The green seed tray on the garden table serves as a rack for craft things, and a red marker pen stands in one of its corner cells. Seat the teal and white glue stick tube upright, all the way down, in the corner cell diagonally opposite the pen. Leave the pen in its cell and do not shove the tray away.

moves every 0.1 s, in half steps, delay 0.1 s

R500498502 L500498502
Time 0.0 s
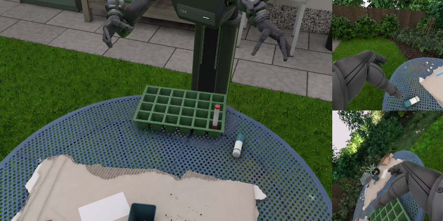C541 R460642522563510423423521439080t513490603i518589604m503590605r489590602l476588586e450684626 L585636475479573435406504535081t513510603i518411604m503411605r489410602l476412586e632573541

L502502502502498502500
L508516503507492513500
L516538503520480532500e518520495
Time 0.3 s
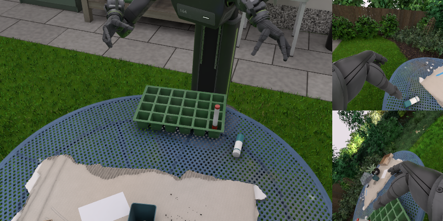C541 R460642522563510423423521439080t513490603i518589604m503590605r489590602l476588586e449684626 L585636475479574436406503535081t513510603i518411604m503411605r489410602l476412586e632573541

L522566506534464557500e531534494
L519594510548446582500e543550489
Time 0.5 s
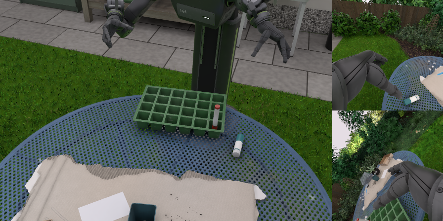C541 R460642522563510423423521439080t513490603i518589604m503590605r489590602l476588586e449684626 L586638475477575437405496531081t513510603i518411604m503411605r489410602l476412586e634575540

R502500502 L505610514558428605500e553570484
L485616515568410624500e556588478
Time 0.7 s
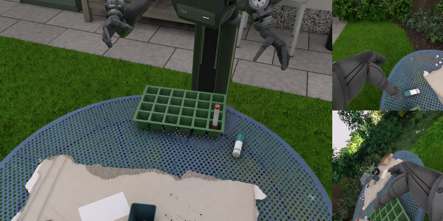C541 R460642522563510423423521439080t513490603i518589604m503590605r489590602l476588586e449684626 L588646476469576443405473516081t513510603i518411604m503411605r489410602l476412586e637578540

L459610507573394636500e556602474
L441594491579380641500e549612470
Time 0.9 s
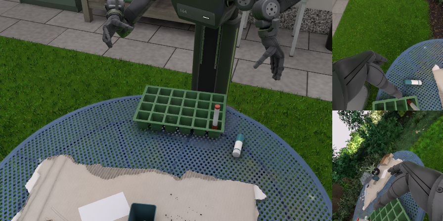C541 R460642522563510423423521439080t513490603i518589604m503590605r489590602l476588586e449684626 L587656477456574448419442486081t513510603i518411604m503410605r489410602l476412586e642585538

L430578468581370639500e539618465
L434566445584364631500
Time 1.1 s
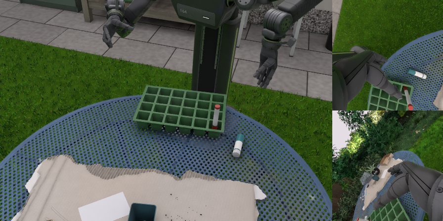C541 R460642522563510423423521439080t513490603i518589604m503590605r489590602l476588586e449684626 L582664477445565447458424450081t513510603i518411604m503410605r489410602l476412586e646594536

L446562423583364617500
L465564413582372599500
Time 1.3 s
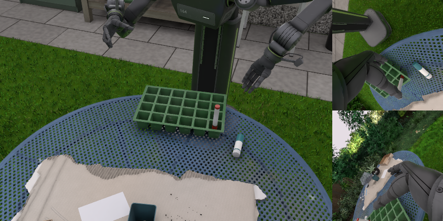C541 R460642522563510423423521439080t513490603i518589604m503590605r489590602l476588586e449684626 L577669474442558442499429430081t513510603i518411604m503410605r489410602l476412586e649604533

L481568414576384580500
L492568425567402564500
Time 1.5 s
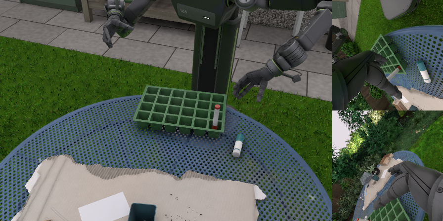C541 R460642522563510423423521439080t513490603i518589604m503590605r489590602l476588586e449684626 L572675465450555433558463427081t513510603i518411604m503410605r489410602l476412586e650613529

L499562442554422546500
L501546460538446529500
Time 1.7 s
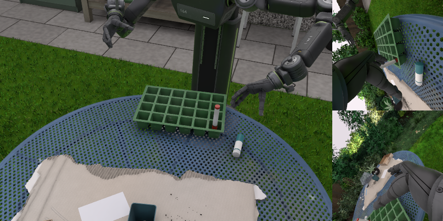C541 R460642522563510423423521439080t513490603i518589604m503590605r489590602l476588586e449684626 L572681458459561432582492444081t513510603i518411604m503410605r489410602l476412586e649620527

L502526478523468516500
hold
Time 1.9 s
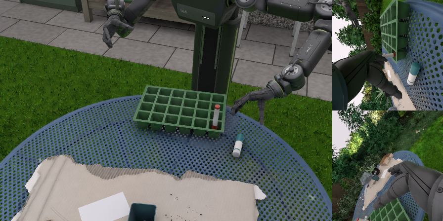C541 R460642522563510423423521439080t513490603i518589604m503590605r489590602l476588586e449684626 L572686454465566433591508460081t513510603i518411604m503410605r489410602l476412586e648624525

L500502500
hold
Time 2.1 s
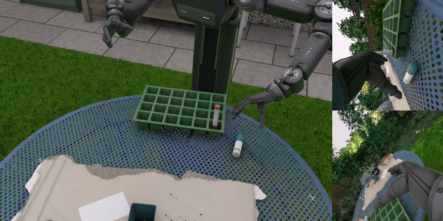C541 R460642522563510423423521439080t513490603i518589604m503590605r489590602l476588586e449684626 L572688452467568434593512466081t513510603i518411604m503410605r489410602l476412586e647625524

hold
hold
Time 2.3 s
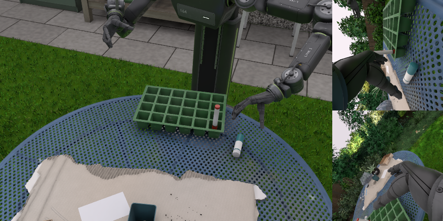C541 R460642522563510423423521439080t513490603i518589604m503590605r489590602l476588586e450684626 L572688452468568434593513467081t513510603i518411604m503410605r489410602l476412586e647626524

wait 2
L500496504
L500494504
hold
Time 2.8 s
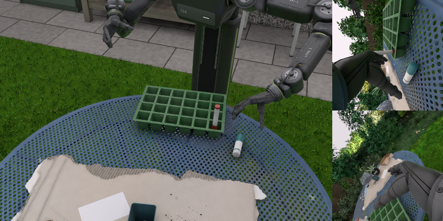C541 R460642522563510423423521439080t513490603i518589604m503590605r489590602l476588586e450684626 L572688452467568434593512467081t513510603i518411604m503410605r489410602l476412586e647625524

L500496504
hold
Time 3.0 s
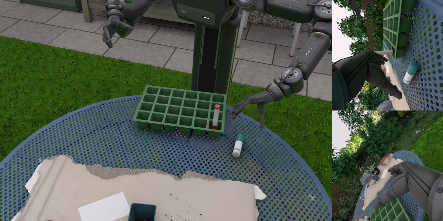C541 R460642522563510423423521439080t513490603i518589604m503590605r489590602l476588586e450684626 L572688453467568434593512467081t513510603i518411604m503410605r489410602l476412586e647625524

hold
hold
L496510502498500496500t500495501i500505501m500506500r500506500l500504502
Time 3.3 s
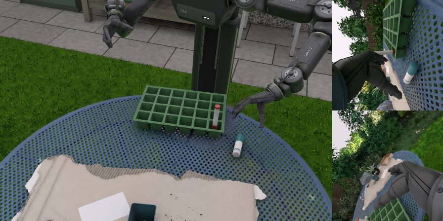C541 R460642522563510423423521439080t513490603i518589604m503590605r489590602l476588586e450684626 L572688453467568434593512467081t513510603i518411604m503410605r489410602l476412586e647625524

L490524501496500494500t500489501i500511501m500511500r500511500l500508504
L484542499495500490500t500489501i500513501m500512500r500512500l500508504
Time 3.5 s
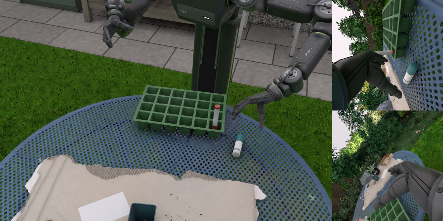C541 R460642522563510423423521439080t513490603i518589604m503590605r489590602l476588586e450684626 L572688453468568434594511467080t513507604i518415605m503414605r490414602l476415587e647625524

L480552496495500490500t500488500i500511500m500512500r500512500l500506503
L482556495495500490500t500489500i500511500m500512500r500512500l501508502
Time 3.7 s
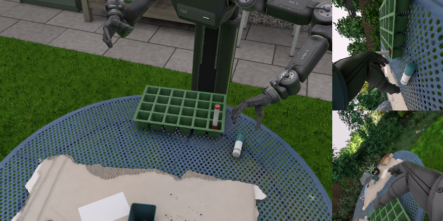C541 R460642522563510423423521439080t513490603i518589604m503590605r489590602l476588586e450684626 L570692452470568433594508466064t513499605i518424606m503422605r490422602l476420590e647627523

L484556495497500490500t500489500i500510500m500511500r500511500l501511502
L490552495497500490500t500488500i500505500m500503500r500505500
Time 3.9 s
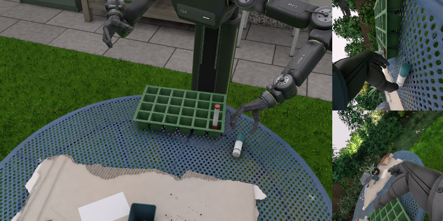C541 R460642522563510423423521439080t513490603i518589604m503590605r489590602l476588586e450684626 L569697451472568432594505466049t513492605i518430606m503430605r490430602l477426591e645631522

L492546495497500492500t500499500m500501500l500501500
L494538496t500499500i500502500m500502500r500501500l500502500
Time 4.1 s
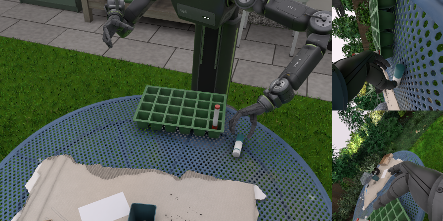C541 R460642522563510423423521439080t513490603i518589604m503590605r489590602l476588586e449684626 L568702451474568432594502466040t513486605i518434606m503433605r490433602l477431592e644635521

L496532496t501483496i500512498m500508499
L498524498t500499500i500501500m500502500l500501500e489514491
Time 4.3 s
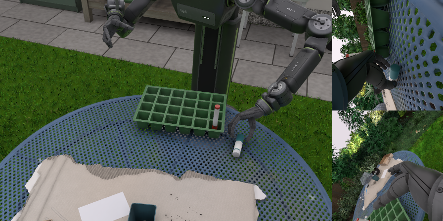C541 R460642522563510423423521439080t513490603i518589604m503590605r489590602l476588586e450684626 L568705450475568431594500466039t513486605i518435606m503434605r490434602l477431592e643637520

L500516498i500497500l499501500
L500508500
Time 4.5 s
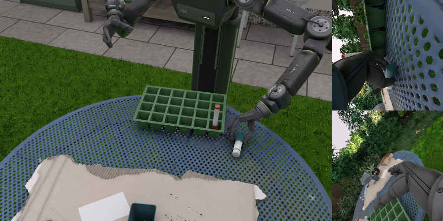C541 R460642522563510423423521439080t513490603i518589604m503590605r489590602l476588586e450684626 L567707450475568431594500466026t513478603i518441605m503437605r490434602l477432592e642639519

Lt500504500l500501500
hold
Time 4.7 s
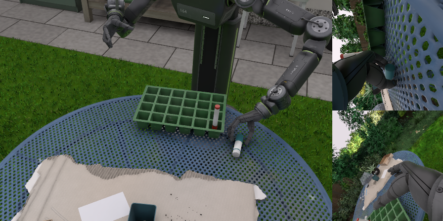C541 R460642522563510423423521439080t513490603i518589604m503590605r489590602l476588586e450684627 L567708450475568431594500466037t513485605i517436605m503435605r490434602l477433592e641639519

Li501498500
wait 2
Lt500495500i501504501m500505500r500505500l500504500
hold
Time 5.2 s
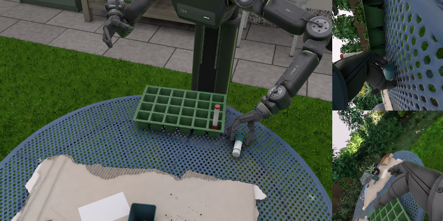C541 R460642522563510423423521439080t513490603i518589604m503590605r489590602l476588586e450684627 L567708450475568431594501466038t513486604i517436605m503435605r490434602l477433592e641639519

Lt500495500i501504500m500505500r500505500l500504500
Lt500496500i501507500m500505500r500505500l500504500
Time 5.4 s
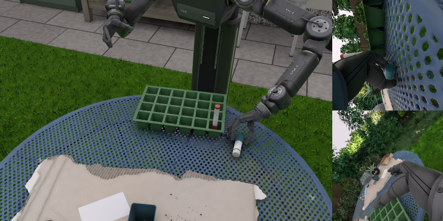C541 R460642522563510423423521439080t513490603i518589604m503590605r489590602l476588586e450684627 L567708450475568431594501466032t513483604i517437606m503439605r490438602l477436592e641639519

L502502500t500496500m500505500r500505500l500504500
Lt500496500i501506500m500505500r500505500l500504500
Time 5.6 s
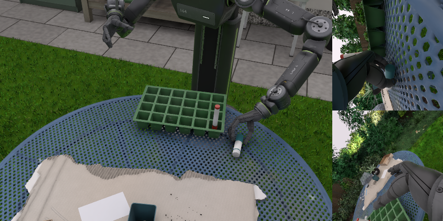C541 R460642522563510423423521439080t513490603i518589604m503590605r489590602l476588586e450684627 L567708450475568431594501466028t513481604i517439606m503441605r490440602l477438592e641639519

Lt500496500i501508499m500505500r500505500l500505500
Lt500501500i501508499m500501500r500505500l500505500
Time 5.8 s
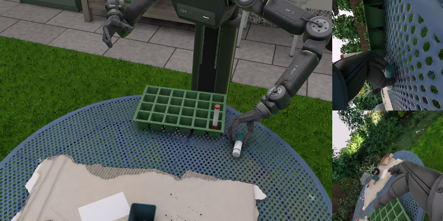C541 R460642522563510423423521439080t513490603i518589604m503590605r489590602l476588586e450684627 L567708450475568431594501466024t513479605i517441606m503444606r490444602l477441592e641639519

Li500508499r500505500l500505500
Lt500497499i500502499m500502499r500505500l500506500
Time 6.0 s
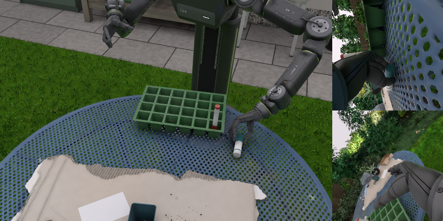C541 R460642522563510423423521439080t513490603i518589604m503590605r489590602l476588586e450684627 L567708450475568431594501466022t513479605i517445606m503445606r490447602l477444592e641639519

Lt501489498i500503499m500504499
Lt501482496i500506498m500505499
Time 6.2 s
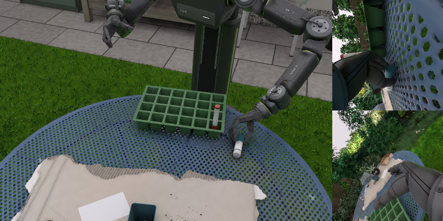C541 R460642522563510423423521439080t513490603i518589604m503590605r489590602l476588586e450684627 L567708450475568431594501466022t513480605i517446606m503445606r490450602l477447592e641639519

Lt501480494i500510497m500506498
Lt501482494m500507497
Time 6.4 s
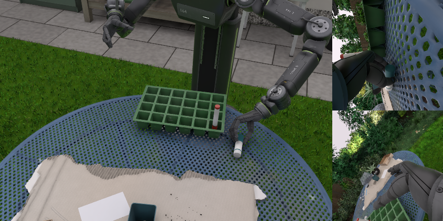C541 R460642522563510423423521439080t513490603i518589604m503590605r489590602l476588586e450684626 L567708450475568431594501466020t513478604i517445605m503446606r490452602l477449592e641639519

L502496502i500511497m501508497r500501500l500501500
L502488502t501483495
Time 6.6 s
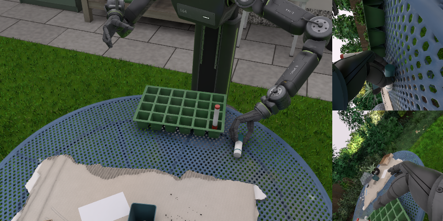C541 R460642522563510423423521439080t513490603i518589604m503590605r489590602l476588586e450684626 L567708450475568431594501466018t513476604i517445605m503445606r490452602l477450592e641639519

L502472500
L500452502t500488497i500508498m500507498
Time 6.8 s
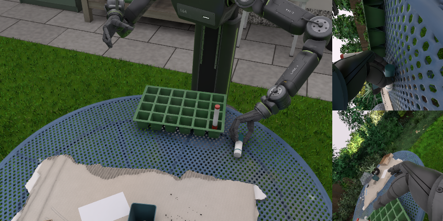C541 R460643522563510423423521439080t513490603i518589604m503590605r489590602l476588586e450684627 L567707450475568431594500466019t513476604i517445606m504445606r490452602l477451592e642639519

L500436502
L500424502
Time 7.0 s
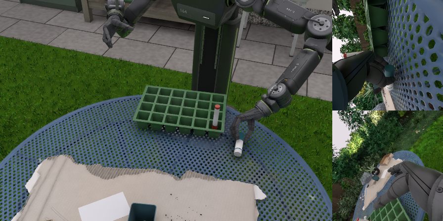C541 R460642522563510423423521439080t513490603i518589604m503590605r489590602l476588586e450684627 L567705449475568431594500466019t513477604i517446605m504445606r490453602l477451592e642637519

L500426502
L500436502t501485496i500508498
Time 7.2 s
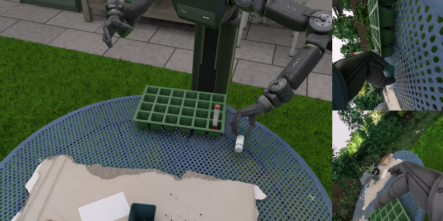C541 R460642522563510423423521439080t513490603i518589604m503590605r489590602l476588586e450684627 L567698449475568431594500466019t513477605i517446606m503446606r490453602l477451592e643634520

L500454502t501483495i500509497m500507497
Lt501482494i500510497
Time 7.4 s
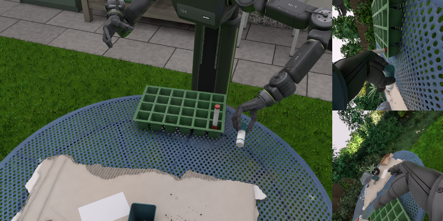C541 R460642522563510423423521439080t513490603i518589604m503590605r489590602l476588586e450684627 L568693449475568431594500466019t513477605i517446606m503446606r490453602l477451592e645631521

L500488502
hold
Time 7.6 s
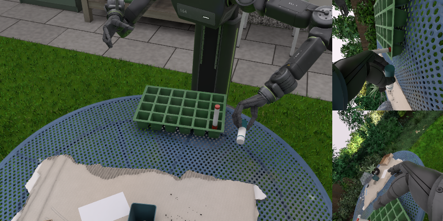C541 R460642522563510423423521439080t513490603i518589604m503590605r489590602l476588586e450684627 L567690449475568431594500466019t513477604i518446605m503446606r490453602l477451592e645630521

Lm501508497
hold
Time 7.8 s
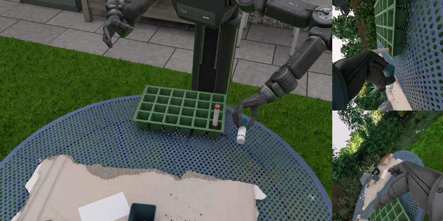C541 R460642522563510423423521439080t513490603i518589604m503590605r489590602l476588586e450684627 L567690449475568431594500466018t513477604i518446606m503446606r490453602l477451592e645630521

L500494502
L498480502506502500500
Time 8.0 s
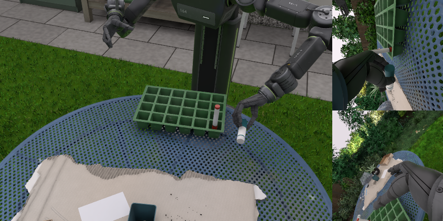C541 R460642522563510423423521439080t513490603i518589604m503590605r489590602l476588586e450684627 L567690449475568431594500466018t513477604i518446606m503446606r490453602l477451592e645630521

L496460502516506501500
L490432501528510502500
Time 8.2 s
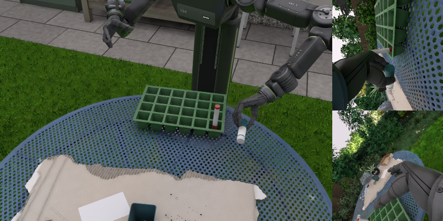C541 R460642522563510423423521439080t513490603i518589604m503590605r489590602l476588586e450684627 L567689449475569432594501466018t513477604i518446606m504446606r490453602l477451592e645630521

L480410500538512501500t501485496i499509498
L462394503544512502500t500488497i499507498m500507497
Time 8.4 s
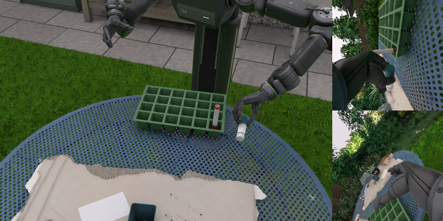C541 R460642522563510423423521439080t513490603i518589604m503590605r489590602l476588586e450684627 L567685450473573437593504464018t513477604i518446606m504446606r490453602l477451592e645630521

L445388508546510502500t500486496i499508497
L427394514548508502500t501484495i500509497
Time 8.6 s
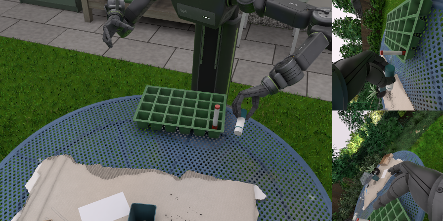C541 R460642522563510423423521439080t513490603i518589604m503590605r489590602l476588586e450684627 L564676450470580448592509461019t513477604i517446606m504446606r490453602l477451592e643631519

L410402519548506502500t501482494i500510497m500508497
L397418528548504502500
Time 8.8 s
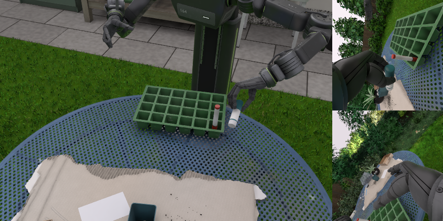C541 R460642522563510423423521440080t513490603i518589604m503590605r489590602l476588586e450684627 L559668451468586460590515460019t513477604i517446605m503446606r490453602l477451592e638633515

L391430535548502502500e410512441
L386446545548498500500e414506449
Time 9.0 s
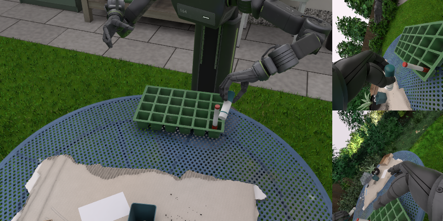C541 R460642522563510423423521440080t513490603i518589604m503590605r489590602l476588586e450684627 L550660453467591473590521461018t513477604i518446605m503446606r490453602l477451592e631636509

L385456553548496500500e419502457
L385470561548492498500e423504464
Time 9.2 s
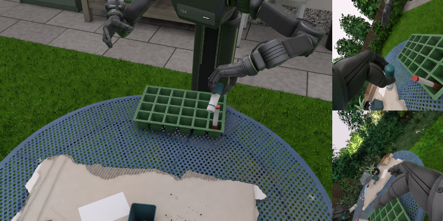C541 R460643522563510423423521440080t513490603i518589604m503590605r489590602l476588586e450684626 L541656456467593486590526465018t513477604i518446606m503446606r490453602l477451592e624636505

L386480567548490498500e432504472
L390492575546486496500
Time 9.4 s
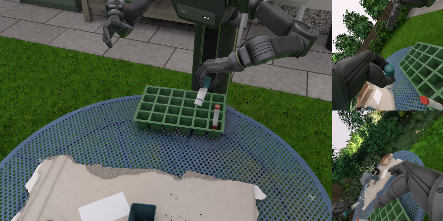C541 R460642522563510423423521440080t513490603i518589604m503590605r489590602l476588586e450684626 L531653462468595499591530470018t513477604i518446606m503446606r490453602l477451592e618636502

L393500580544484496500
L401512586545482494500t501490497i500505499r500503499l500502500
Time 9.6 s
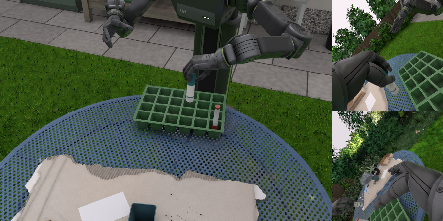C541 R460642522563510423423521440080t513490603i518589604m503590605r489590602l476588586e450684626 L522652468469594511592533478004t514468602i517453604m503450604r489452603l477451592e612637500

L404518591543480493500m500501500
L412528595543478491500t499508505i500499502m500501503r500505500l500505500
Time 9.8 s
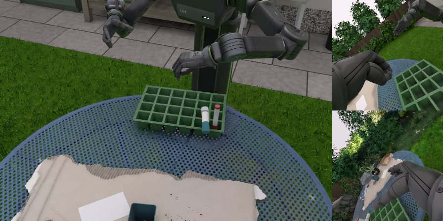C541 R460642522563510423423521439080t513490603i518589604m503590605r489590602l476588586e450684627 L513652475470593521593533487000t514462600i517454603m503454603r490453602l477451592e608637498

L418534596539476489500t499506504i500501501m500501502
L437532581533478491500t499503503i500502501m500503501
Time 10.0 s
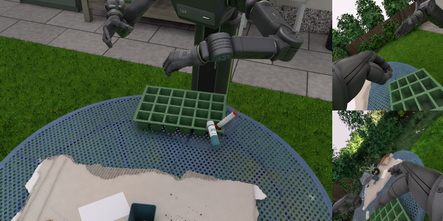C541 R460642522563510423423521439080t513490603i518589604m503590605r489590602l476588586e450684627 L505655483471591531595531496000t514463602i518454605m503454604r489455602l477453592e605639498

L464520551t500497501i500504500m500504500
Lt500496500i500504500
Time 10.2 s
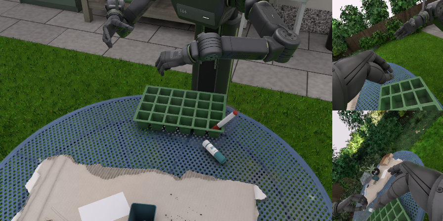C541 R460642522563510423423521439080t513490603i518589604m503590605r489590602l476588586e450684627 L499658490472588539596528506000t513468604i518454605m503455605r490458602l477456592e603640497

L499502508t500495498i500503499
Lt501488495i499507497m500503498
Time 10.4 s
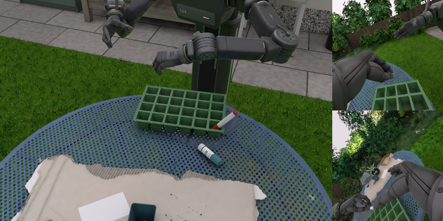C541 R460642522563510423423521439080t513490603i518589604m503590605r489590602l476588586e450684627 L497659493472587541596527510000t513466605i518456606m503458605r490458602l477456592e602640497

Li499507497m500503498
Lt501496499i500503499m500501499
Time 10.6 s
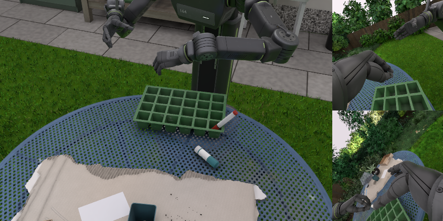C541 R460642522563510423423521439080t513490603i518589604m503590605r489590602l476588586e450684627 L497659493472587541596527510000t512464604i518457605m503458605r490458602l477456592e602640497

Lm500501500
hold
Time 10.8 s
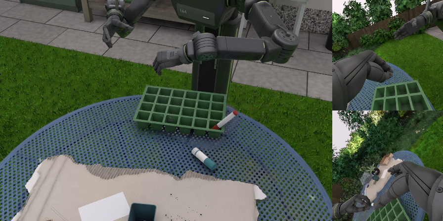C541 R460642522563510423423521439080t513490603i518589604m503590605r489590602l476588586e450684627 L497659493471587541596527510000t512463604i518457605m503459604r490458602l477456592e602640497

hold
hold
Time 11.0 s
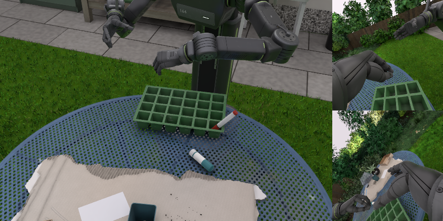C541 R460642522563510423423521439080t513490603i518589604m503590605r489590602l476588586e450684627 L497659493471587541596527510000t512464604i518456606m503458605r490458602l477456592e602640497

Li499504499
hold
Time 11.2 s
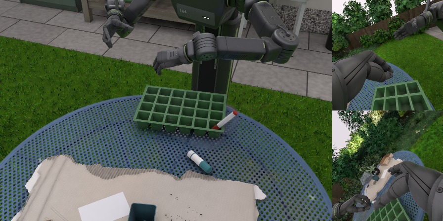C541 R460642522563510423423521439080t513490603i518589604m503590605r489590602l476588586e450684627 L497659493471587541596527510000t512464604i518456606m503459605r490458602l477456592e602640497

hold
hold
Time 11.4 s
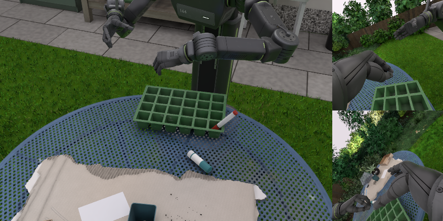C541 R460642522563510423423521439080t513490603i518589604m503590605r489590602l476588586e450684627 L497659493471587541596527510000t512464604i518457606m503459605r490458602l477456592e602640497

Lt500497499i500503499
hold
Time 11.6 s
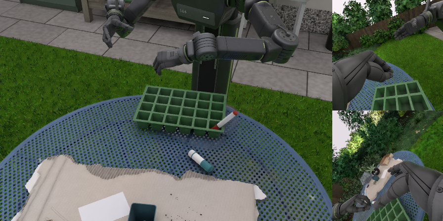C541 R460642522563510423423521439080t513490603i518589604m503590605r489590602l476588586e450684627 L497659493471587541596527510000t512464604i518457606m503459605r490458602l477456592e602640497

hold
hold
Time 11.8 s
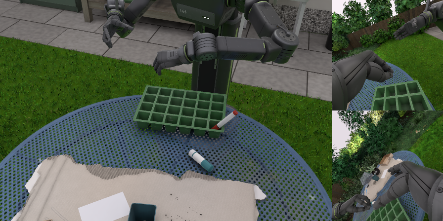C541 R460642522563510423423521439080t513490603i518589604m503590605r489590602l476588586e450684627 L497659493471587541596527510000t512464604i518457606m503459605r490458602l477456592e602640497

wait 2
Lt500501500i500497501m500499501
Lt500514503i501482503m499487503r501506494l502502498
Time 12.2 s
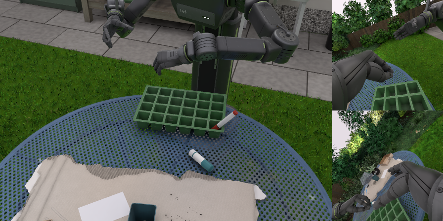C541 R460642522563510423423521439080t513490603i518589604m503590605r489590602l476588586e450684627 L497659493471587541596527510000t512464604i518457606m503459605r490458602l477456592e602640497

Lt500526503i502470502m500471504r503513478l507511489
Lt501539500i502462498m501462501r502510463l508514473
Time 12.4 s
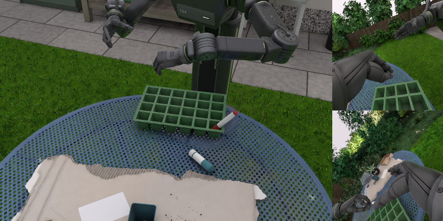C541 R460642522563510423423521439080t513490603i518589604m503590605r489590602l476588586e450684627 L497659493471587541596527510000t512465604i518454606m503458606r490458602l477456592e602640497

Lt501533496i501472496m503467497r501500463l504507465
Lr499495479l499500474
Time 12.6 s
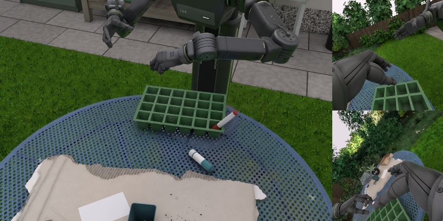C541 R460642522563510423423521439080t513490603i518589604m503590605r489590602l476588586e450684627 L497659493471587541596527510047t512490607i520429608m503431609r493471578l484468579e602640497

Li500492497m502490497r499497493l499497486
Lr500499498l499498495
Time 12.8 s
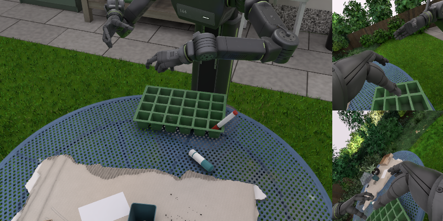C541 R460642522563510423423521439080t513490603i518589604m503590605r489590602l476588586e450684627 L497659493471587541596527510080t513507604i520416606m505414606r492467558l483469556e602640497

Lt500496501i500499500m500502500
L514498495500498502500t500490501i500505500m500509500
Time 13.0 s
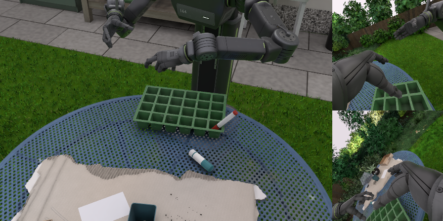C541 R460642522563510423423521439080t513490603i518589604m503590605r489590602l476588586e450684627 L497659493471587541596527510081t513509603i520415606m505411605r492467556l483467552e602640497

L531498486500496504500t500485501i500510500m500512500l500500499
L556500474502494506500t500487500i500509499m500512500
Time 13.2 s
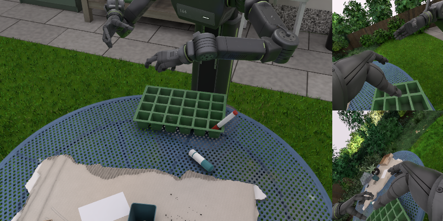C541 R460642522563510423423521439080t513490603i518589604m503590605r489590602l476588586e450684627 L498659493471586541596527510077t513505604i520417606m505415605r492466556l482467551e603640497

L575502466503492510500t499489500i500509499m500512500
L594502455503492512500t499494500i500510500m500512500
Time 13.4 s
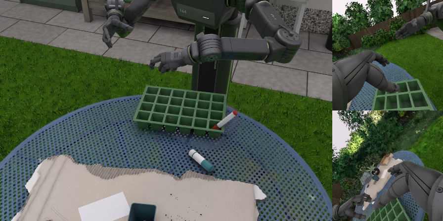C541 R460642522563510423423521439080t513490603i518589604m503590605r489590602l476588586e450684627 L501659491469586541595529512059t513495605i520424606m505423605r492466556l482467550e606640498

L606504448503492512500t500494500i500505500m500505500
L613506445503492512500i500505500m500505500
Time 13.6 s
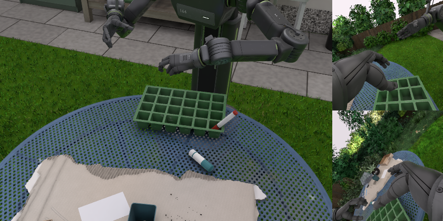C541 R460642522563510423423521439080t513490603i518589604m503590605r489590602l476588586e450684627 L508659488465584541594532514047t512490605i520430605m505431605r492466556l482467550e613641501

L615508445503490512500t500496500i500501500m500501500
L617510445501490512500t500500499i500501500m500501500
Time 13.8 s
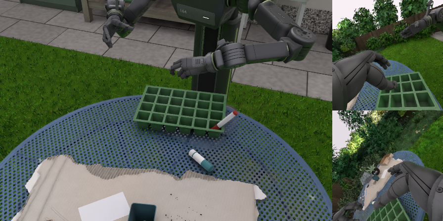C541 R460642522563510423423521439080t513490603i518589604m503590605r489590602l476588586e450684627 L518659483461583541592535517042t513487605i520433605m505433605r492466556l482467550e620641504

L617512445501490510500t500497500i500502500m500502500
L615514445501490510500t501490499i500506500m500506499r500500498l500500498
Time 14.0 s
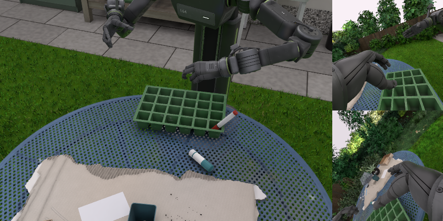C541 R460642522563510423423521439080t513490603i518589604m503590605r489590602l476588586e450684627 L527660478457581540590539520040t513486604i520434605m505434605r492466556l482467550e627640507

L615518445503490512500t500498500i500501500m500501500r499500500l501500500
L613522445503492512500t500503500l500500501
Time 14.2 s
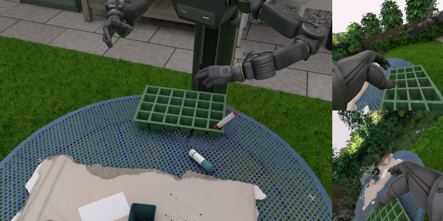C541 R460642522563510423423521439080t513490603i518589604m503590605r489590602l476588586e450684627 L537661473453579539588541523034t513483604i520436605m505436605r492466555l482467550e632639510

L611526447503492512500r500500501l500500501
L602532450503490510500
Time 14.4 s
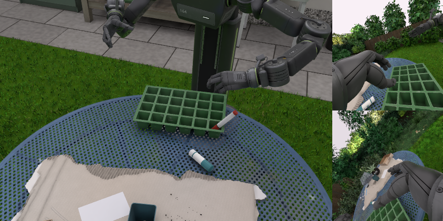C541 R460642522563510423423521439080t513490603i518589604m503590605r489590602l476588586e450684627 L546663468449577538586545526034t513483604i520436605m505436605r491466555l482467550e635638513

L592538455503490510500
L571544464501490512500
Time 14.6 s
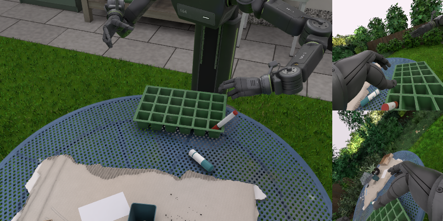C541 R460642522563510423423521439080t513490603i518589604m503590605r489590602l476588586e450684627 L555666463445575537583547528038t513485604i520435605m505436605r492466556l482467550e637638514

L552546472501490512500
L527544484501492510500
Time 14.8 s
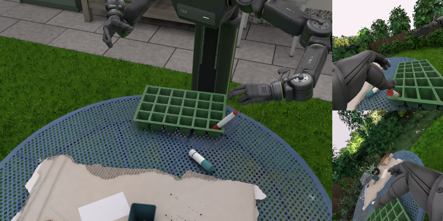C541 R460642522563510423423521439080t513490603i518589604m503590605r489590602l476588586e450684627 L562669460441572536581550531038t513486604i520435605m505436605r492466556l482467550e638638515

L511538493502494506500
L502524500502496504500
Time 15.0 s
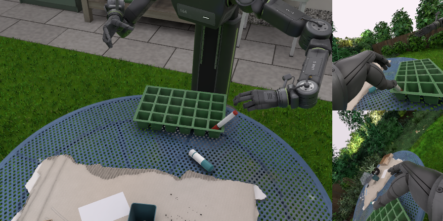C541 R460642522563510423423521439080t513490603i518589604m503590605r489590602l476588586e450684626 L565673458438570535578553534038t513486604i520435605m505436605r492466556l482467550e637640515

L500512502
hold
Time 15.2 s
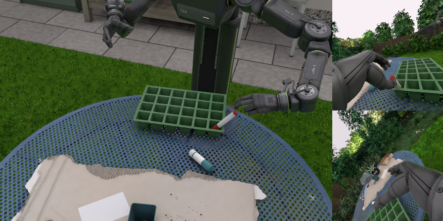C541 R460642522563510423423521439080t513490603i518589604m503590605r489590602l476588586e450684627 L566676457436569534577554535038t513486604i520435605m505436605r492466556l482467550e637641515

hold
hold
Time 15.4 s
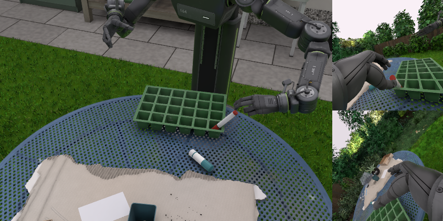C541 R460642522563510423423521439080t513490603i518589604m503590605r489590602l476588586e450684627 L566676457436569534576554535038t513486604i520435605m505436605r492466556l482467550e637641515

L488512503
L478526504
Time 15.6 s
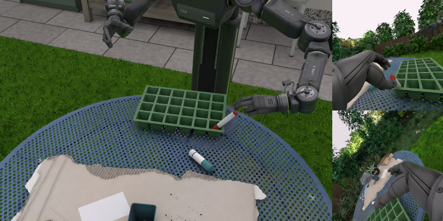C541 R460642522563510423423521439080t513490603i518589604m503590605r489590602l476588586e450684627 L566676457436569534576554535038t513486604i520435605m505436605r492466556l482467550e637641515

L470538504
L470540504
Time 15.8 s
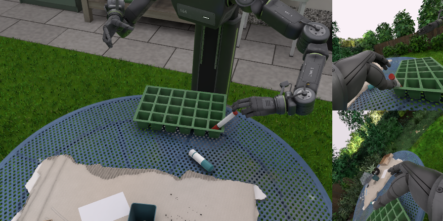C541 R460642522563510423423521439080t513490603i518589604m503590605r489590602l476588586e450684627 L564679457436569534577554535038t513486604i520435605m505436605r492466556l482467550e636643515

L476534504
L484524505
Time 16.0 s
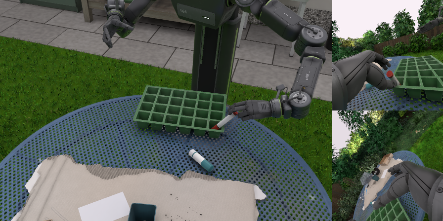C541 R460642522563510423423521439080t513490603i518589604m503590605r489590602l476588586e450684626 L561683457436569535577554535038t513486604i520435605m505436605r492466556l482467550e634645514

L490514503
hold
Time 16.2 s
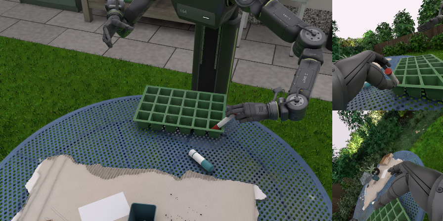C541 R460642522563510423423521439080t513490603i518589604m503590605r489590602l476588586e450684626 L560685458436569534576554535038t513486604i520435605m505436605r492466556l482467550e633646513

hold
hold
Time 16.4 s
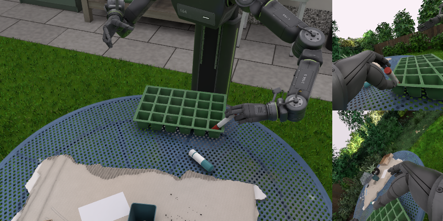C541 R460642522563510423423521439080t513490603i518589604m503590605r489590602l476588586e450684626 L559685457436569534577554535038t513486604i520435605m505436605r492466556l482467550e633647513

hold
Lt500495500i500505500m500505500
hold
Lt500495500i500505500m500505500
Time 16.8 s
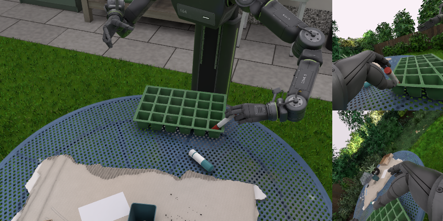C541 R460642522563510423423521439080t513490603i518589604m503590605r489590602l476588586e450684626 L559685457436569534577554535033t513483604i520438605m505438605r492466556l482467550e633647513

Lt500496500i500505500m500505500
Lt500497500i500505500m500505500
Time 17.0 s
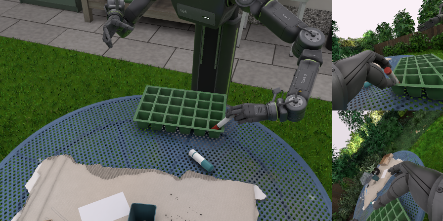C541 R460642522563510423423521439080t513490603i518589604m503590605r489590602l476588586e450684626 L559685457436569534577554535027t513481604i520441605m505441605r492466556l482467550e633647513

Lt500497500i500505500m500505500
Lt500496500i500505500m500505500
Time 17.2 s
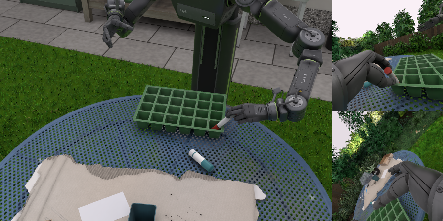C541 R460642522563510423423521439080t513490603i518589604m503590605r489590602l476588586e450684626 L559685457436569534577554535023t513479604i520443605m505444605r492466556l482467550e633647513

Li500505500m500505500
Lt500496500i500506500m500505500
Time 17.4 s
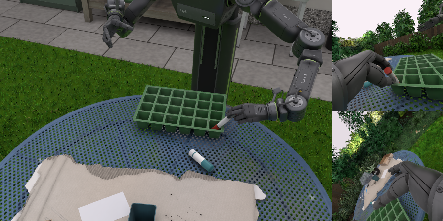C541 R460642522563510423423521439080t513490603i518589604m503590605r489590602l476588586e450684626 L559685457436569534577554535017t513477604i520447606m505448605r492466556l482467550e633647513

Lt500496500i500506500m500505500
Lt500501500m500501500
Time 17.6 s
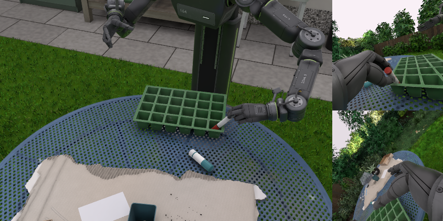C541 R460642522563510423423521439080t513490603i518589604m503590605r489590602l476588586e450684626 L559685457436569534577554535013t513475605i520450606m505450606r492466556l482467550e633647513

Lt500496499i500502499m500502499r500500499
Lt500490497i499504498m500504498r500500498l500500498
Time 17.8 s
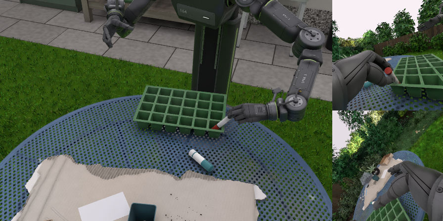C541 R460642522563510423423521439080t513490603i518589604m503590605r489590602l476588586e450684626 L559685457436569534576554535013t513476605i520451606m505450606r492466556l482467550e633647513

Lt501489497m500504498r500500497l501500498
L498496504498500496500t501492498l501500498
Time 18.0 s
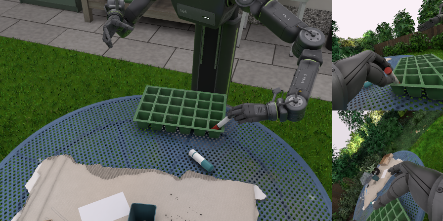C541 R460642522563510423423521439080t513490603i518589604m503590605r489590602l476588586e450684626 L559685457436569534577554535011t513475604i520451606m505451605r492466554l482467549e633647513

L496492504499500492500r500500498l501500498
L490486505497500486500r500500498l500500498
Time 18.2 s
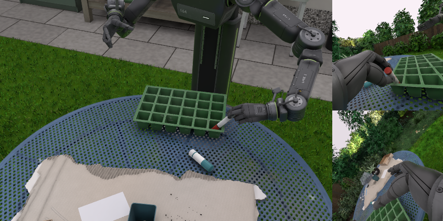C541 R460642522563510423423521439080t513490603i518589604m503590605r489590602l476588586e450684626 L559685458437569534577553535011t513475604i520451606m506451605r492466553l483467548e633647513

L484478505498500476500r500500498l500500498
L475474506497500466500t501491497r500500498l500500498
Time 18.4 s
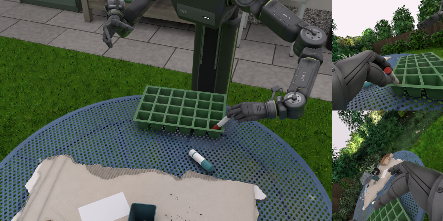C541 R460642522563510423423521439080t513490603i518589604m503590605r489590602l476588586e450684626 L558684458440572534579550535011t513475604i520451606m506451605r492466552l482467547e633646513

L469472506495500457500r500500498
L465476505494500451500i499505498r500500498l500499498
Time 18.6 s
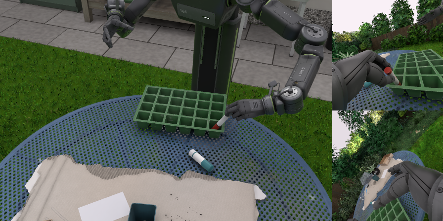C541 R460642522563510423423521439080t513490603i518589604m503590605r489590602l476588586e450684626 L556683458448578534584542534011t513474604i520451606m506451605r492467550l482467545e634643513

L461478505494500449500t501490498m499505498r500499498
L459484505494500451500t501490497
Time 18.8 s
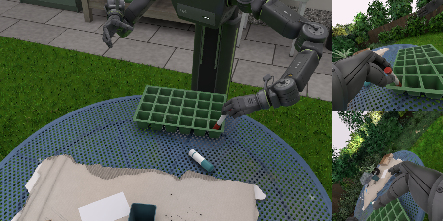C541 R460642522563510423423521439080t513490603i518589604m503590605r489590602l476588586e450684626 L554681458459585532589530534011t513474604i520451605m505451605r492467549l482466544e633641512

L457488505494498453500i499506498l500499499
L459492505495498459500r499499499
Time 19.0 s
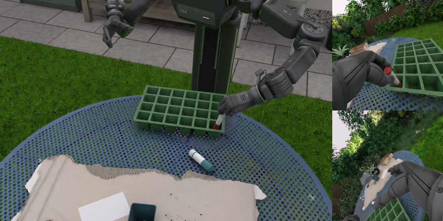C541 R460642522563510423423521439080t513490603i518589604m503590605r489590602l476588586e450684626 L551680459472591531593517533010t513474604i520451605m505451605r492466548l482466544e631640510

L465496505495498465500
L476498504496500476500
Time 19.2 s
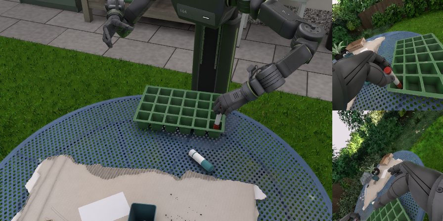C541 R460642522563510423423521439080t513490603i518589604m503590605r489590602l476588586e450684626 L548680459483594530594507534010t513474604i520451605m505451605r492465548l482465543e628639508

L488502503
L496502502
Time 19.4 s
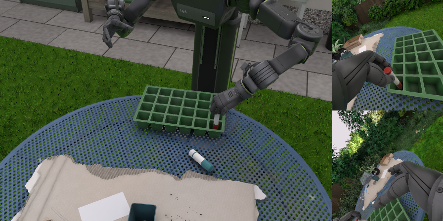C541 R460642522563510423423521439080t513490603i518589604m503590605r489590602l476588586e450684626 L546680459489595529594500534010t513474604i520451605m505451605r491465548l482465543e625638506

hold
hold
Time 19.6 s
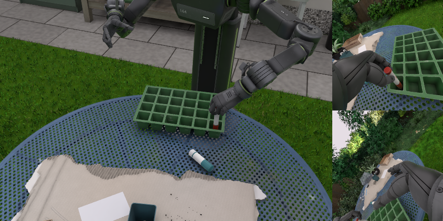C541 R460642522563510423423521439080t513490603i518589604m503590605r489590602l476588586e450684626 L546680459490595529594499533010t513474604i520451605m505451605r491465548l482465543e624638505

hold
L502500504498500504500
L502500506496500506500
L504500506
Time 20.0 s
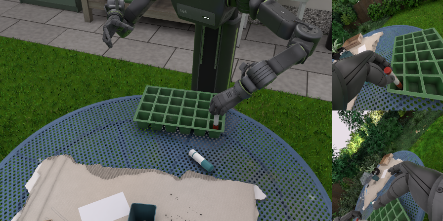C541 R460642522563510423423521439080t513490603i518589604m503590605r489590602l476588586e450684627 L546680459490595529594499533010t513474604i520451605m505451605r491465548l482465543e625639505

L502500506
hold
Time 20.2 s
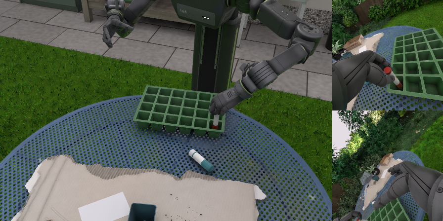C541 R460642522563510423423521439080t513490603i518589604m503590605r489590602l476588586e450684627 L546681459488596527594502533010t513474604i520451605m505451605r491465548l482465543e626639506

hold
hold
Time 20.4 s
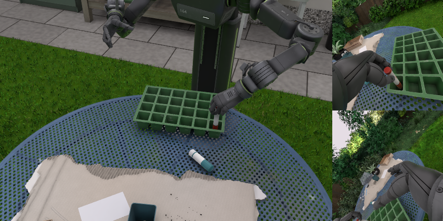C541 R460642522563510423423521439080t513490603i518589604m503590605r489590602l476588586e450684627 L546681459488596527594502533010t513474604i520451605m505451605r491465548l482465543e626639506

hold
hold
L500500500
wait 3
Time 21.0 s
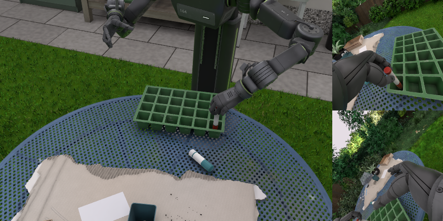C541 R460642522563510423423521439080t513490603i518589604m503590605r489590602l476588586e450684626 L546681459488596527594502533010t513474604i520451605m505451605r491465548l482465543e626639506

Lt500492498i499505498m500504498r500499499
Lt500497499i500502499m500501499r500499500
Lt500501500i500499500m500499500r500501500
Lt500501500i500498500m500499500r500501500
Lt500502500i500498500m500498500
Lt500502500i500498500m500497500
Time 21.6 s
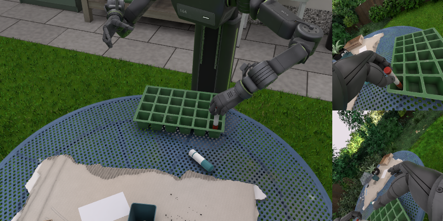C541 R460642522563510423423521439080t513490603i518589604m503590605r489590602l476588586e450684626 L546681459488596527594502533014t513476604i520449605m505450605r491465547l482465543e626639506

Lt500506500i500493500m500493500r500500501l500500501
Lt500509500i500488500m500488500r500500503l501502502
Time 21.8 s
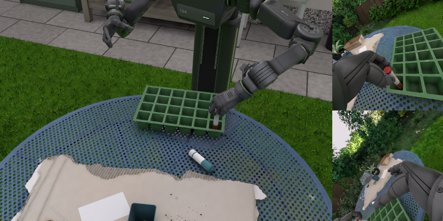C541 R460642522563510423423521439080t513490603i518589604m503590605r489590602l476588586e450684626 L546681459488596527594502533017t513477604i520448605m505448605r491465547l482465543e626639506

Lt500507500r500501503l500502504
Lt499503500r500501505l500501503
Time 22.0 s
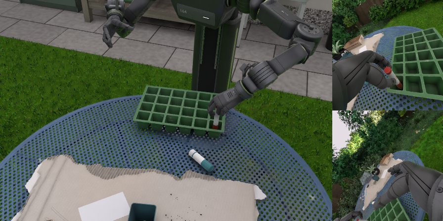C541 R460642522563510423423521439080t513490603i518589604m503590605r489590602l476588586e450684626 L546681459488596527594502533030t513483604i520440605m505440605r492466549l482467545e626639506

hold
Lr500500503l501500501
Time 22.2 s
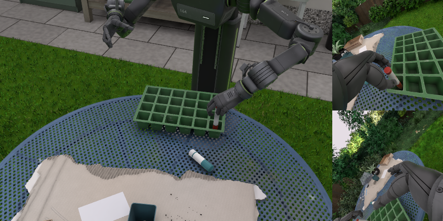C541 R460642522563510423423521439080t513490603i518589604m503590605r489590602l476588586e450684627 L546681459488596527594502533035t513484604i520437605m505437605r492467552l482467547e626639506

Ll501500501
Lr500500502l500500501
Ll500500501
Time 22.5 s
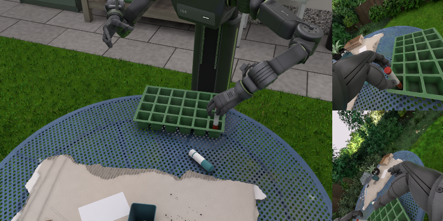C541 R460642522563510423423521439080t513490603i518589604m503590605r489590602l476588586e450684627 L546681459488596527594502533035t512484604i520437605m505437605r492467555l482467548e626639506

Ll500500501
L500494504l500500501
L500484502l500500501
L502472500
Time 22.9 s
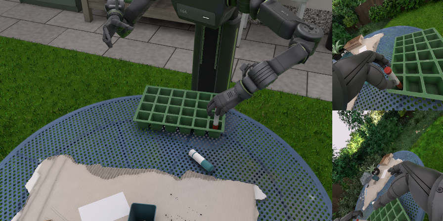C541 R460642522563510423423521439080t513490603i518589604m503590605r489590602l476588586e450684627 L546681459488596527594502533035t512484604i520437605m505437605r492467555l482467549e626639506

L505454492500496502500l501500501
L506436480502492504500
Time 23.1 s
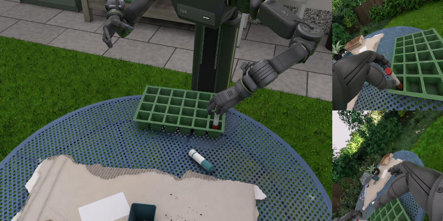C541 R460642522563510423423521439080t513490603i518589604m503590605r489590602l476588586e450684627 L546679459488596527594502533035t512484604i520437605m505437605r492467555l482467549e626638506

L508424454503486508500
L508418426507478511500
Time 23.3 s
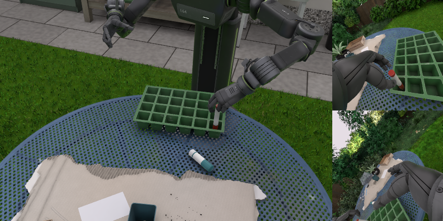C541 R460642522563510423423521439080t513490603i518589604m503590605r489590602l476588586e450684626 L547675458487595527594503535035t512484604i520437605m505437605r492467556l482467550e626637506

L504434400509468515500
L495452385511462519500
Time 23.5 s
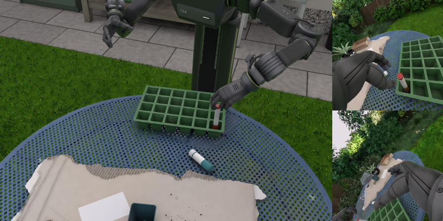C541 R460642522563510423423521439080t513490603i518589604m503590605r489590602l476588586e450684627 L547668452483594528591505540035t512484604i520437605m505437605r492467556l482467550e624636505

L483476384510458521500
L474490394512456521500
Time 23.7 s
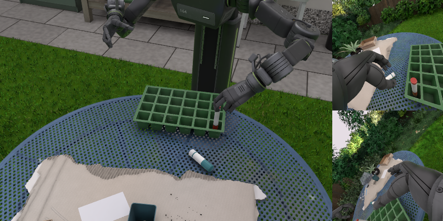C541 R460642522563510423423521440080t513490603i518589604m503590605r489590602l476588586e450684626 L547663443475592529587508549035t512484604i520437605m505437605r492467556l482467550e619635502

L469500409512456521500
L470504427513456519500
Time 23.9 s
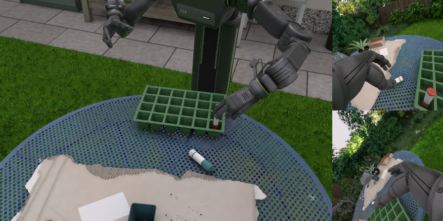C541 R460642522563510423423521440080t513490603i518589604m503590605r489590602l476588586e450684626 L545662433466589529579511560035t512484604i520437605m505437605r492467556l482467550e612636499

L474506448509462517500
L481506464507470513500
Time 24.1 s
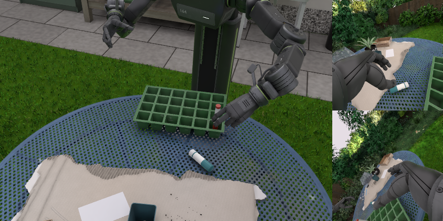C541 R460642522563510423423521440080t513490603i518589604m503590605r489590602l476588586e450684626 L542662426457586528571513570035t512484604i520437605m505437605r492467556l482467550e606636498

L487504481503480508500
hold
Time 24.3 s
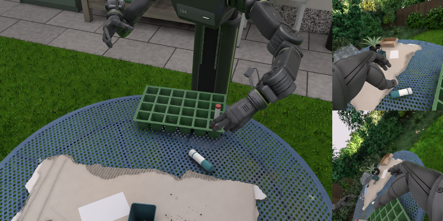C541 R460642522563510423423521439080t513490603i518589604m503590605r489590602l476588586e450684627 L540663423451583526563514576035t512484604i520437605m505437605r492467556l482467550e604637497

hold
hold
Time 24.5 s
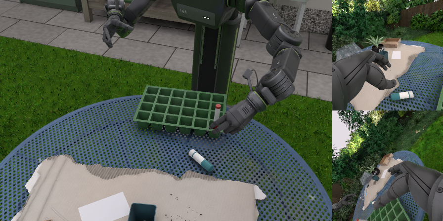C541 R460642522563510423423521439080t513490603i518589604m503590605r489590602l476588586e450684627 L539663421449582524560514579035t512484604i520437605m505437605r492467556l482467550e604637497

hold
R500502502 L500502502
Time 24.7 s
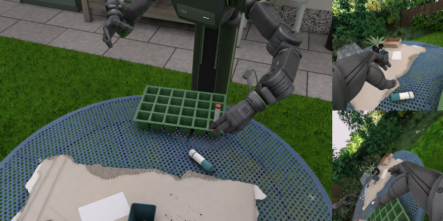C541 R460642522563510423423521439080t513490603i518589604m503590605r489590602l476588586e450684627 L539663421448582524559514579035t512484604i520437605m505437605r492467556l482467550e604637497

R500512502e500512498 L500512502e496510498
R500528502e500528498 L500526502e496526498
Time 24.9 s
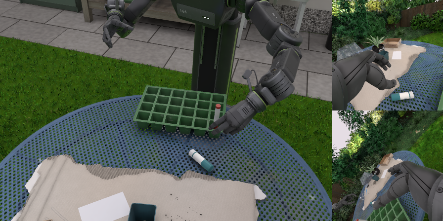C541 R460643522563510423423521439080t513490603i518589604m503590605r489590602l476588586e450684627 L539663421448582524559514579035t512484604i520437605m505437605r492467556l482467550e604637497

R500544502e500544500 L500544502e496542500
R500558502e504554504 L500558502e496554500
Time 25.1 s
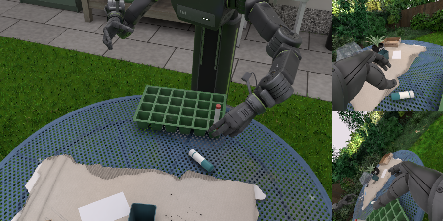C541 R460645522563510423423521439080t513490603i518589604m503590605r489590602l476588586e450686627 L539666421448582524559514579035t512484604i520437605m505437605r492467556l482467550e604639497

R500562504e504556504 L500560504e496556500
R500558504e502556502 L500556504e496556500
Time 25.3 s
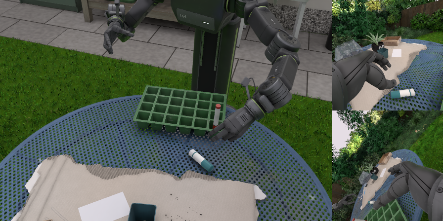C541 R460651522563510423423521439080t513490603i518589604m503590605r489590602l476588586e450690627 L539671421448582524559514579035t512484604i520437605m505437605r492467556l482467550e604643497

R500556504e502556500 L500554504e496556500
R500554502e500554498 L500554504e496556500
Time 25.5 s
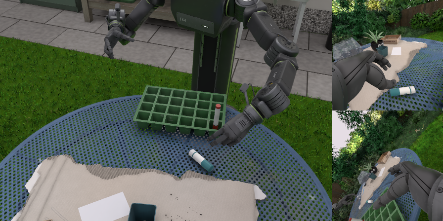C541 R460656522563510423423521439080t513490603i518589604m503590605r489590602l476588586e450695628 L539676421448582524559514579035t512484604i520437605m505437605r492467556l482467550e604648497

R500552502e500554498 L500552502e496554500
R500550502e498552496 L500550502e496552500
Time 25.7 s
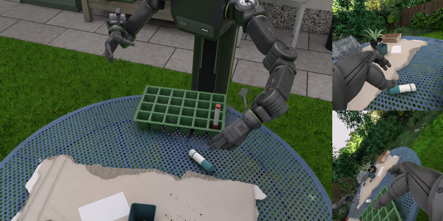C541 R460660522563510423423521439080t513490603i518589604m503590605r489590602l476588586e450700628 L539681421448582524559514579035t512484604i520437605m505437605r492467556l482467550e604652497

R500552502e500554498 L500550502e496554500
R502550502e500552498 L500550504e496554500
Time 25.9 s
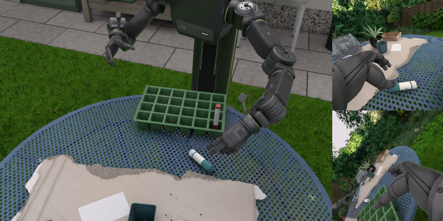C541 R460665522563510423423521439080t513490603i518589604m503590605r489590602l476588586e450704627 L539685421448582524559514579035t512484604i520437605m505437605r492467556l482467550e604657497

R502550502e500552498 L500548504e496552500
R500546502e498550496 L500544504e496550500
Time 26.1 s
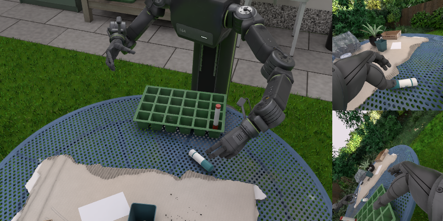C541 R460669522563510423423521439080t513490603i518589604m503590605r489590602l476588586e450709627 L539690421448582524559514579035t512484604i520437605m505437605r492467556l482467550e604661497

R500536502e495546492 L500534502e496546498
R500522502 L500520502
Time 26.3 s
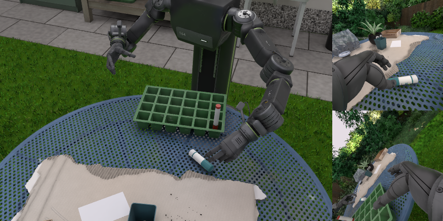C541 R460673522563510423423521439080t513490603i518589604m503590605r489590602l476588586e450713627 L539694421448582524559514579035t512484604i520437605m505437605r492467556l482467550e604665497

R500508504
hold
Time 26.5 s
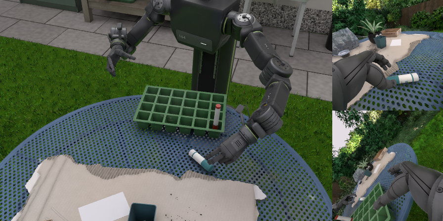C541 R460675522563510423423521439080t513490603i518589604m503590605r489590602l476588586e450716627 L539695421448582524559514579035t512484604i520437605m505437605r492467556l482467550e604669497

hold
R500500502
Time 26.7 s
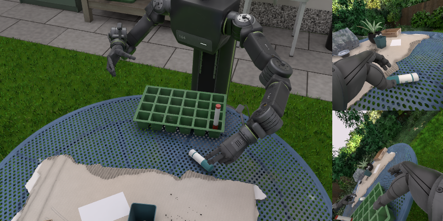C541 R460675522563510423423521439080t513490603i518589604m503590605r489590602l476588586e450717627 L539695421448582524559514579035t512484604i520437605m505437605r492467556l482467550e604669497

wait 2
L494518504500502500500
L488538505500506498500
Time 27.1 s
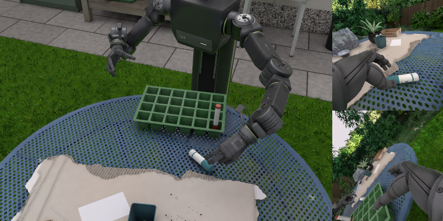C541 R460675522563510423423521439080t513490603i518589604m503590605r489590602l476588586e450717627 L539695421448582524559514579035t512484604i520437605m505437605r492467556l482467550e604669497

L482556505500508496500
L482558503500508496500
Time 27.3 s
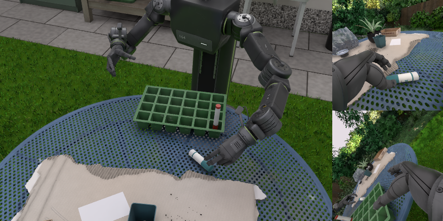C541 R460675522563510423423521439080t513490603i518589604m503590605r489590602l476588586e450717627 L538697421449582524560514579035t512484604i520437605m505437605r492467556l482467550e602670497

L486550503
L492534503
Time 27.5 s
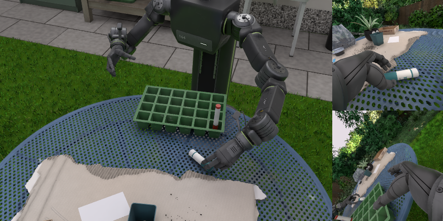C541 R460675522563510423423521439080t513490603i518589604m503590605r489590602l476588586e450717627 L536703421450583526562513577035t512484604i520437605m505437605r492467556l482467550e599672497

L496518504
hold
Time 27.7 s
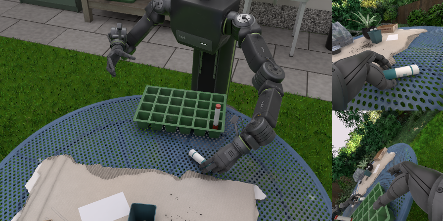C541 R460675522563510423423521439080t513490603i518589604m503590605r489590602l476588586e450717627 L536707421451583527563513577035t512484604i520437605m505437605r492467556l482467550e597673497

hold
L498504502t500501501
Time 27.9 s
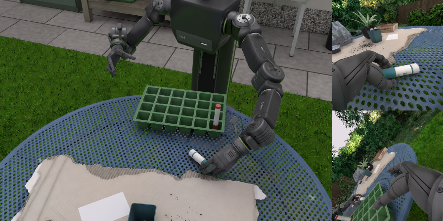C541 R460675522563510423423521439080t513490603i518589604m503590605r489590602l476588586e450717627 L536707421451583527563513577035t513484604i520437605m505437605r492467556l482467550e597673497

hold
hold
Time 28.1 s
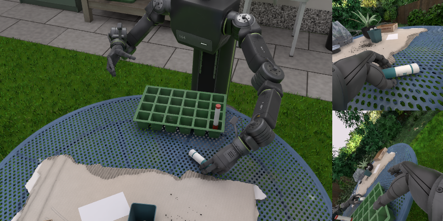C541 R460675522563510423423521439080t513490603i518589604m503590605r489590602l476588586e450717627 L535707421451583527563513577034t514484604i520437605m505437605r492467556l482467550e597673497

Lt498502500m501500500
Lt498496500i500505500m501505500
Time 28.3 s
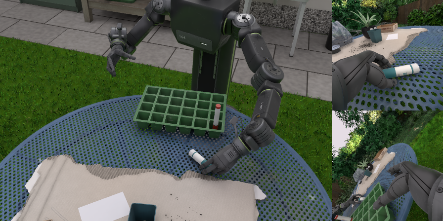C541 R460675522563510423423521439080t513490603i518589604m503590605r489590602l476588586e450717627 L535707421451583527563513577034t514483605i520437605m505437605r492467556l482467550e596673496

hold
Li500505500m500505500
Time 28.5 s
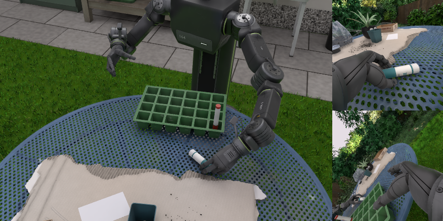C541 R460675522563510423423521439080t513490603i518589604m503590605r489590602l476588586e450717627 L535707421451583527563512577033t514483604i520438605m506438605r492467556l482467550e596673496

Lt498496500i500505500m500505500
Lt498496500i500505500m500505500
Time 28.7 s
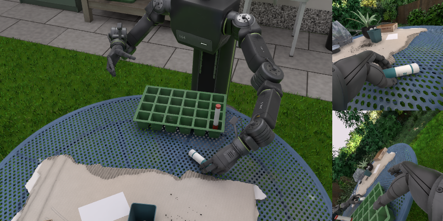C541 R460675522563510423423521439080t513490603i518589604m503590605r489590602l476588586e450717627 L535708421451583527563512577026t514481605i520442605m506442605r492467556l482467550e596673496

Lt498495500i500505500m500505500
Lt498500500i500505500m499500500
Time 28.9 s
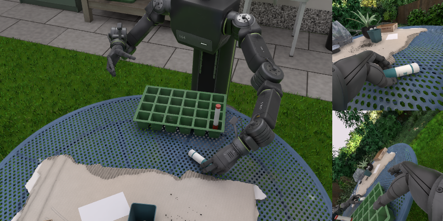C541 R460675522563510423423521439080t513490603i518589604m503590605r489590602l476588586e450717627 L535708421451583527563512577022t515480605i520445605m506445605r492467556l482467550e596673496

Lt498495498i499502499m499502499
Lt499488497i499504498m499505498r500499498l500500499
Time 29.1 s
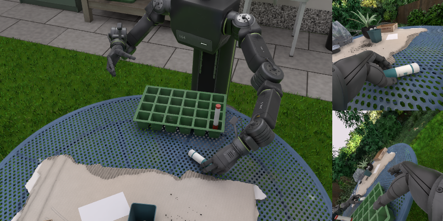C541 R460675522563510423423521439080t513490603i518589604m503590605r489590602l476588586e450717627 L535707421451583527563513577022t515480605i521446606m506445606r492467556l482467550e596673496

Lt500481494i498507497m500508497r500500497l500500498
L502496504t500481495i499508498m500508497
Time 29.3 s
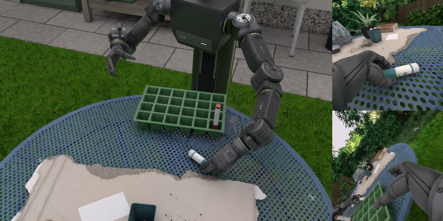C541 R460675522563510423423521439080t513490603i518589604m503590605r489590602l476588586e450717627 L535708421451583527563513576020t514478604i520446605m505445605r492466554l482467549e596673496

L502488504t500483495i499509498r500500498l501500498
L504474506i499509497m499509497r500500498l501500498
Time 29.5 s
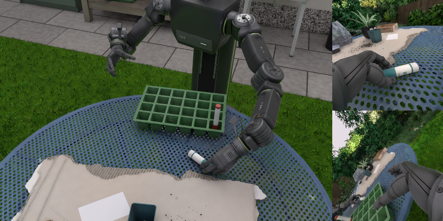C541 R460675522563510423423521439080t513490603i518589604m503590605r489590602l476588586e450717627 L535708421451583526563513577019t514477604i520446605m505445605r492466553l482467548e597673496

L503454508500502500500t500489497i499507498m500506498r500500498
L505446508t501489497m500506498r500500498l500500498
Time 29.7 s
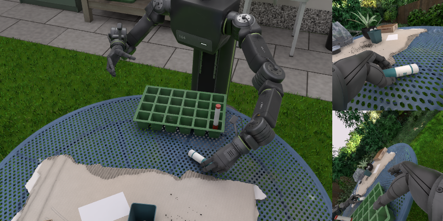C541 R460675522563510423423521439080t513490603i518589604m503590605r489590602l476588586e450717627 L535706422451583527563513577019t513477604i520446605m505446605r492466552l483467547e598673497

L504448506i499506498r500500498l500500498
L504462506r500500498
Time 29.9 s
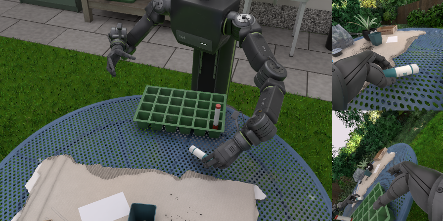C541 R460675522563510423423521439080t513490603i518589604m503590605r489590602l476588586e450717627 L536701422451583527564513576020t514478604i520446605m505446605r492467551l483467546e599671496

hold
Lr500499498l500499499
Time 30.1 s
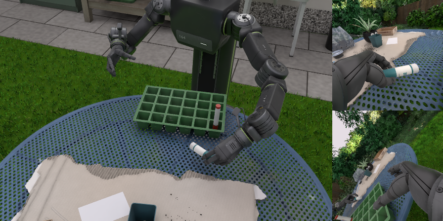C541 R460675522563510423423521439080t513490603i518589604m503590605r489590602l476588586e450717627 L536699422451583527564513576020t514478604i520446605m505446605r492467550l482467545e600670496

hold
hold
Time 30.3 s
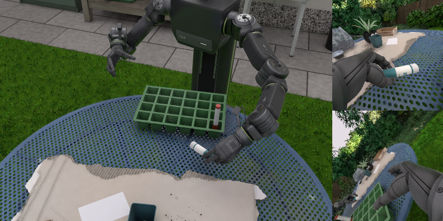C541 R460675522563510423423521439080t513490603i518589604m503590605r489590602l476588586e450717627 L536698422451583527564513576020t514478604i520446605m505446605r492466548l482466544e600669496

L498484504494504500500
L496468506486510499500
L485446513474516498500
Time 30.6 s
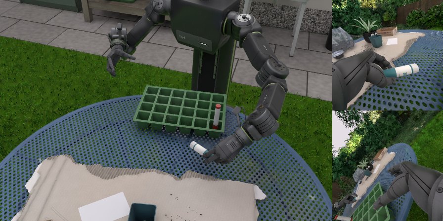C541 R460675522563510423423521439080t513490603i518589604m503590605r489590602l476588586e450717627 L536697422452583527564513576020t514478604i520446605m505446605r492466548l482466544e600669496

L474432520466522499500
L457424533462526499500
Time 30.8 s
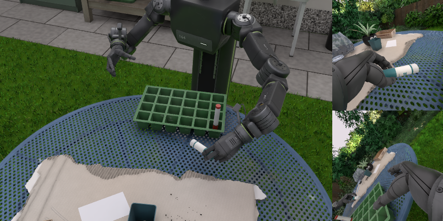C541 R460675522563510423423521439080t513490603i518589604m503590605r489590602l476588586e450717627 L535694423453585524567517572020t514478604i520446605m505446605r492466548l482466544e601668496

L444426546460528499500
L433434557460528499500t502487497i499507498r499499499l500499499
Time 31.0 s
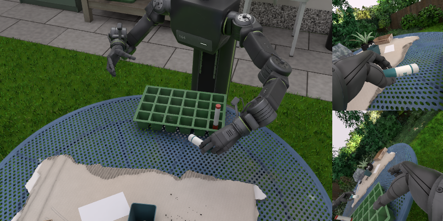C541 R460675522563510423423521439080t513490603i518589604m503590605r489590602l476588586e450717627 L532688425455588517572524565020t514478604i520446605m505446605r492466548l482466544e602667497

L429442565460528499500t502485496m499507498
L426452572460528499500t502483495i498508497m499507497
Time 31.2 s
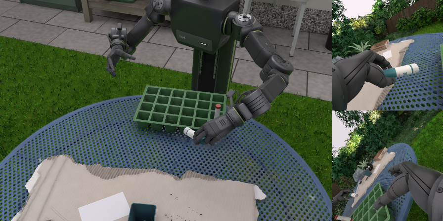C541 R460675522563510423423521439080t513490603i518589604m503590605r489590602l476588586e450717627 L527682428457590510577531556020t514478604i520446605m505446605r492466548l482466543e604666497

L428462576460528499500i498509497m500508497r500499500
L429468583460528499500m500507497
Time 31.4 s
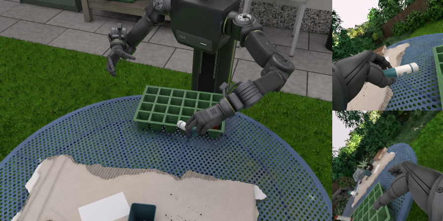C541 R460675522563510423423521439080t513490603i518589604m503590605r489590602l476588586e450717627 L521678434458591503581536545019t515478604i520446605m505446605r491465547l482465543e605665497

L431474587460528499500
L435478591460528499500
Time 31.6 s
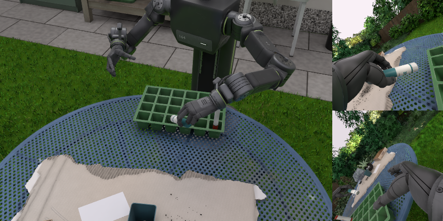C541 R460675522563510423423521439080t513490603i518589604m503590605r489590602l476588586e450717627 L515675440459591496585540534019t515478604i519446605m505447605r491464547l482465543e605665497

L436482593460528499500
L442484596460530499500
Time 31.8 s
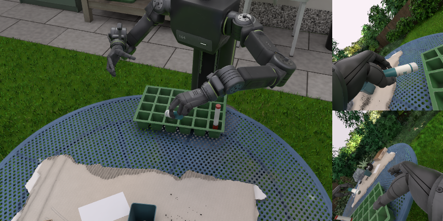C541 R460675522563510423423521439080t513490603i518589604m503590605r489590602l476588586e450717627 L509673447459590488587543522019t515478604i519446605m505447604r491464547l482465543e606665497

L444488598460530497500
L450490600460528497500
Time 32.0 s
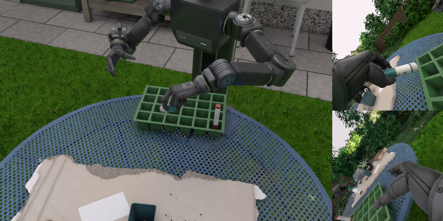C541 R460675522563510423423521439080t513490603i518589604m503590605r489590602l476588586e450717627 L504672454458589481589544510019t515478604i519446605m505447604r491464547l482465543e606665497

L454494603460528499500
L457496605460528499500t500485496i500507498m500505498
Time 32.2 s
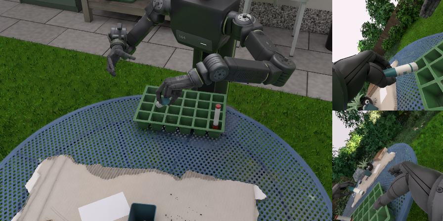C541 R460675522563510423423521439080t513490603i518589604m503590605r489590602l476588586e450717627 L501671460457587476590544500019t515478604i519446605m505447604r491464547l482465543e605665497

L461498607460530499500t499488497i500506499m500504499
L467500608460530497500e492496497
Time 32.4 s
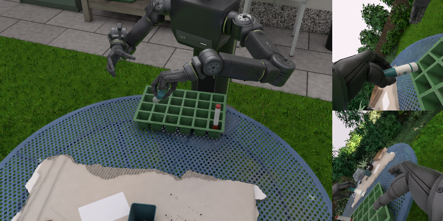C541 R460675522563510423423521439080t513490603i518589604m503590605r489590602l476588586e450717627 L496671471455583467589542485019t515478604i520446605m505447604r491464547l482465543e605665497

L471502610460528497500e486496497
L477504611462528499500t500486497i499507498m500506498e488498497
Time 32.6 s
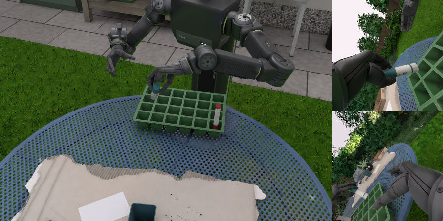C541 R460675522563510423423521439080t513490603i518589604m503590605r489590602l476588586e450717627 L493671479453579462588539472020t514478604i520446605m505446605r491464547l482465543e604665497

L481506609462528499500t500488497m500505498e484500497
L488510603460528499500e486500497
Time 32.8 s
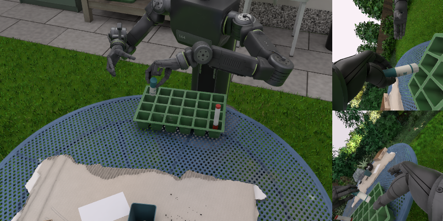C541 R460675522563510423423521439080t513490603i518589604m503590605r489590602l476588586e450717627 L490671488450575456586535461020t514478604i520446605m505446605r491464547l482465543e603664497

L492512596460528497500t501486496m500506498
L495512582462528497500t501488497m500505498
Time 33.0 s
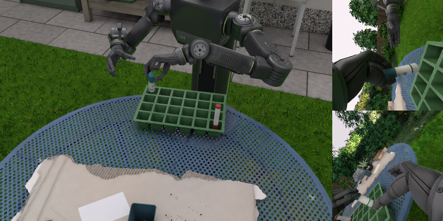C541 R460675522563510423423521439080t513490603i518589604m503590605r489590602l476588586e450717626 L489672497447570452582529451020t514478605i520446605m505446605r491464547l482465543e602664496

L499512566466524497500
L502514548474520498500
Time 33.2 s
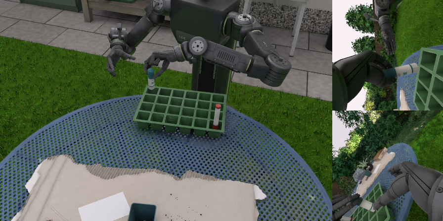C541 R460675522563510423423521439080t513490603i518589604m503590605r489590602l476588586e449717626 L488673504443565449578522442019t514478605i520446605m505446605r491464547l482465543e601665496

L503514534480514498500
L502510520
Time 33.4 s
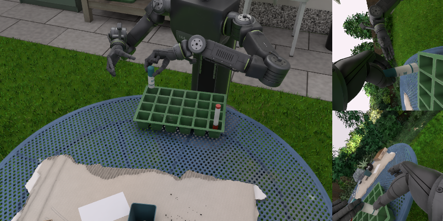C541 R460675522563510423423521439080t513490603i518589604m503590605r489590602l476588586e449717626 L488673508441561447575517436019t514478605i520446605m505446605r491464547l482465543e601665496

hold
L502500504500502500500
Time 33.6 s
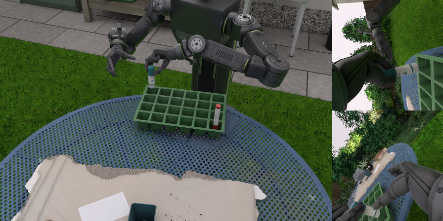C541 R460675522563510423423521439080t513490603i518589604m503590605r489590602l476588586e449717626 L488675510439558446572513432019t514478605i520446605m505446605r491464547l482465543e600665496

hold
hold
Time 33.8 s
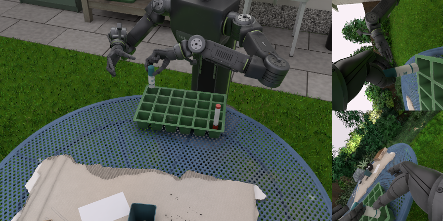C541 R460675522563510423423521439080t513490603i518589604m503590605r489590602l476588586e449717626 L488675511439558446572513432019t514478605i520446605m505446605r491464547l482465543e600665496

hold
L502514502498500500500
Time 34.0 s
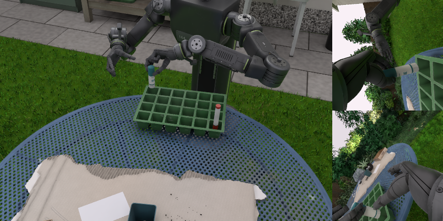C541 R460675522563510423423521439080t513490603i518589604m503590605r489590602l476588586e449717626 L488675511439558447572513432019t514478605i520446605m505446605r491464547l482465543e601665496

L502530502496500500500
L504548502
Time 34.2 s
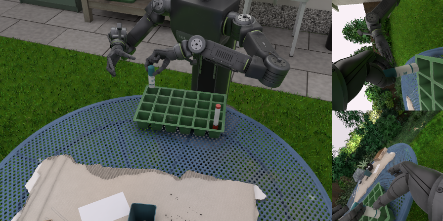C541 R460675522563510423423521439080t513490603i518589604m503590605r489590602l476588586e449717626 L488675511439558446572513432019t514478605i520446605m505446605r491464547l482465543e601666496

L504558500496500500500e510526505
L504560500496500500500e506528506
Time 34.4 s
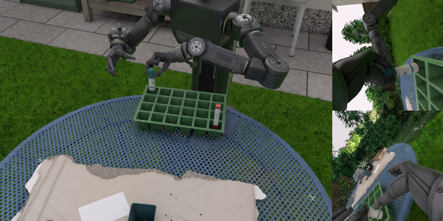C541 R460675522563510423423521439080t513490603i518589604m503590605r489590602l476588586e449717626 L488678511439558446572512431019t514478605i520446605m505446605r491464547l482465543e601668496

L502554502e506536506
L502544502e501540508
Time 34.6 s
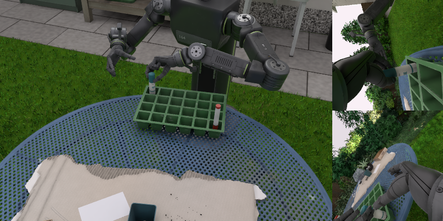C541 R460675522563510423423521439080t513490603i518589604m503590605r489590602l476588586e450717626 L489684511439557445572511431019t514478605i520446605m505446605r491464547l482465543e602670497

L500532502e497538508
L500520502
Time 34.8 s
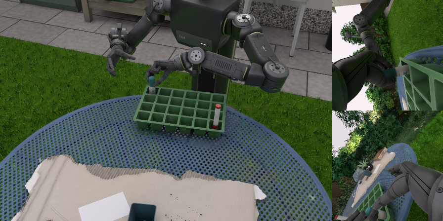C541 R460675522563510423423521439080t513490603i518589604m503590605r489590602l476588586e450717626 L489688511439557445572511431019t514478605i520446605m505446605r491464547l482465543e602674497

L500512502
L502506502
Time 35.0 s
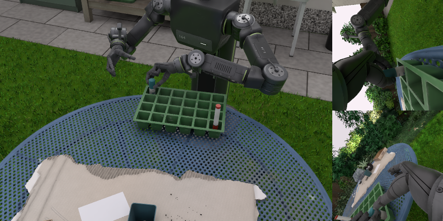C541 R460675522563510423423521439080t513490603i518589604m503590605r489590602l476588586e450717627 L489691511439557445572511431019t514478605i520446605m505446605r491464547l482465543e602676498

hold
hold
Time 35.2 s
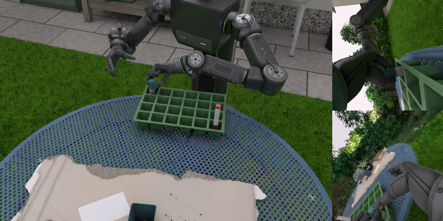C541 R460675522563510423423521439080t513490603i518589604m503590605r489590602l476588586e450717627 L489691511439556445572511431019t514478605i520446605m505446605r491464547l482465543e602677498

Lt501486496i499508498m500506498
Lt501484495i498508497
Lt501482495i498509497m499507498
L500500500t501491498i499505499m500504499
L500498500t500501500i501500500m501500500
L500496500i501499500m500499500
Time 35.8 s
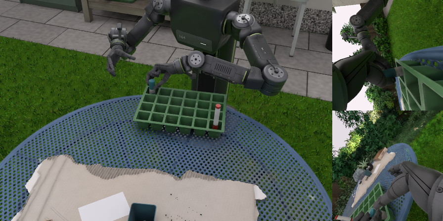C541 R460675522563510423423521439080t513490603i518589604m503590605r489590602l476588586e450717627 L489691511439556445572511431020t514478605i519446605m505446605r491464547l482465543e602677498

L500496500t500501500i500498500m500498500
L502490502t500502500i500498500m500498500
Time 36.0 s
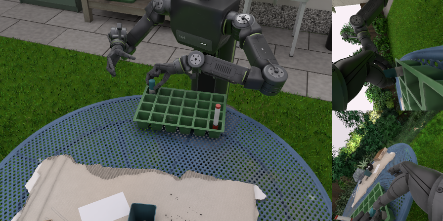C541 R460675522563510423423521439080t513490603i518589604m503590605r489590602l476588586e450717626 L489691511439557445572511431022t514480605i520445605m506445605r491464547l482465543e602677498

L504482504t500503500i500497500m500497500
L507466509t500508500i500491500m500492500r500500501l500500502
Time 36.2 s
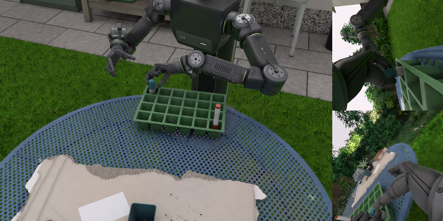C541 R460675522563510423423521439080t513490603i518589604m503590605r489590602l476588586e450717626 L489691511439557445572511431024t514480605i520444605m506444605r491464547l482465543e602677498

L511448511t499512500i500487500m500487500r500502505l500501503
L519426512t499515500i500484500m500483500l501503503e504458494
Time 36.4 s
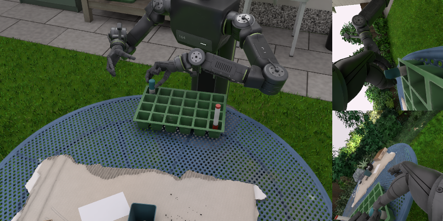C541 R460675522563510423423521439080t513490603i518589604m503590605r489590602l476588586e450717626 L489688511439557445572511431034t514485605i520438606m506438605r491465548l482465544e602676498

L527408512t499513500i500486500m500485500r500501502l501501504e515444493
L538400507r500500502l500500503
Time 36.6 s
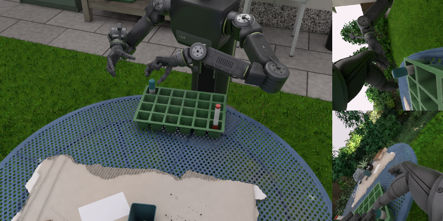C541 R460675522563510423423521439080t513490603i518589604m503590605r489590602l476588586e450717627 L491682512439557445572511431055t513494605i520427606m506427606r492466552l482467546e602673497

L546404500
L547420490r500500502l500500501
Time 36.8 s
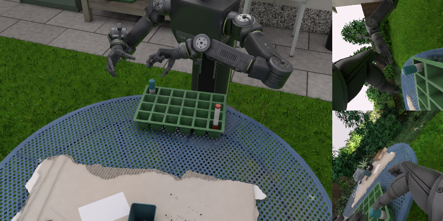C541 R460675522563510423423521439080t513490603i518589604m503590605r489590602l476588586e450717626 L494673513439556445572511431065t513500605i520422606m506422606r492466552l482467548e604668497

L543440485r500500502l500500501
L533462487
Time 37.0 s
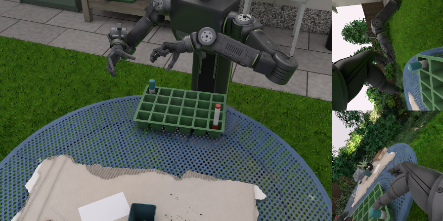C541 R460675522563510423423521439080t513490603i518589604m503590605r489590602l476588586e449717626 L498666512439557445572511431066t512500605i520422606m506421605r492466554l482467549e608664498

Lr500500502
Lr500500501
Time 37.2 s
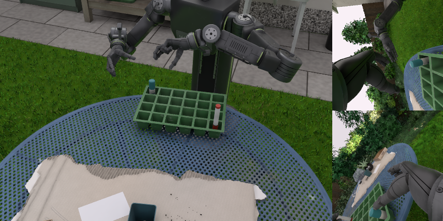C541 R460675522563510423423521439080t513490603i518589604m503590605r489590602l476588586e449717626 L501664510439557445572511431067t512500605i520422606m506421605r492466555l482467549e611662498

hold
L500498502
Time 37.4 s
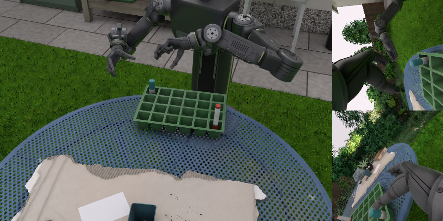C541 R460675522563510423423521439080t513490603i518589604m503590605r489590602l476588586e449717626 L501663510439557445572511431067t512500605i520422606m506421605r492466555l482467549e612661499

hold
hold
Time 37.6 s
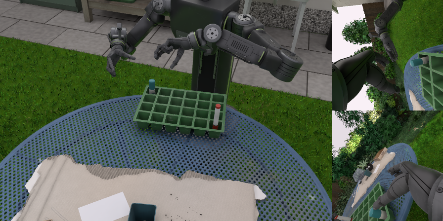C541 R460675522563510423423521439080t513490603i518589604m503590605r489590602l476588586e449717626 L501663510439557445572511431067t512500605i520422606m506421605r492466555l482467549e612661499

hold
hold
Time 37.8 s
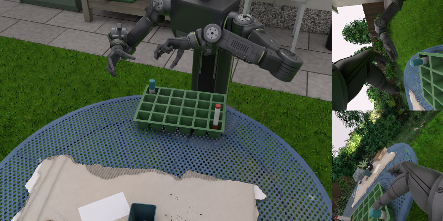C541 R460675522563510423423521439080t513490603i518589604m503590605r489590602l476588586e449717626 L501663510439557445572511431067t512500605i520422606m506421605r492466555l482467549e612661499

hold
hold
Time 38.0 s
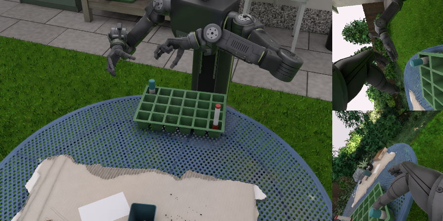C541 R460675522563510423423521439080t513490603i518589604m503590605r489590602l476588586e449717626 L501663510439557445572511431067t512500605i520422606m506421605r492466555l482467549e612661499

done
